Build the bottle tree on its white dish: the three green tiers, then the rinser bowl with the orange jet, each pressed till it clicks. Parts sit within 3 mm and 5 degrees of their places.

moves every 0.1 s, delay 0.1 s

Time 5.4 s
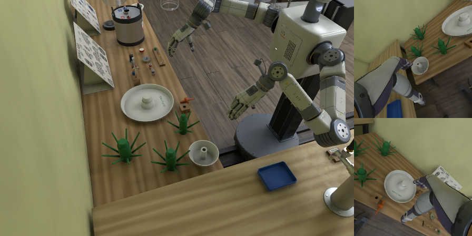C549 R504688524500600500406500467096t515488623i521606624m504606625r487607622l472604602e549664609 L566701435500600500594500533096t515512623i521394624m504394625r487393622l472396602e645695398

hold
R500497500 L500498500
R500491500e500491500 L500491500e500491500
R500483500e500482500 L500483500e500482500
R500475500e500477500 L500475500e499476500
R500473501e500476499 L501473500e497477500
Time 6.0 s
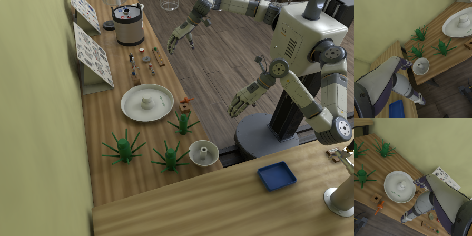C549 R504683524500600500406500467096t515488623i521606624m504606625r487607622l472604602e549660609 L566696435500600500594500533096t515512623i521394624m504394625r487393622l472396602e645692398

R500477500e500479499 L500477500e498480500
R500482500e500482500 L500482500e499482500
R500485499e500484500 L500485500e500483500
R500484500e500484500 L500484500e500484500
R500483500e500484500 L500483500e500484501
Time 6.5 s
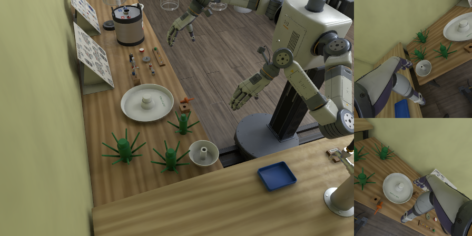C549 R503672524500600500406500467096t515488623i521606624m504606625r487607622l472604602e549650609 L566686435500600500594500533096t515512623i521394624m504394625r487393622l472396602e644681398

R500484500e500482501 L500484500e502482501
R500490500e500485501 L500490500e504484500
L500496500
hold
hold
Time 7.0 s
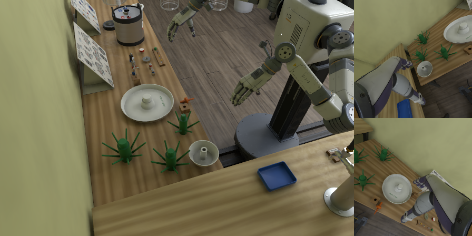C549 R504667524500600500406500467096t515488623i521606624m504606625r487607622l472604602e549643610 L566680435500600500594500533096t515512623i521394624m504394625r487393622l472396602e645674398

hold
hold
B501500499
B508500491
B521499476
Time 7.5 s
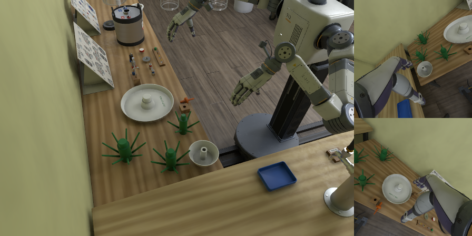C549 R503667525500600500406500467096t515488623i521606624m504606625r487607622l472604602e549643610 L566680435500600500594500533096t515512623i521394624m504394625r487393622l472396602e645674398

B537499460
B549501446
B556503438
B558504435
B554507439
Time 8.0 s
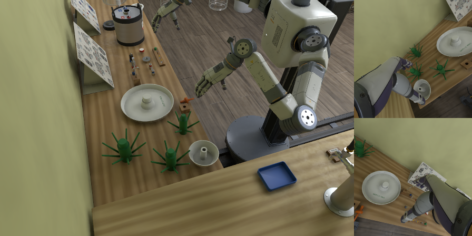C549 R481667546500600500401500485096t515488623i521606624m504606625r487607622l472604602e543643621 L527681447500600500599500516096t515512623i521394624m504394625r487393622l472396602e605674397

B547509446
B535508458
B521505475
B507502490
hold
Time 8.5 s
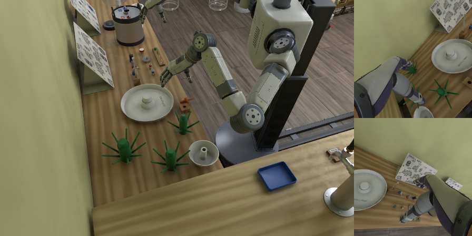C549 R466668565501600500400501500096t515488623i521606624m504606625r487607622l472604602e539643630 L496681460501600500600499500096t515512623i521394624m504394625r487393622l472396602e560674399

hold
hold
hold
hold
hold
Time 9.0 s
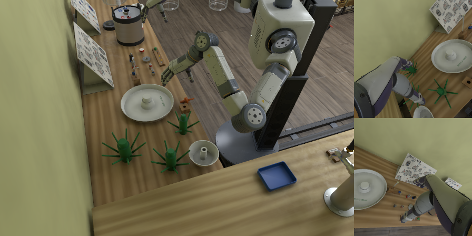C549 R468667565500600500400500500096t515488623i521606624m504606625r487607622l472604602e539643630 L498680460500600500600500500096t515512623i521394624m504394625r487393622l472396602e561674399

hold
hold
hold
hold
hold
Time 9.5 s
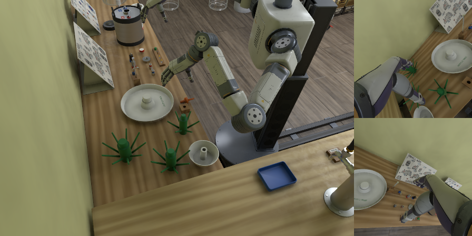C549 R468667565500600500400500500096t515488623i521606624m504606625r487607622l472604602e539643630 L498680460500600500600500500096t515512623i521394624m504394625r487393622l472396602e560674399

Li501500500r500513502l500503502
Li502500500m501500500r501546492l502524507
Li502500500m502500500r502561468l506556494
Lr502549450l507561465
Lr502522458l504538454
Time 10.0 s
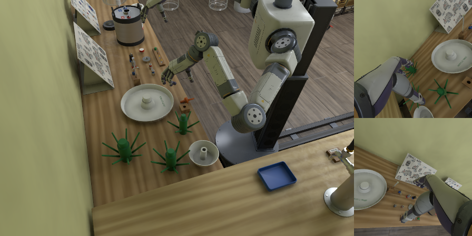C549 R468667565500600500400500500096t515488623i521606624m504606625r487607622l472604602e539643630 L498680460500600500600500500096t515512623i523395624m505394625r488450602l476439605e560674399

Lr501505479l501509465
Ll500500488
Lt500498501i501503501m500502500r500499494l501499495
L495501497500499500500t500488501i501515501m500512500
L487503492t500489501
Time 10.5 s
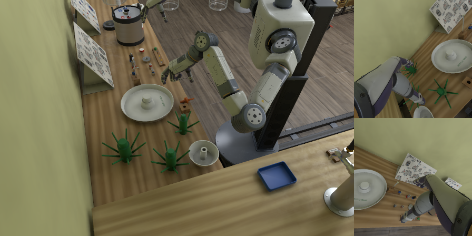C549 R468667565500600500400500500096t515488623i521606624m504606625r487607622l472604602e539643630 L498680460500600500600500500096t515511623i524396625m506395625r490460568l479462561e560674399

L475508484500497500500t500487501i500511500m500512500
L464514478500495500500t500488500m500512500
L458519475500494500500t500495500i500505500m500506500
L456521474500494500500t500496500m500505500
L456522474500494501500t500497500i500504500m500503500
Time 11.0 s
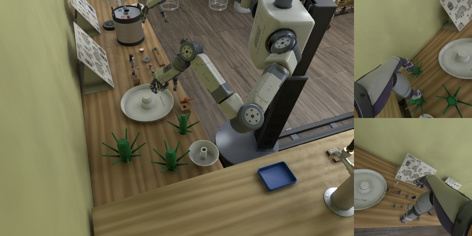C549 R468667565500600500400500500096t515488623i521606624m504606625r487607622l472604602e539643630 L482686451501600500600499507066t515494625i524413626m506413625r490460566l479461560e559676400

L456523474500494501500t500491500m500504500l500500499
L457525474499493501500t499500500m500501500l500499500
L458526474499493501500t499500500i500501500
L458528475500494501500t500502500
L459528475500494501500
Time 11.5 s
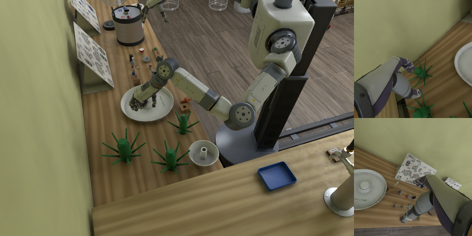C549 R468667565500600500400500500096t515488623i521606624m504606625r487607622l472604602e539643630 L460699438501600500598499518060t515490625i524416626m506416625r490460566l479460560e554679406

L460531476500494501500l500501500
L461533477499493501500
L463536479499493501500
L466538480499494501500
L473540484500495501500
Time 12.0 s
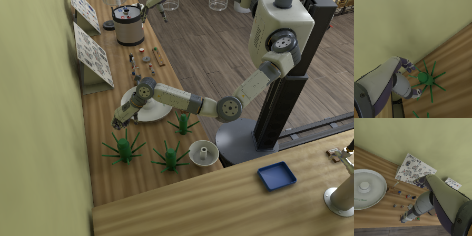C549 R468667565500600500400500500096t515488623i521606624m504606625r487607622l472604602e539643630 L439718425501600500596499530060t515490625i524416626m506415625r490460566l478461560e543681419

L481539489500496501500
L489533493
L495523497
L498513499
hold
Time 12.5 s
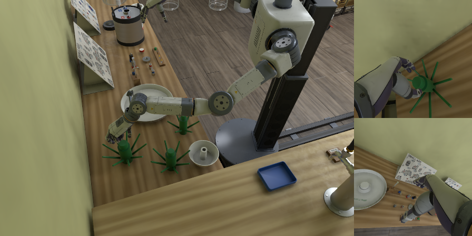C549 R468667565500600500400500500096t515488623i521606624m504606625r487607622l472604602e539643630 L433732422501600501594499533060t515490625i524416626m506415625r490460566l478461560e539683426

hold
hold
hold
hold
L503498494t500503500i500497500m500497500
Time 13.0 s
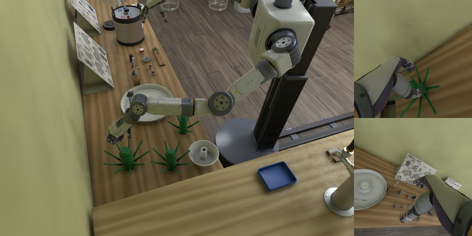C549 R468667565500600500400500500096t515488623i521606624m504606625r487607622l472604602e539643630 L433733422500600500594500533060t515490625i524416626m506415625r490460566l478461560e539683427

L506496487t500505500i500495500m500495500e506497488
L510492476
L511490470500500501500
L509495476
L505502488
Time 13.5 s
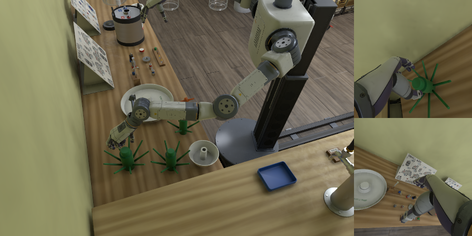C549 R468667565500600500400500500096t515488623i521606624m504606625r487607622l472604602e539643630 L437730412500600500594500533069t515495625i524411626m506411625r490460566l478461560e543682421

L501507497
L500510499
hold
hold
L500500500
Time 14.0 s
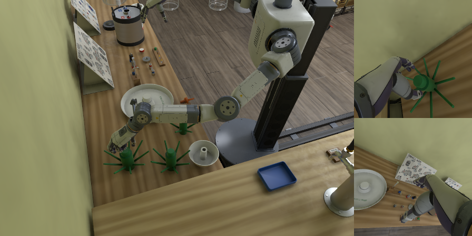C549 R468667565500600500400500500096t515488623i521606624m504606625r487607622l472604602e539643630 L438732410500600500594500533069t515495625i524411626m506411625r490460566l478461560e544683419

hold
hold
L500506500t500496500i500504500m500505500
L500512500499500499500
L500517500i500504500m500505500
L499516501t500496500i500504500m500505500
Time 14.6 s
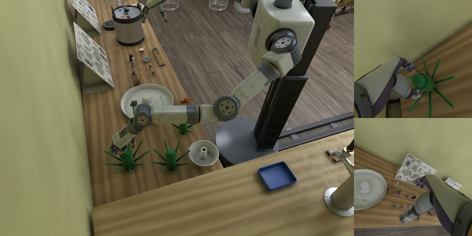C549 R468667565500600500400500500096t515488623i521606624m504606625r487607622l472604602e539643630 L438736410500600499594500533061t515492625i524415626m506415625r490460566l478461560e543684421

L500514500i500505500m500505500
L500509500t500496500m501505500
L500505499t500497500i500505500m501505500
L500502500t500496500i500505500m500505500
Lt500496500i500505500m500505500
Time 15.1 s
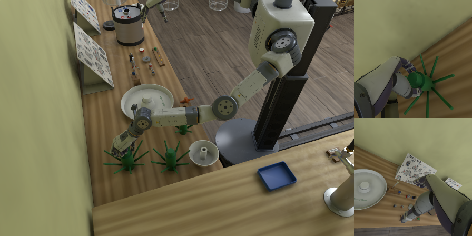C549 R468667565500600500400500500096t515488623i521606624m504606625r487607622l472604602e539643630 L438741410500600499594500533049t515487625i524422626m507423625r490460566l478461560e543685423

Lt500496500i500506500m500505500
Lt500496500i500506500m500505500
Lt500495500i500506500m500505500
Lt500495500i500506500m500505500
Lt500499500i500506500m500501500
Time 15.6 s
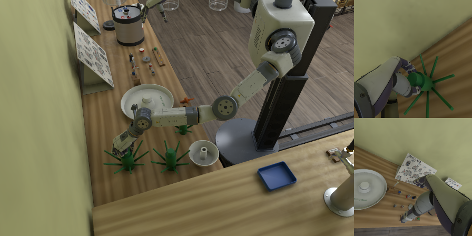C549 R468667565500600500400500500096t515488623i521606624m504606625r487607622l472604602e539643630 L438741410500600499594500533037t515482625i524430626m506429626r490460566l478461560e543685422

Lt500494499i499503499m500503499
Lt501482496i499507498m500508497r500500498l501499498
Lt502472493i498511497m499512496r500500497
Lt502479495i499510497m499510496r500500497l501500497
Lt502479495i499511497m499511496r500500497l501500497
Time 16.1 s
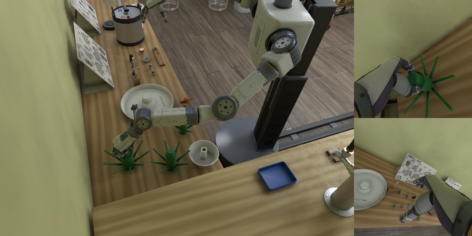C549 R468667565500600500400500500096t515488623i521606624m504606625r487607622l472604602e539643630 L438741410500600499594500533034t515479624i524431626m506430625r490460564l479460558e543685422

L500496500r500500497
L500489501r500500497l500500498
L500483507i498511497m500511497r500500497l500500498
L502480517500501500500
L504479531500503500500r500499497l500499498
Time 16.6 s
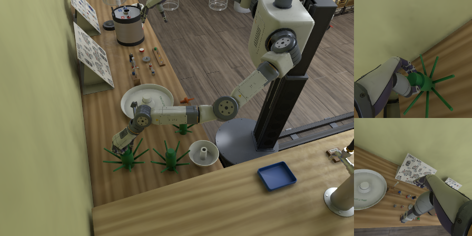C549 R468667565500600500400500500096t515488623i521606624m504606625r487607622l472604602e539643630 L438737412500600499594500533034t515480624i524432625m506431625r490460560l479460554e543685421

L507480544500504500500t502476494i498512497m500512496l500499498
L508482553500504500500t502473492i498514496m500513495e503503498
L508483557501504500500t503470491i498515495m500515494r500499499l500499499
L508484557501505500500l500499499
L508486557500505500500i498515496r500499499
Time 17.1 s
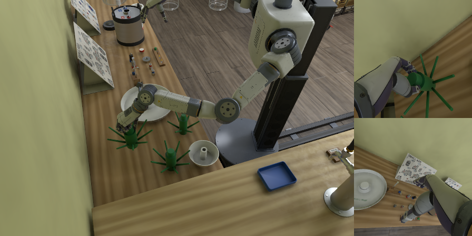C549 R468667565500600500400500500096t515488623i521606624m504606625r487607622l472604602e539643630 L442726439500600499597501525033t515479624i524432625m506431625r490459557l478459552e545687421

L508488556500504499500r499499499
L507488558500504499500
L507488558501505500500
L508489557500505500500e489500520
L508490557500504500500e488499522
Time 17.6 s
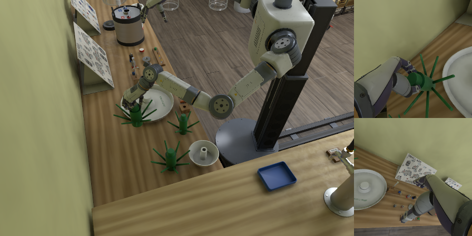C549 R468667565500600500400500500096t515488623i521606624m504606625r487607622l472604602e539643630 L446721465500600499598501518033t515479624i524432625m506431625r490458556l478458551e541689428

L508490558500504500500e487499525
L508492557500504499500
L508492558500505499500
L508493558500505500500
L509496558501504500500
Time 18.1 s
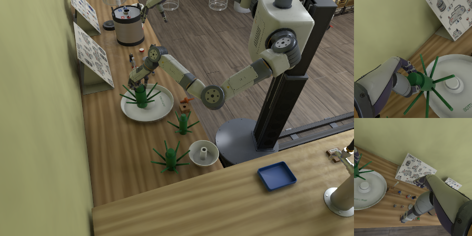C549 R468667565500600500400500500096t515488623i521606624m504606625r487607622l472604602e539643630 L450717495500600499599500511033t515479624i524432625m506431625r490458556l478458551e535688441

L507500550501503500500
L505504536
L503507519
L501508507
L500506502e500500500
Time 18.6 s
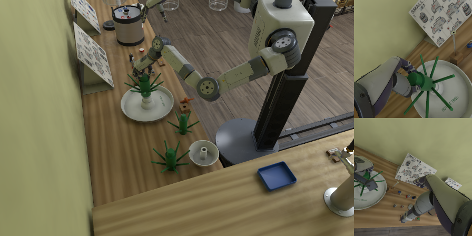C549 R468667565500600500400500500096t515488623i521606624m504606625r487607622l472604602e539643630 L453718514500600500600500507033t515479624i524432625m506431625r490458556l478458551e532689455

L500503500
hold
hold
hold
L501501500t503469490i498516495r500499500
L502504500499500500500t503468490m499516494
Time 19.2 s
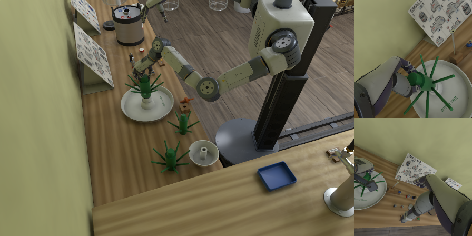C549 R468667565500600500400500500096t515488623i521606624m504606625r487607622l472604602e539643630 L453720514500600500600500507033t515479624i524432625m506431625r490458556l478458551e532689455

L502506500i498517495
L501507500
L500511500
L500515500
L500518500
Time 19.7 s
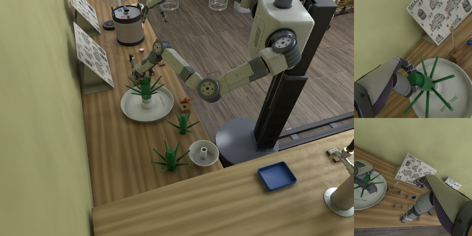C549 R468667565500600500400500500096t515488623i521606624m504606625r487607622l472604602e539643630 L453724514500600499600500507033t515479624i524432625m506431625r490457556l478458551e533691455

L500517500
L501515499
L502513499499500499500
L502513498499499498500
L502516498499499497500
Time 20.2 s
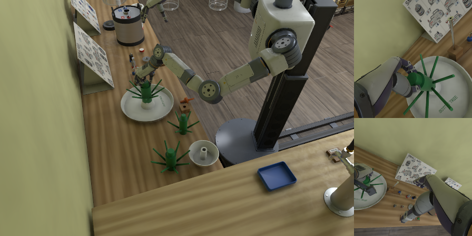C549 R469667565500600500400500500096t515488623i521606624m504606625r487607622l472604602e539643630 L453730514500600499600500507033t515479624i524432625m506431625r490457556l478458551e534694455

L502519497
L502519497
L502514497
L501508498499500499500
L500503499500500500500
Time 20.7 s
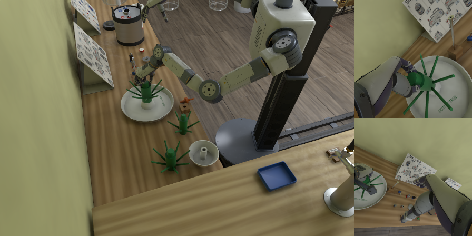C549 R469667565500600500400500500096t515488623i521606624m504606625r487607622l472604602e539643630 L453730514501600499600499508033t515479624i525432625m506431625r490457556l478458551e534694456

L500499500
L500499500500500500500
L500499500
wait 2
L500500500t501483496i499508498m500508497
Lt500499500i500501500m500501500
Lt500502500i500498500m500498500
L500498500t500504500i500496500m500496500
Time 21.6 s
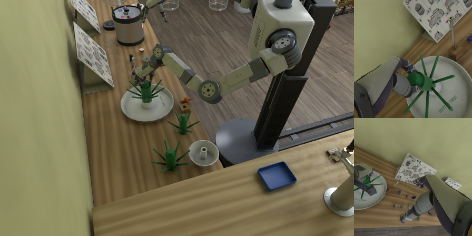C549 R468667565500600500400500500096t515488623i521606624m504606625r487607622l472604602e539643630 L453730514500600499600500508034t515480624i525431626m506430625r490457556l478458551e534694456

L500488500t500509500i500489500m500490500r500501502l500501501e496492497
L500477499i499489500m500490500r500501504l500501504
L501476496t500503500i499493500m501494500l500501503
L503482491r500501506l501501505
L508488476r500501505l501501504
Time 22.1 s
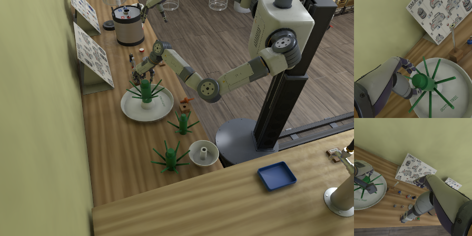C549 R468667565500600500400500500096t515488623i521606624m504606625r487607622l472604602e539643630 L453723513500600499600500508054t515489625i524419626m506419626r490458560l478460554e533691454

L514492460t500499500i500501500m500501500r500501505l501501504
L518496449r500500502
L519497445r500500502
L519500445r500500501l500500501e525502451
L519501445e528500451
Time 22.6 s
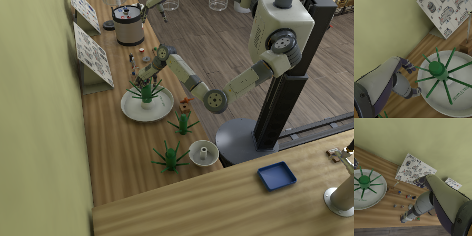C549 R468667565500600500400500500096t515488623i521606624m504606625r487607622l472604602e539643630 L461719491500600499600500508052t515487625i524420626m506420626r490459566l479461559e542693431

L518503446e530498454
L518503445501501500500
L519504445
L519504445
L519505445
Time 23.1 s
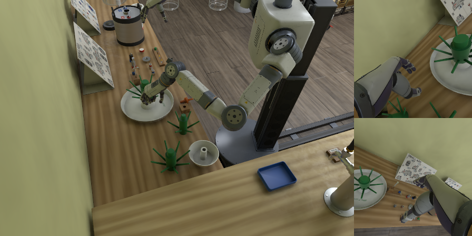C549 R468667565500600500400500500096t515488623i521606624m504606625r487607622l472604602e539643630 L469720465499600500600501507052t515487625i524420626m506420626r490460566l478461560e555691413

L518505446
L519506445
L518507446
L519508445
L518509446e536473475
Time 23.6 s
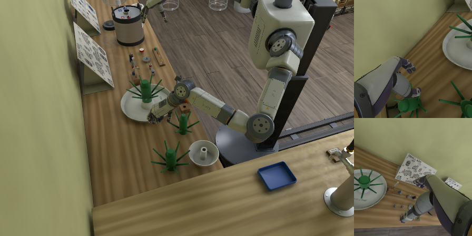C549 R468667565500600500400500500096t515488623i521606624m504606625r487607622l472604602e539643630 L479723437500600500600500507052t515487625i524420626m506420626r490460566l478461560e574685396

L518511446
L518513448
L514513460
L509513474
L504512488
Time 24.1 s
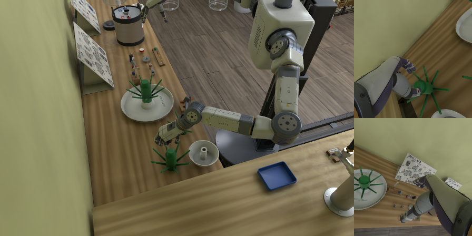C549 R468667565500600500400500500096t515488623i521606624m504606625r487607622l472604602e539643630 L488728411500600500600500507052t515487625i524420626m506420626r490460566l478461560e590672386

L501511496
L500507500
hold
L500500500
hold
hold
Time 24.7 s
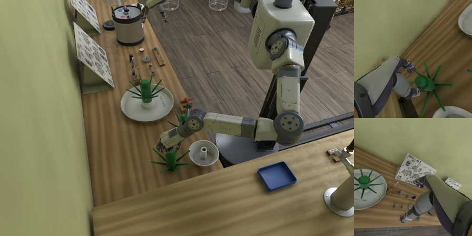C549 R468667565500600500400500500096t515488623i521606624m504606625r487607622l472604602e539643630 L489733408500600500600500507052t515487625i524420626m506420626r490460566l478461560e591672386

L501506501t500495500i500505500m500505500
L502512501501500500500
L501516501t500495500i500505500m500505500
L500517500t500495500i500506500m500506500
L500514500t500496500i500506500m500506500
L500510500t500496500i500506500m500506500
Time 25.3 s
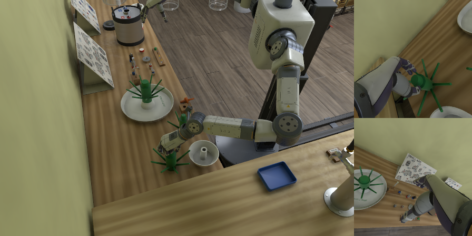C549 R468667565500600500400500500096t515488623i521606624m504606625r487607622l472604602e539643630 L489738409500600501600500507040t515481625i524426626m506426626r490460566l478461560e591674386

Lt500495500i500506500m500506500
Lt500495500i500506500m500506500
Lt500498500i500507500m500506500
Lt500498499i500502499m500502499
Lt501487497i499505498m500505497r500500498l501500499
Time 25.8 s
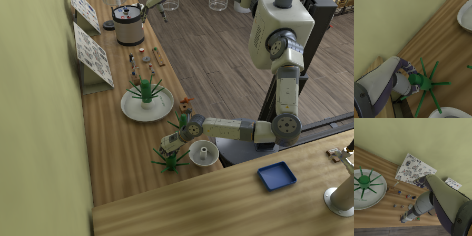C549 R468667565500600500400500500096t515488623i521606624m504606625r487607622l472604602e539643630 L489741409500600501600500507028t515478625i524436626m506435626r490460566l478461560e591675387

Lt502475493i498509497m500509496r500500497l501500497
L500500500t503470491i498513496m499513495
Lt503472491r500500497l501500497
Li498514495m499514494r500500497l501500497
L500495500
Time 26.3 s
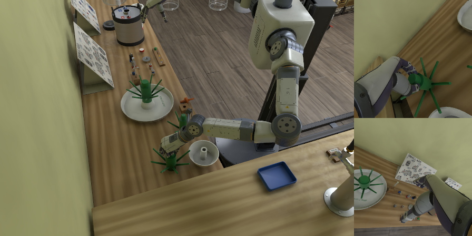C549 R468667565500600500400500500096t515488623i521606624m504606625r487607622l472604602e539643630 L489741409500600500600500507025t515475624i524435626m506434625r490460563l479461557e591675387

L500487500r500500497l500500498
L498475506t502480494i498510497m500510496l500500498
L495467516r500499497l500500498
L490462527t502478494i498511497m500511496l500499498
L487464537t502475492i498513496m500512495r500499498
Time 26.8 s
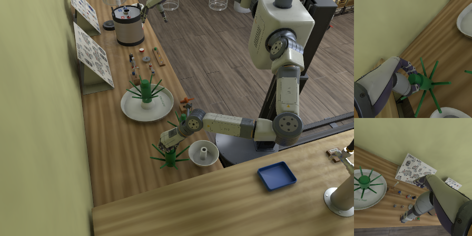C549 R468667565500600500400500500096t515488623i521606624m504606625r487607622l472604602e539643630 L488731413500600500600500507025t515475624i524435625m506434625r490459558l479461553e589674387

L484466545t503472491i498514496m500514495r500499498l500499499
L483470548l500499499
L482472549r499499499
L482474551i498514495m499514494r499499499l500499499
L482476551
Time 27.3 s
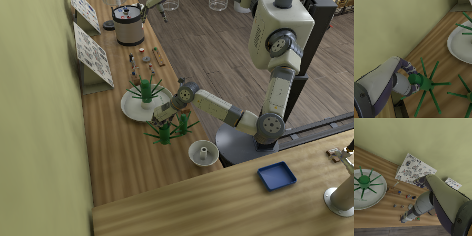C549 R468667565500600500400500500096t515488623i521606624m504606625r487607622l472604602e539643630 L480716433500600501600500507025t515475624i524436626m506435626r490458556l478459551e576681393

L482477553e456507529
L482478552e456503532
L482479552e457501535
L482480552e459499538
L481480553e460495540
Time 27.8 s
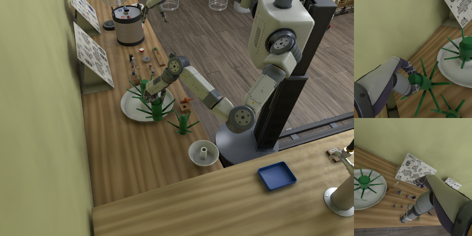C549 R468667565500600500400500500096t515488623i521606624m504606625r487607622l472604602e539643630 L471704460500600501600500507025t515475624i525436625m506435625r490458556l478458550e554685409

L481481554
L481482554
L482483553
L481483554
L481486554
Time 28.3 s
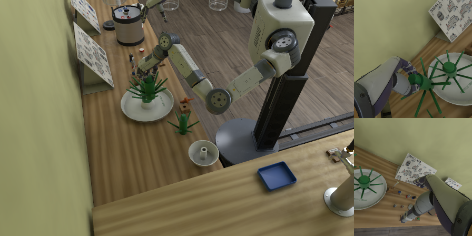C549 R468667565500600500400500500096t515488623i521606624m504606625r487607622l472604602e539643630 L462695487500600500600500507025t515475624i525436625m506435625r490458556l478458550e536681431

L481488554
L484493547
L489498534
L494504518
L497506506e499499504
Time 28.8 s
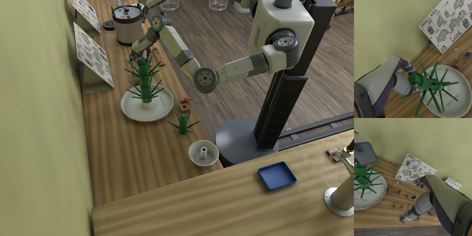C549 R468667565500600500400500500096t515488623i521606624m504606625r487607622l472604602e539643630 L453690513500600500600500507025t515475624i525436625m506435625r490458556l478458550e526675455

L499506501
hold
hold
hold
hold
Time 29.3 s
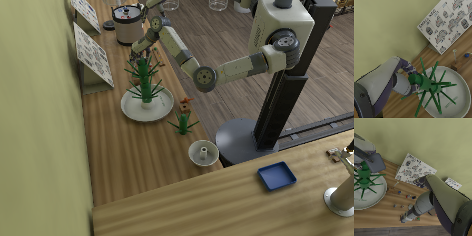C549 R468667565500600500400500500096t515488623i521606624m504606625r487607622l472604602e539643630 L453692514500600500600500507025t515475624i525436625m506435625r490458556l478458550e526675455

L501503500t503470490i497515495m500514494r500499500
L502507500t503469489m500515494
L502512500499499500500
L501516500t503468488i497516494
L501518501500500500500
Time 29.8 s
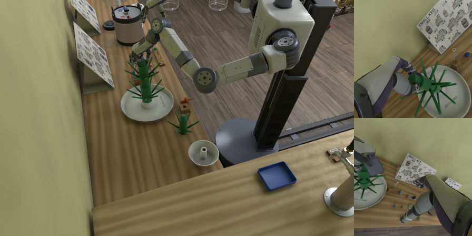C549 R468667565500600500400500500096t515488623i521606624m504606625r487607622l472604602e539643630 L453695514500600500600500508025t515475624i524436625m506435626r490457556l478458550e527676454

L500518500
L500516499500500499500
L500513499
L501513499499500498500
L500516498499500497500
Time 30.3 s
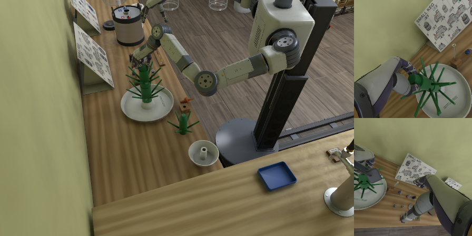C549 R468667565500600500400500500096t515488623i521606624m504606625r487607622l472604602e539643630 L453702514500600500600500508025t515475624i524436625m506435626r490457556l478458550e528680454

L500518498
L500519498
L500514498
L500508498499500499500
L500503499500500500500
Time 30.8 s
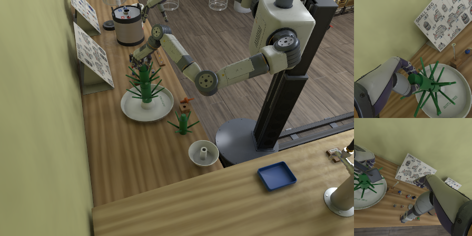C549 R469667565500600500400500500096t515488623i521606624m504606625r487607622l472604602e539643630 L453702514500600500600500507025t515475624i524436625m506435625r490457556l478458550e528680454

L500498500
L500497499
L500498500500500500500
hold
hold
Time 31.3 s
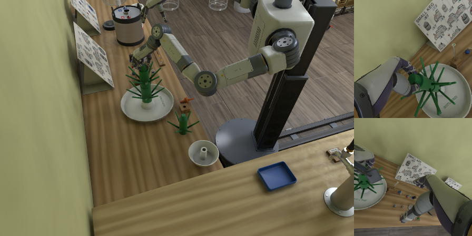C549 R468667565500600500400500500096t515488623i521606624m504606625r487607622l472604602e539643630 L453702514500600500600500507025t515475624i524436625m506435626r490457556l478458550e528680454

hold
L500499500t502483496i499508498m500508497
Lt500499500i500500501m500501500
Lt500502500i500498500m500498500
L500497500t500504500i500496500m500496500
L501488500t500508499i500489499m500489499r500501502l500501501
L501479500t500508500r500503503l500501503
L503476498500502500500t500503500m500494500r500501505l501502506e496487496
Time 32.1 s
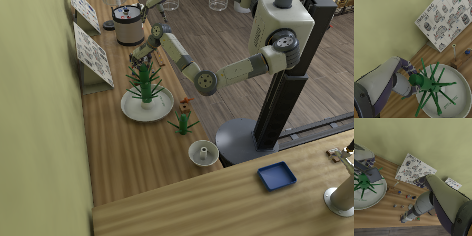C549 R468667565500600500400500500096t515488623i521606624m504606625r487607622l472604602e539643630 L453699514500600500600500507040t515482624i524428625m506427625r490458557l478459551e527678454

L506481494500504500500i499498500m500499500r500501503e499491489
L516487483500509500500t500498500r500500502l500500502
L527493472500514500500r500501505l500500502
L535499464500517500500
L539504461500519499500
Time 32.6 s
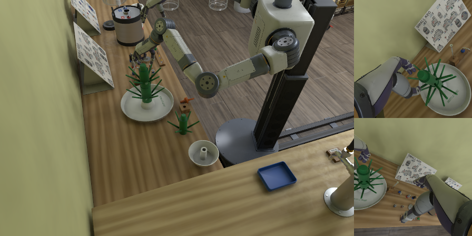C549 R468667565500600500400500500096t515488623i521606624m504606625r487607622l472604602e539643630 L459691508499600500600501496045t515483624i523424625m506424625r490459562l478460556e529677445

L540508460500520499500r500500502l501500502
L539511461500520499500
L539514461500520499500
L539516461500520499500l500500501
L538519462500519499500e547501452
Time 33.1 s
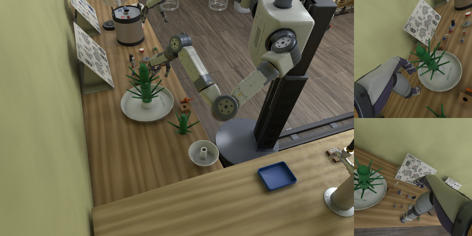C549 R468667565500600500400500500096t515488623i521606624m504606625r487607622l472604602e539643630 L479695488499600500593501462044t515483624i523424625m506424625r490460566l479461559e545684419

L537523464500519499500
L535528465500520499500
L532533468501520499500
L527539472501519500500
L523544477500519500500
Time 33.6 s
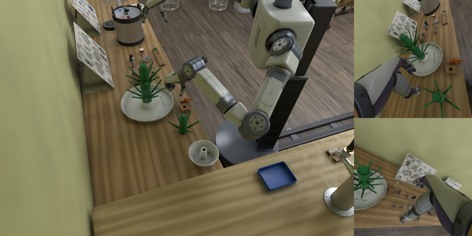C549 R468667565500600500400500500096t515488623i521606624m504606625r487607622l472604602e539643630 L497708470500600500574500433044t515483624i523424625m506424625r490460566l478461560e570683397

L516546484500515500500
L510545490500511499500
L505535495500506499500
L502525498
L500513500
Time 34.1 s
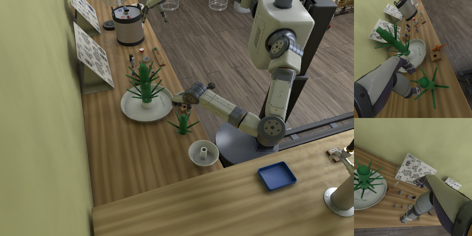C549 R468667565500600500400500500096t515488623i521606624m504606625r487607622l472604602e539643630 L505729462500600500557500418044t515483624i523424625m506424625r490460566l478461560e582684392

hold
L500500500
hold
hold
L501506500t500495500i500504500m500505500
L501512500
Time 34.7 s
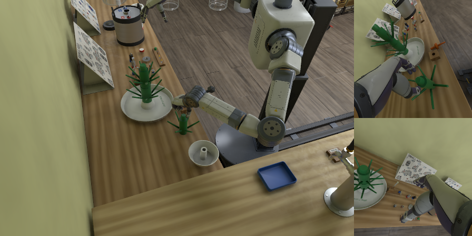C549 R468667565500600500400500500096t515488623i521606624m504606625r487607622l472604602e539643630 L505732462500600500556500417044t515483624i523424625m506424625r490460566l478461560e582685393

L501516500i500504500m500505500
L500517500t500496500i500504500m500505500
L499514500i500504500m500505500
L500510501t500496500i500504500m500505500
Lt500496500i500504500m500505500
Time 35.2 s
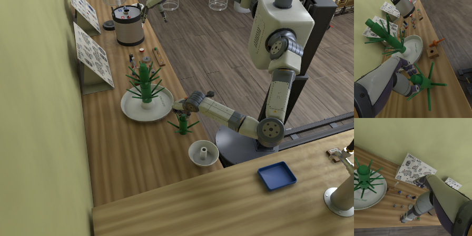C549 R468667565500600500400500500096t515488623i521606624m504606625r487607622l472604602e539643630 L505740462500600500557500417030t515476624i523431625m506432625r490460566l478461560e583688394

L500502500t500496500i500504500m500505500
Lt500496500i500504500m500505500
Lt500496500i500504500m500505500
Lt500501500i500504500m500500499
Li500505500m500499499
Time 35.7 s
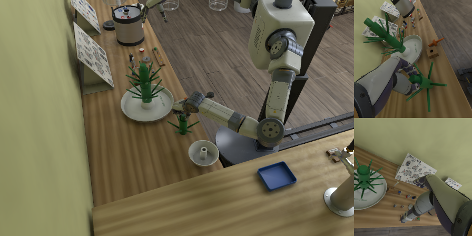C549 R468667565500600500400500500096t515488623i521606624m504606625r487607622l472604602e539643630 L505741462500600500556500417021t515473625i523437625m506438626r490460566l478461560e583688394

Lt500498499i500501500m500502499
Lt501487497i500503498m500507498r500500499l501500499
Lt502479495i499506498m499510497r500500497l501500497
L500494500t502481495i499507498
L500483500t501482495i499508498m499510496r500500497l501500497
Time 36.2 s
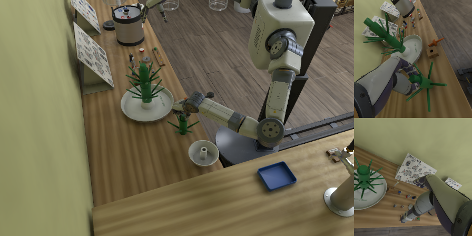C549 R468667565500600500400500500096t515488623i521606624m504606625r487607622l472604602e539643630 L505741462500600500556500417018t515471624i524438625m506438625r490460565l479461558e583688394

L498467502i498509497r500500497l501500498
L496453505t501482494m500511495r500500497l500500498
L492445509t501479493i498510496m500512494r500500497l500500498
L488443512t502477492i498511496m500513494r500500497l500500498
L484444516t502476491m500514494l500499498
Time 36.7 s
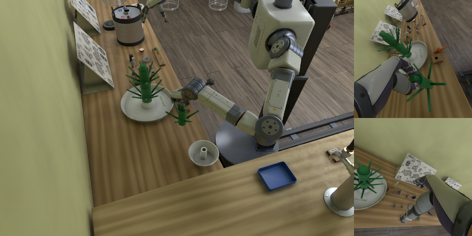C549 R468667565500600500400500500096t515488623i521606624m504606625r487607622l472604602e539643630 L502717465500600500556500417017t515471624i523439625m506438625r490460560l479461554e577683394

L482446518500500500500r500499497l500499498
L480449521
L478450523l500499499
L475451525
L474453526r500499499l500499499
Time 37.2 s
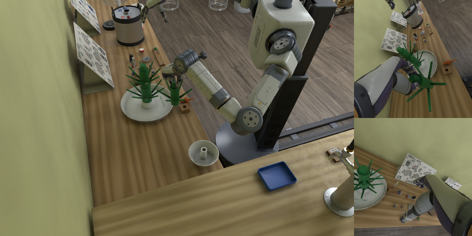C549 R468667565500600500400500500096t515488623i521606624m504606625r487607622l472604602e539643630 L493694475500600500556500417017t516470624i523439625m506438625r490459557l478459552e561681402

L472455528
L470459530
L468461532t501476491r499498499
L467463533
L465467535
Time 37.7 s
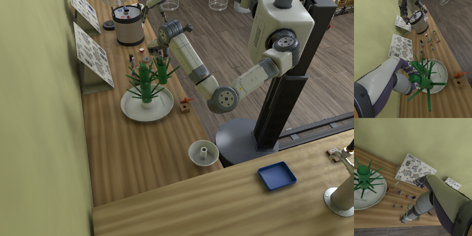C549 R468667565500600500400500500096t515488623i521606624m504606625r487607622l472604602e539643630 L478672490500600500556500417017t515470624i523439625m506438625r490458556l478458551e539671419

L463471537
L463479538
L462486538
L466495533
L475504524
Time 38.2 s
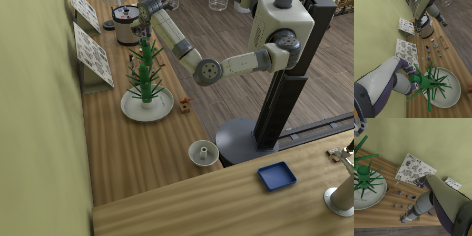C549 R468667565500600500400500500096t515488623i521606624m504606625r487607622l472604602e539643630 L459660509501600500556499417017t515470624i523439625m506438625r490457556l478458551e525657443

L486509513
L494510504
L498508500
hold
hold
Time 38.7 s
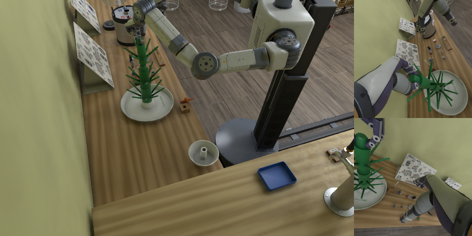C549 R468667565500600500400500500096t515488623i521606624m504606625r487607622l472604602e539643630 L454664514500600500556500417017t515470624i523439625m506438625r490457556l478458551e523655451

hold
hold
L500501499500500501500t501475491i499512496m499516493
L500503499500500502500t501473490m499516492
L500505499
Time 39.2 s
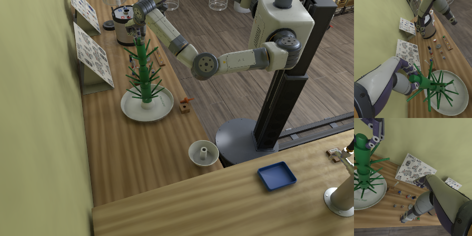C549 R468667565500600500400500500096t515488623i521606624m504606625r487607622l472604602e539643630 L454665514499600500556500417017t515470624i524439625m506438625r490457556l478458551e523655451

L500507499m500516492
L500512499e502505494
L500516500
L501518500
L500517500
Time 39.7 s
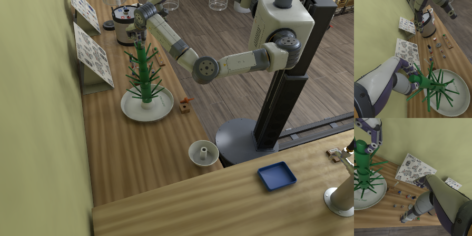C549 R468667565500600500400500500096t515488623i521606624m504606625r487607622l472604602e539643630 L454670514498600500556501417016t515470624i525440625m506438625r490457556l478458551e524658448

L500516500
L499513499500500499500
L499513498499500498500
L498517498499500497500
L498519498
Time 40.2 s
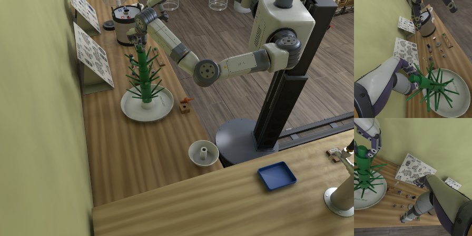C549 R469667565500600500400500500096t515488623i521606624m504606625r487607622l472604602e539643630 L454674514498600500556501417016t515470624i525440625m506438625r490457556l478458551e524662448

L497519498t504471489i497512496m499515494
L498514498
L499508499499500499500
L499503499500500500500
L499498499500500501500
L500497499
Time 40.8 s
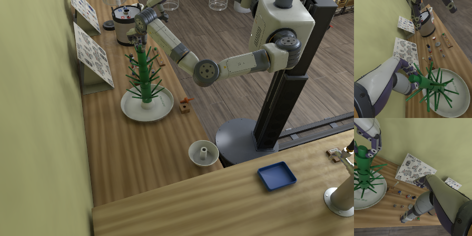C549 R468667565500600500400500500096t515488623i521606624m504606625r487607622l472604602e539643630 L454675514498600500556501417016t515470624i524439625m505438625r490457556l478458551e525662448

L500498500
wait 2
L500499500t501485496i499506498m500508497
Lt500499500i500500501m500501500
Lt500502500i500498500m500498500
L500497499t500503500i500496500m500496500
L500488499t500509499i500489499m500490499r500501502l500501501
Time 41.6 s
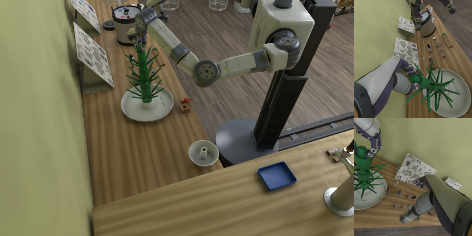C549 R468667565500600500400500500096t515488623i521606624m504606625r487607622l472604602e539643630 L454674514498600500556502417021t515472625i524437626m505436626r490457556l478458551e525662448

L501478499t500515499i500482499m500484499r501503503l501503503
L503477498t500511500i499486500m501488500r500502506l501502505
L506483494500501500500t500505500i499494500m501494500r500501504
L514491482500503500500l500500502
L523497469500504500500i500501500r500500502l500500502
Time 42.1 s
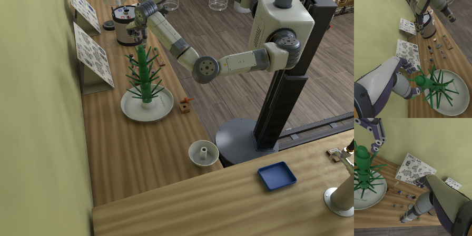C549 R468667565500600500400500500096t515488623i521606624m504606625r487607622l472604602e539643630 L455666512498600500556501417050t514485624i524421625m506421625r490460561l479461555e524657448

L530504459500505499500r500500502
L533509456500506499500r500500502
L534513456500507499500r500500502l501500502e524518455
L534516457500507499500r500500502
L533519457500506499500r500500502l500500502
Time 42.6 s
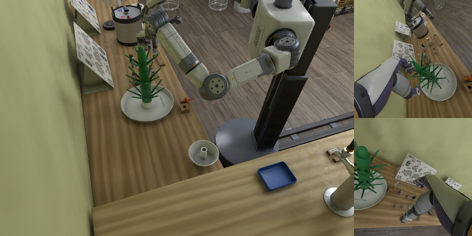C549 R468667565500600500400500500096t515488623i521606624m504606625r487607622l472604602e539643630 L469668493497600500548502412049t515485624i524421625m506421625r490460564l479461558e532665428

L533521457500506499500l500500501
L532523458500506499500
L532524458500507499500
L531525459500507499500
L531527459499506499500
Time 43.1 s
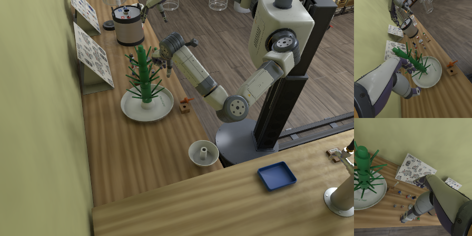C549 R468667565500600500400500500096t515488623i521606624m504606625r487607622l472604602e539643630 L487680469498600501537501407049t515485624i524421625m506421625r490460566l479461559e553675405

L530529461499506499500
L529529462500506499500
L529530462500506499500
L529532462500506499500
L528533463500506499500
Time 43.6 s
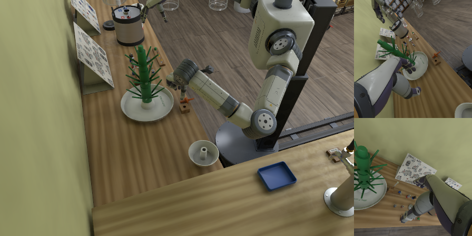C549 R468667565500600500400500500096t515488623i521606624m504606625r487607622l472604602e539643630 L501693451499600500528501404048t515485624i524421625m506421625r490460566l479461559e572677393

L528534464500506499500e542482482
L527536465500506499500e540477484
L526536466500506500500
L525538467500506500500
L524540468499506499500
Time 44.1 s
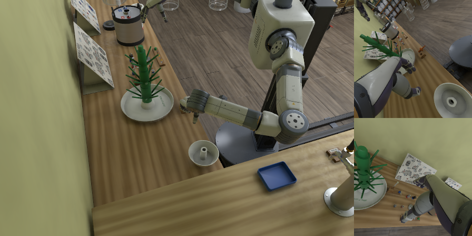C549 R468667565500600500400500500096t515488623i521606624m504606625r487607622l472604602e539643630 L515711433499600501518501402048t515485624i524421625m506421625r490460566l479461559e593667384

L523542469499506499500
L521543472500506500500
L517542478500504500500
L512539484
L507529492
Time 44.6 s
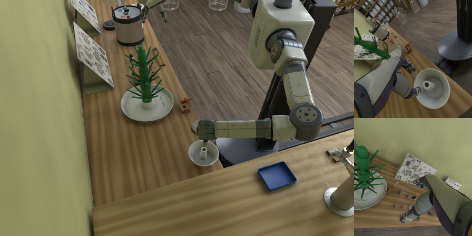C549 R468667565500600500400500500096t515488623i521606624m504606625r487607622l472604602e539643630 L526732418500600500508500400048t515485624i524421625m506421625r490460566l479461559e601660382

L503519497
L500509500
hold
hold
hold
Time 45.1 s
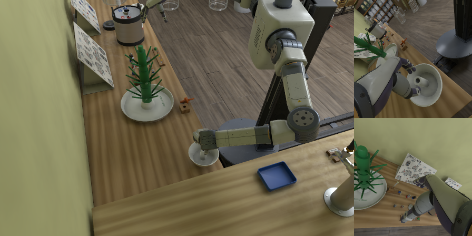C549 R468667565500600500400500500096t515488623i521606624m504606625r487607622l472604602e539643630 L528741416500600500508500400048t515485624i524421625m506421625r490460566l479461559e601664383

L500504499t500495500i500505500m500505500
L501510499500501500500
L501515499i500505500m500505500
L500516500t500496500i500505500m500505500
L500513500i500505500m500505500
L500509500t500497500i500505500m500505500
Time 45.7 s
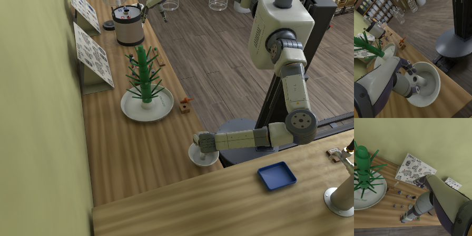C549 R468667565500600500400500500096t515488623i521606624m504606625r487607622l472604602e539643630 L528746416500600500507500400037t515480624i524428625m506427625r490460566l479461559e600668383

L500504500t500497500i500505500m500505500
Lt500497500i500505500m500505500
Lt500497500i500505500m500505500
Lt500496500i500505500m500505500
Lt500501500i500505500m500501500
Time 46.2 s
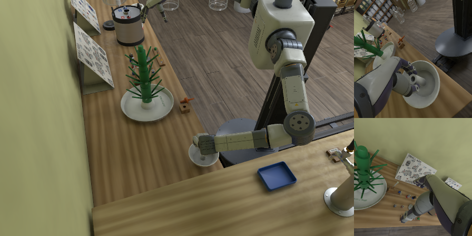C549 R468667565500600500400500500096t515488623i521606624m504606625r487607622l472604602e539643630 L528748416500600500507500400026t515476624i524435625m506435626r490460566l479461559e600669384

Lt501491498i499504499m500504498r500500499l500500499
Lt502479495i498508497m499509496r500500497l501500497
Lt503474492i498509496m499510495
Lt502481495i499509497m500508497r500500497l501499497
L500494501t501481494i499511496m500510496r500500497l501500497
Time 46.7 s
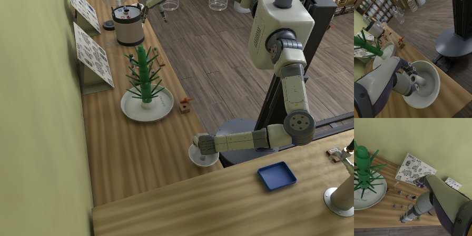C549 R468667565500600500400500500096t515488623i521606624m504606625r487607622l472604602e539643630 L528748415500600500507500400021t515473624i523437625m506437625r490460563l479461557e600669384

L500482501500499500500l500500498
L498467504500497500500r500500497l500500498
L496454511500496500500
L493448520500495500500t502478493i498512496m500511495r500499497l500499498
L490448527500494500500t503475492i498513496m500513495l500499498
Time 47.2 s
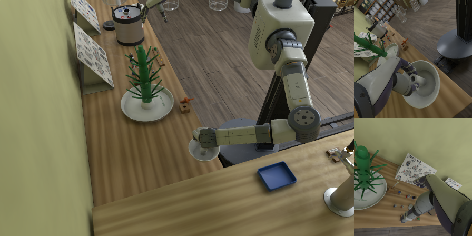C549 R468667565500600500400500500096t515488623i521606624m504606625r487607622l472604602e539643630 L527737417500600500510500401021t515473624i524437625m506437625r490460559l479460554e601661382

L487451532500494500500t503473490i497515495m500514494
L485454535500494500500r500499498l500499499
L483456536501494500500l500499499
L481457538501494500500t503473491r499499499
L480460538500494500500e467534511
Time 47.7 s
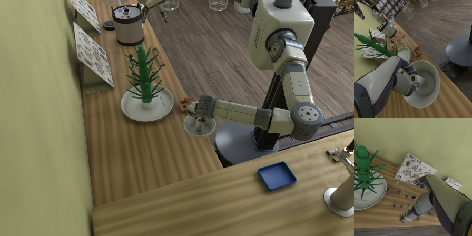C549 R468667565500600500400500500096t515488623i521606624m504606625r487607622l472604602e539643630 L521712434500600500521500402021t515473624i523437625m507437625r490458556l478459551e599661382

L478461539500494500500e459529514
L476462540500494500500e452523518
L475462541501495500500
L475463540500495500500
L474464540500494500500
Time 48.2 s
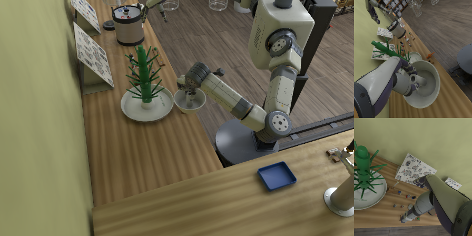C549 R468667565500600500400500500096t515488623i521606624m504606625r487607622l472604602e539643630 L510692454500600500530500405021t515473624i523437625m507437625r490458556l478459551e577675390

L472465540500494500500
L471465540501494500500
L470466539500494500500
L469467538500494501500
L468467538500494501500
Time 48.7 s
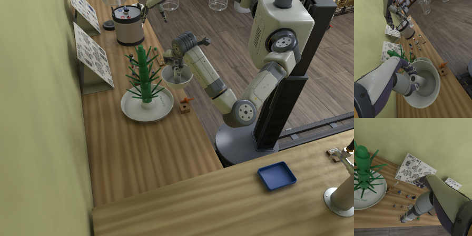C549 R468667565500600500400500500096t515488623i521606624m504606625r487607622l472604602e539643630 L495674474501600500540500408021t515473624i523437625m507437625r490458556l478459551e551673406

L467467538500494501500
L466469537500494500500
L464469537500494500500
L463470536501494501500
L462471535501494501500
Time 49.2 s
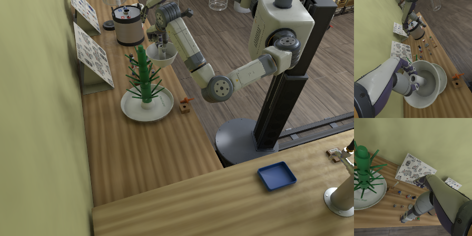C549 R468667565500600500400500500096t515488623i521606624m504606625r487607622l472604602e539643630 L478658493501600500549499413021t515473624i523437625m507437625r490458556l478459551e532660427

L460472534500495501500
L458474533500496501500
L462480529
L471489521
L482498511
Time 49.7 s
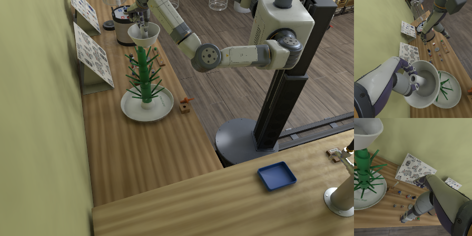C549 R468667565500600500400500500096t515488623i521606624m504606625r487607622l472604602e539643630 L458644511501600500556499417021t515473624i523437625m507437625r490458556l478459551e523643451

L490504503
L496505500
hold
L500501500
hold
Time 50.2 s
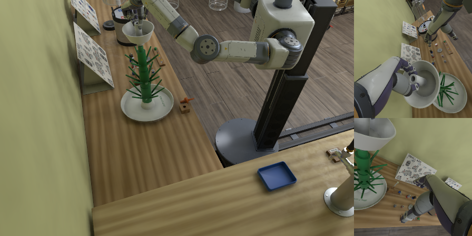C549 R468667565500600500400500500096t515488623i521606624m504606625r487607622l472604602e539643630 L453645514500600500556500417021t515473624i523437625m507437625r490458556l478459551e523640457

hold
L501501500499500501500t504468488i498516494m498516493r500499500
L501503500498500502500t505465485i498518493m498518492
L501505500498500502500t505464485
L500506500
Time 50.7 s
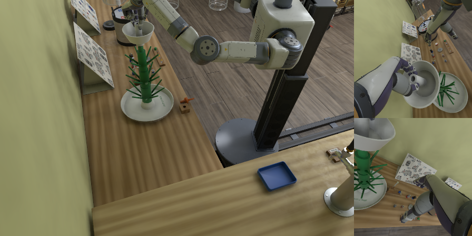C549 R468667565500600500400500500096t515488623i521606624m504606625r487607622l472604602e539643630 L454645514499600499556500417020t515473624i524438625m506438625r490457556l478459551e523641456

L500511500i496518493
L500515500
L500518499
L500517500
L500515500499500499500
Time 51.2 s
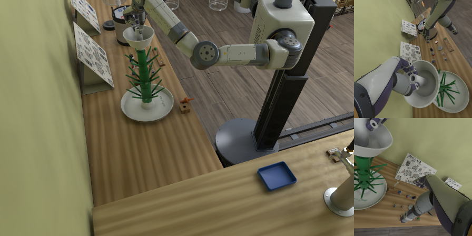C549 R468667565500600500400500500096t515488623i521606624m504606625r487607622l472604602e539643630 L453651514498600498556500417019t516472624i525438625m505437626r490457556l478459551e523646454

L499513500499500498500
L498513499
L496517498499499498500
L496519498499499497500
L496519498
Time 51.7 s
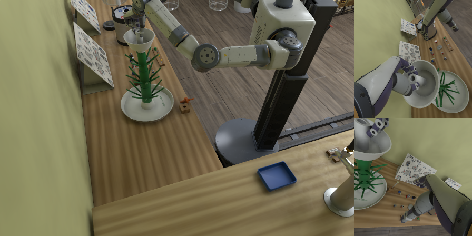C549 R469667565500600500400500500096t515488623i521606624m504606625r487607622l472604602e539643630 L454655514498600498556500417019t516472624i525438625m505437625r490457556l478459551e523648454

L497514499498500498500
L498509499499500499500e500501497
L499503500499500500500e501499496
L500498500500500500500
L500498500
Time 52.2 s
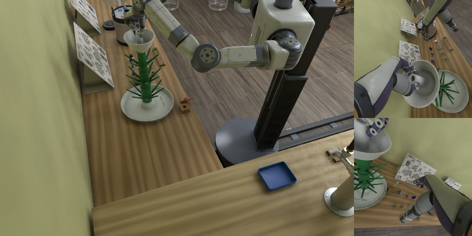C549 R468667565500600500400500500096t515488623i521606624m504606625r487607622l472604602e539643630 L454655514499600498556499417019t516472624i525438625m505437625r490457556l478459551e523647453

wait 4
L500498500
hold
hold
hold
Ri501500500r500492501l500499501
Ri502500500m501500500r500462496l502480507
Rm502500500r502437471l505448498
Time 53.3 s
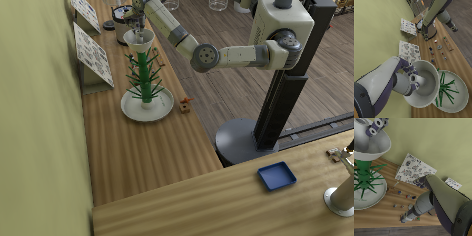C549 R468667565500600500400500500096t515488623i522605624m504606625r487601622l472603603e539643630 L454654514499600498556499417019t516472624i525438625m505437626r490457556l478459551e523647453

Ri502500500m502500500r502447450l507438471
Rr502474451l505459452
Rr501495473l502486462
Rl500500483
hold
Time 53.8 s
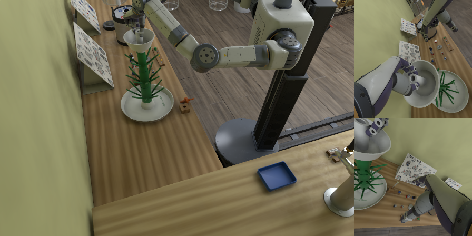C549 R468667565500600500400500500096t515488623i524605624m506606625r490540568l478538563e539643630 L454654514499600498556499417019t516472624i525438625m505437626r490457556l478459551e523647453

R504502497500502499500t500511501i500485501m500488500r500501499l501501497 Lt501481494i497509497m500510496
R510506490499504499500t500512501r500501499 L501499500t500501500i500501500m500501500
R517514480497508497500t500514501i500488500m500488500 Lt500502500i500498500m500498500
R523522470496514495500t500512500i500489500m500488500 Lt500503500i501496500m500496500
R527531468496517493500t500513500i500488500m500488500 L500493500t500508500i500489500m500488500r500501502l500501501
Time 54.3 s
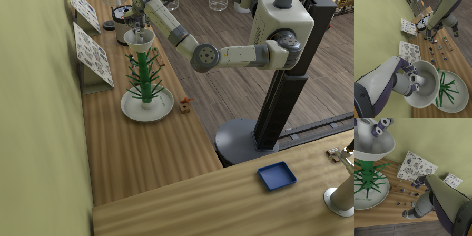C549 R473671560503600497400503508075t515502624i524590625m506593625r490540566l479539559e538644629 L454654514499600498556499417024t516475624i526436625m505436626r490457556l478459551e523647453

R530538473496518492500t500512500i500488500m500488500 L500483500t500515500i499483500m501482499r500502504l501503503
R530542482495519492500t500511500i500488500m500488500 L502475498500498500500t500510500i498487500m501487499r500501503l501502505
R531545489495519492500t500510500i500489500m500488500 L506472495500496501500t499504500i498494500m501495499r500501506
R530547493495519493500t500509500i500494500m500489500 L513475484500492500500
R529549492495518493500t500508500i500496500m500495500 L521478470500489500500r500501505l500500502
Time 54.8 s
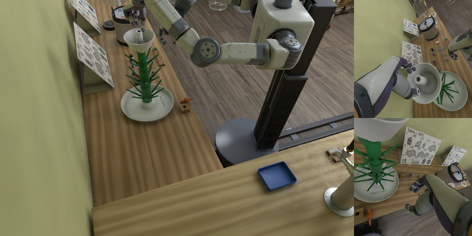C549 R488691549513598486410518539038t515519624i524570626m506573625r490540566l479539559e534651623 L455644512498600498559499420052t515487624i524420625m506420625r490459562l479461556e523642454

R527549491495518492500t500503500m500497500 L528486458501487500500r500500502
R526550489495519492500t500500499 L532495452501486500500r500500502l500500502
R523550487495519492500t501507499i499496499m500495499r500500499l500500499 L533505452501486499500e519516447
R521551486495518492500t500501500i500500499m500499500r500500499l500500501 L533513453500486499500l501500502e522518449
R520551485495518493500i500501500r500499500 L532520454500486499500
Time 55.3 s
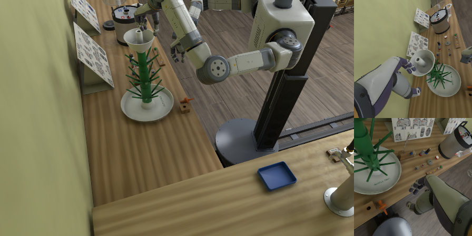C549 R502717543519594472430533564025t516527624i523566625m506567625r490540566l479539559e534666620 L470640491498600499577501436051t515486624i524420626m506420625r490460566l478461558e529646433

R519551483495519493500r500500501l500500501 L531525456501486499500
R516550481495519493500 L530527457501485499500
R515551479495519492500 L530529457500485498500
R514549478496516493500 L529526458500487499500
R512546479497513495500 L527523460500489499500
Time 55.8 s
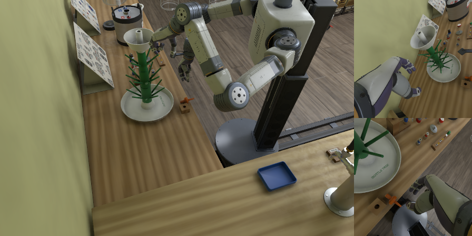C549 R511743532519588457460547579028t515525624i524568625m506568625r490540567l479539560e536683613 L485653468499600499591501458051t515486624i524420626m506420625r490460566l479461559e544657410

R510540481498509497500 L523517467500492499500
R507531485 L517509477
R504520490 L509504487
L503501495
hold
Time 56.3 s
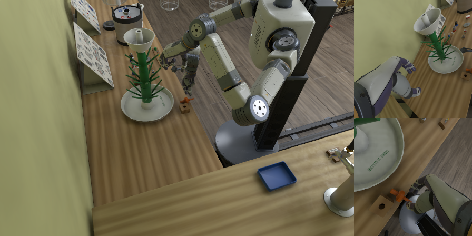C549 R514759524518587453470550581028t515525624i524568625m506568625r490540567l479539560e538694604 L494659455499600500594501466051t515486624i524420626m506420625r490460566l479461559e559661397

hold
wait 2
R500500500
L500501500
hold
hold
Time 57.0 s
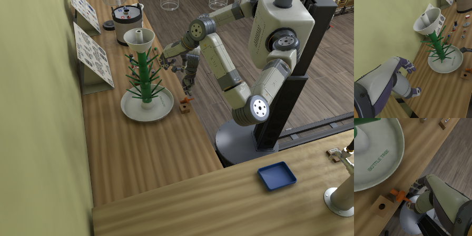C549 R514759524518587453469550581028t515525624i524568625m506568625r490540567l479539560e538694604 L494659455500600499594500466051t515486624i524420626m506420625r490460566l479461559e559661397

hold
R502505497t500505500i500495500m500495500e502507498
R504511495 Le502499498
R505515492t500505500i500495500m500495500
R504515492t500504500i500495500m500495500
R503514493t500504500i500495500m500495500
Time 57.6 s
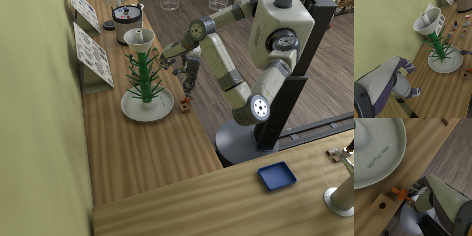C549 R516763522518587453469550581018t515530624i524563625m506563626r490540567l479539560e539696602 L494659455500600499594500466051t515486624i524420626m506420625r490460566l479461559e560661397

R502510495t500504500i500494500m500495500
Rt500504500i500494500m500494500
Rt500504500i500494500m500495500
R500500500t499500500i500494500m500494500
Rt500505499i499498499m500498499r500500499l500500499
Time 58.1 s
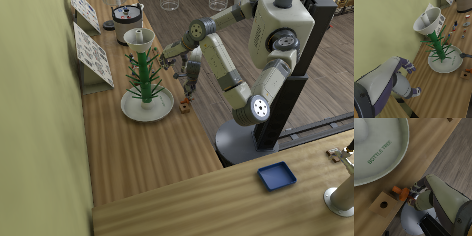C549 R516766520518587453470550581007t515533625i524556626m506555626r490540567l479539560e540698599 L494659455500600499594500466051t515486624i524420626m506420625r490460566l479461559e560661396

Rt501512496i499496498m500497497r500500497l500500498
Rt502519494i498495497m500495496l501500497
Ri498493497m500494496r500500497
Ri498492496m499492496r500500497l501501497
Ri498491497r500500497
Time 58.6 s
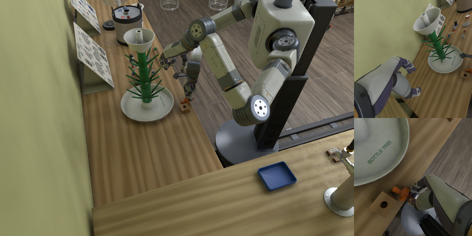C549 R516766520518587453469550581004t515536624i523555626m507555625r490540563l479539557e540698599 L494659455500600499594500466051t515486624i524420626m506420625r490460566l479461559e560661397

Rr500500497l500500498
Rr500500497l500500498
hold
Ri499492497r500501497l500501498
R500494500499501499500
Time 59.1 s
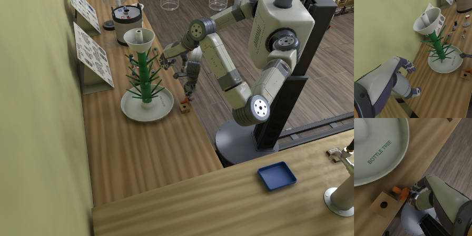C549 R516766520518587453469550581004t515535624i523555626m506555625r490540559l479540554e540698599 L494659455500600499594500466051t515486624i524420626m506420625r490460566l479461559e560661397

R500484501498502498500
R499471501496505495500r499501499l500501498
R499462501494509491500
R497456501492512488500
R497456502491513487500m500493497r500502499
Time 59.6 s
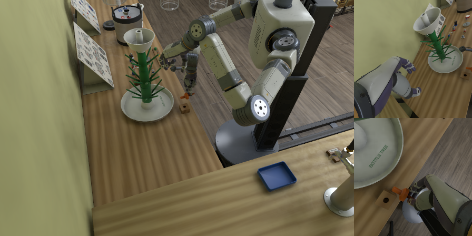C549 R516751520521580444485559579004t515535624i524555626m506555625r490541557l478542551e538694604 L494659455500600499594500466051t515486624i524420626m506420625r490460566l479461559e560661396

R497456501490513487500
R496456501490513487500
R496455501491513488500
R495456501491513488500
R495456501491513487500e500497506
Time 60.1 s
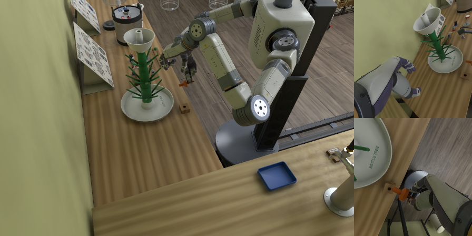C549 R514728520521565427517571568004t515535624i524555626m506555625r490543556l478542551e538690609 L494659455500600499594500466051t515486624i524420626m506420625r490460566l479461559e560661396

R494457501491513487500
R493458501491513487500
R492457500490513488500
R492457500490513488500
R492457500491513488500
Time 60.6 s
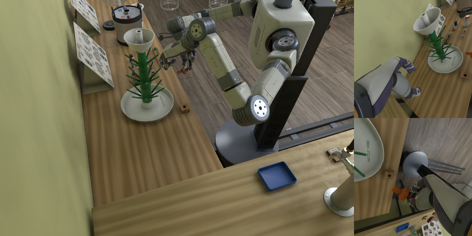C549 R510705520515548413547574548004t515535624i524555626m506555625r490543556l478542551e537687612 L494659455500600499594500466051t515486624i524420626m506420625r490460566l479461559e559661397

R491458500491513487500
R491458500491513487500
R490457500490513488500
R489457500490513488500
R488459499491513488500
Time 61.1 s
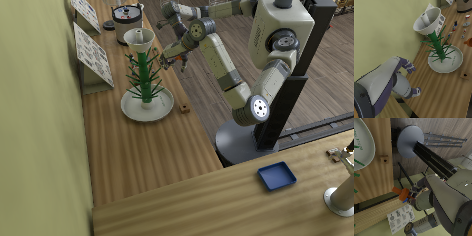C549 R506684520503532405569568526004t515535624i524555626m506555625r490543556l478542551e536684612 L494659455500600499594500466051t515486624i524420626m506420625r490460566l479461559e559661397

R487458499491513488500
R486458498490513488500
R486459498490513488500
R485459498490513487500t503517494
R484460499491513488500
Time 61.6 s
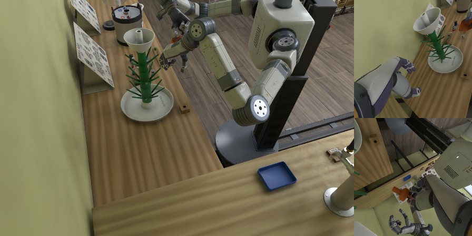C549 R498662519486518403585553498004t515535624i524555626m506555625r490543556l478542551e534680612 L494659455500600499594500466051t515486624i524420626m506420625r490460566l479461559e559661397

R482461498491513488500
R480461497491513488500
R478462497490514488500
R477463497490514488500
R474465497490514488500
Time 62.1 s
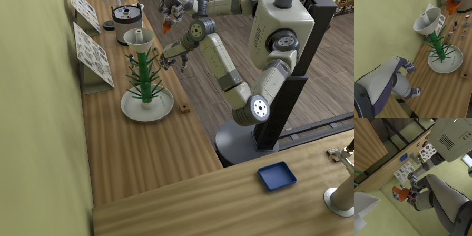C549 R487642518466508406590530470004t516535624i524555626m506555625r490543556l478542551e532676610 L494659455500600499594500466051t515486624i524420626m506420625r490460566l479461559e559661397

R471467497491513488500
R468472496491513488500
R464477495491514488500e494494487
R461486495491513489500
R459497495493510491500
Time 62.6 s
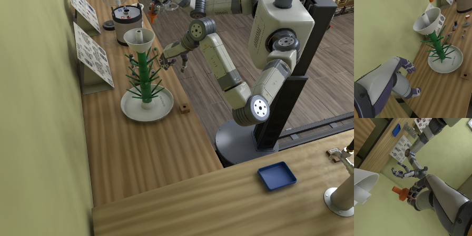C549 R470627516446503416584504447004t516535624i524555626m506555625r490543556l478542551e528670606 L494659455500600499594500466051t515486624i524420626m506420625r490460566l479461559e559661397

R463508496496506495500
R472516497498503498500
R482519498
R492516499
R498509500
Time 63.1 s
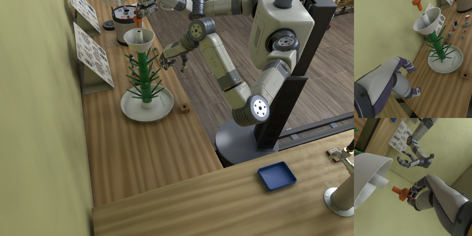C549 R455633515441502420580496441004t516535624i524555626m506555625r490543556l478542551e526670598 L494659455500600499594500466051t515486624i524420626m506420625r490460566l479461559e559661397

R500504500
R500501500
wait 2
R500503500501500500500
R500507500502500500500
R500512499502500500500
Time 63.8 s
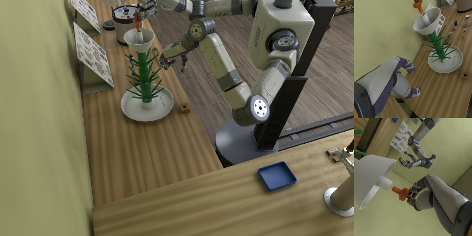C549 R455635515440502420580496440004t516535624i524555626m506555625r490543556l478542551e526671598 L494659455500600499594500466051t515486624i524420626m506420625r490460566l479461559e559661397

R500516500
R500519500
R500517500
R500511500i498491496m499493497
hold
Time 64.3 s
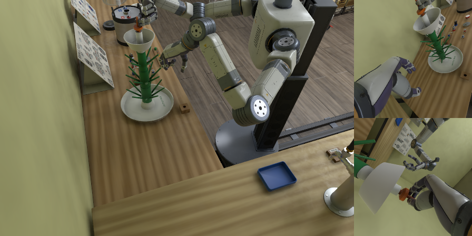C549 R455643515440504420580497440004t516536624i524555626m506555625r490543556l478542551e528675599 L494659455500600499594500466051t515486624i524420626m506420625r490460566l479461559e559661397

hold
R499505500501500499500t503520492i497489495m500492496
R498511500501500498500t504531486i496484493m499487493r500500501l500500501
R497515500t506535482i496482492m499484492
R496518499502500498500t507535482i496481492r499500500
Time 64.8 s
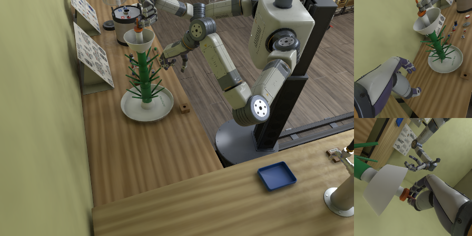C549 R455644515440504420580497440004t514536624i524555625m506555625r490543556l478542551e528676599 L495659455500600499594500466051t515486624i524420626m506420625r490460566l479461559e559661397

R495519499502500497500i494482492r500500499l501500499
R494520500t506535482i494483492m499483490
R495511500502500499500
R497505500502500500500
R498499500501500500500
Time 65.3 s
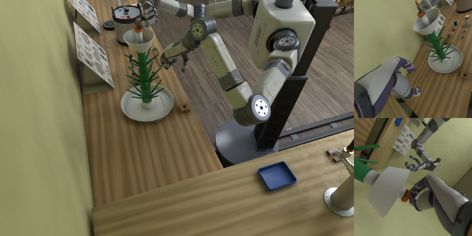C549 R455646515441504420580496441003t509536624i522554625m505554625r490543556l478542551e528676599 L495659455499600499594500466051t515486624i524420626m506420625r490460566l479461559e559661397

R499495500500500501500
R500495500
hold
hold
hold
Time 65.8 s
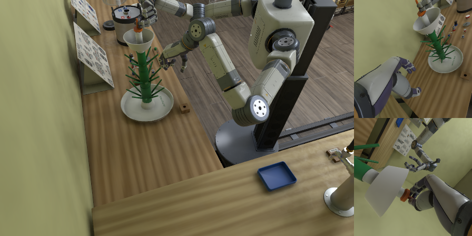C549 R455645515441505419580497441003t512536624i523554625m505554625r490543556l478542551e528676599 L494659455500600499594500466051t515486624i524420626m506420625r490460566l479461559e559661397

Rt503519493i499491496m500491495
R501498500t499500500i499500500m500499500
Rt500498500i499502500m500502500
R503498501t499497500i500504500m500504500
R506499507t500491500i500512500m500512500r500499502l500499501
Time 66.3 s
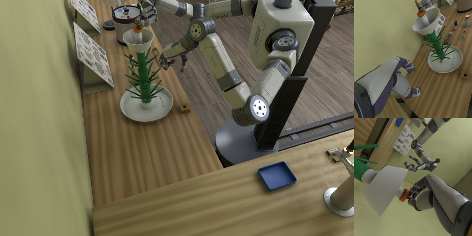C549 R455644515441504420580497441006t512534624i522555625m505555625r490543556l478542551e528675599 L494659455500600499594500466051t515486624i524420626m506420625r490460566l479461559e559661397

R511500515t502479499i501521500m500521500r500497503l500498505
R518499526t502484500m501518500r500498506l500499504
R525496533t502491500r500499504l501498504
R531489534500500500500t501499500l501499504e517511532
R534485528r500500502l501499504
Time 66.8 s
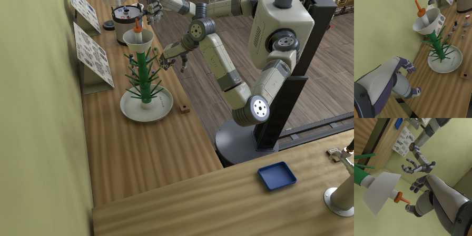C549 R462643524440504420580497440045t514516624i523576625m506576625r490540561l478540555e532679609 L494660455500600500594500466051t515486624i524420626m506420625r490460566l479461559e559661397

R533486521r500500502
R531490516r500500502
R524496511r500500502l500500501
R516498507r500500502
R507500503r500500502
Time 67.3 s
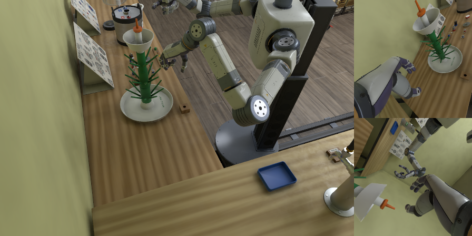C549 R478637535440504420580497440045t515517624i523577625m506577625r490540564l479539559e540682622 L494659455500600500594500466051t515486624i524420626m506420625r490460566l479461559e559661397

hold
R500501500
hold
hold
hold
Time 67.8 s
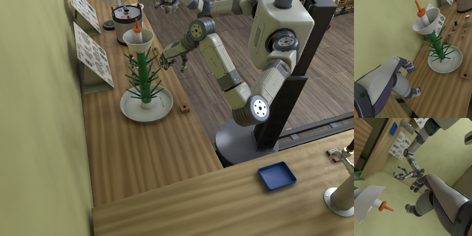C549 R480637536441504420580497440045t515517624i523577625m506577625r490540566l479539560e541682623 L494659455500600499594500466051t515486624i524420626m506420625r490460566l479461559e559661397

hold
hold
hold
hold
hold
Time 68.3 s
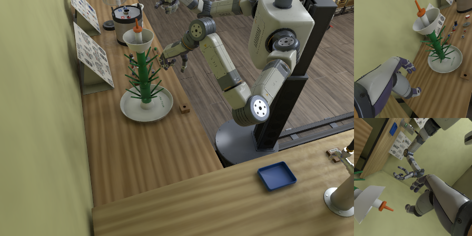C549 R480637536441504420580497440045t515517624i523577625m506577625r490540566l479539560e541682623 L494659455500600499594500466051t515486624i524420626m506420625r490460566l479461559e559661397

done
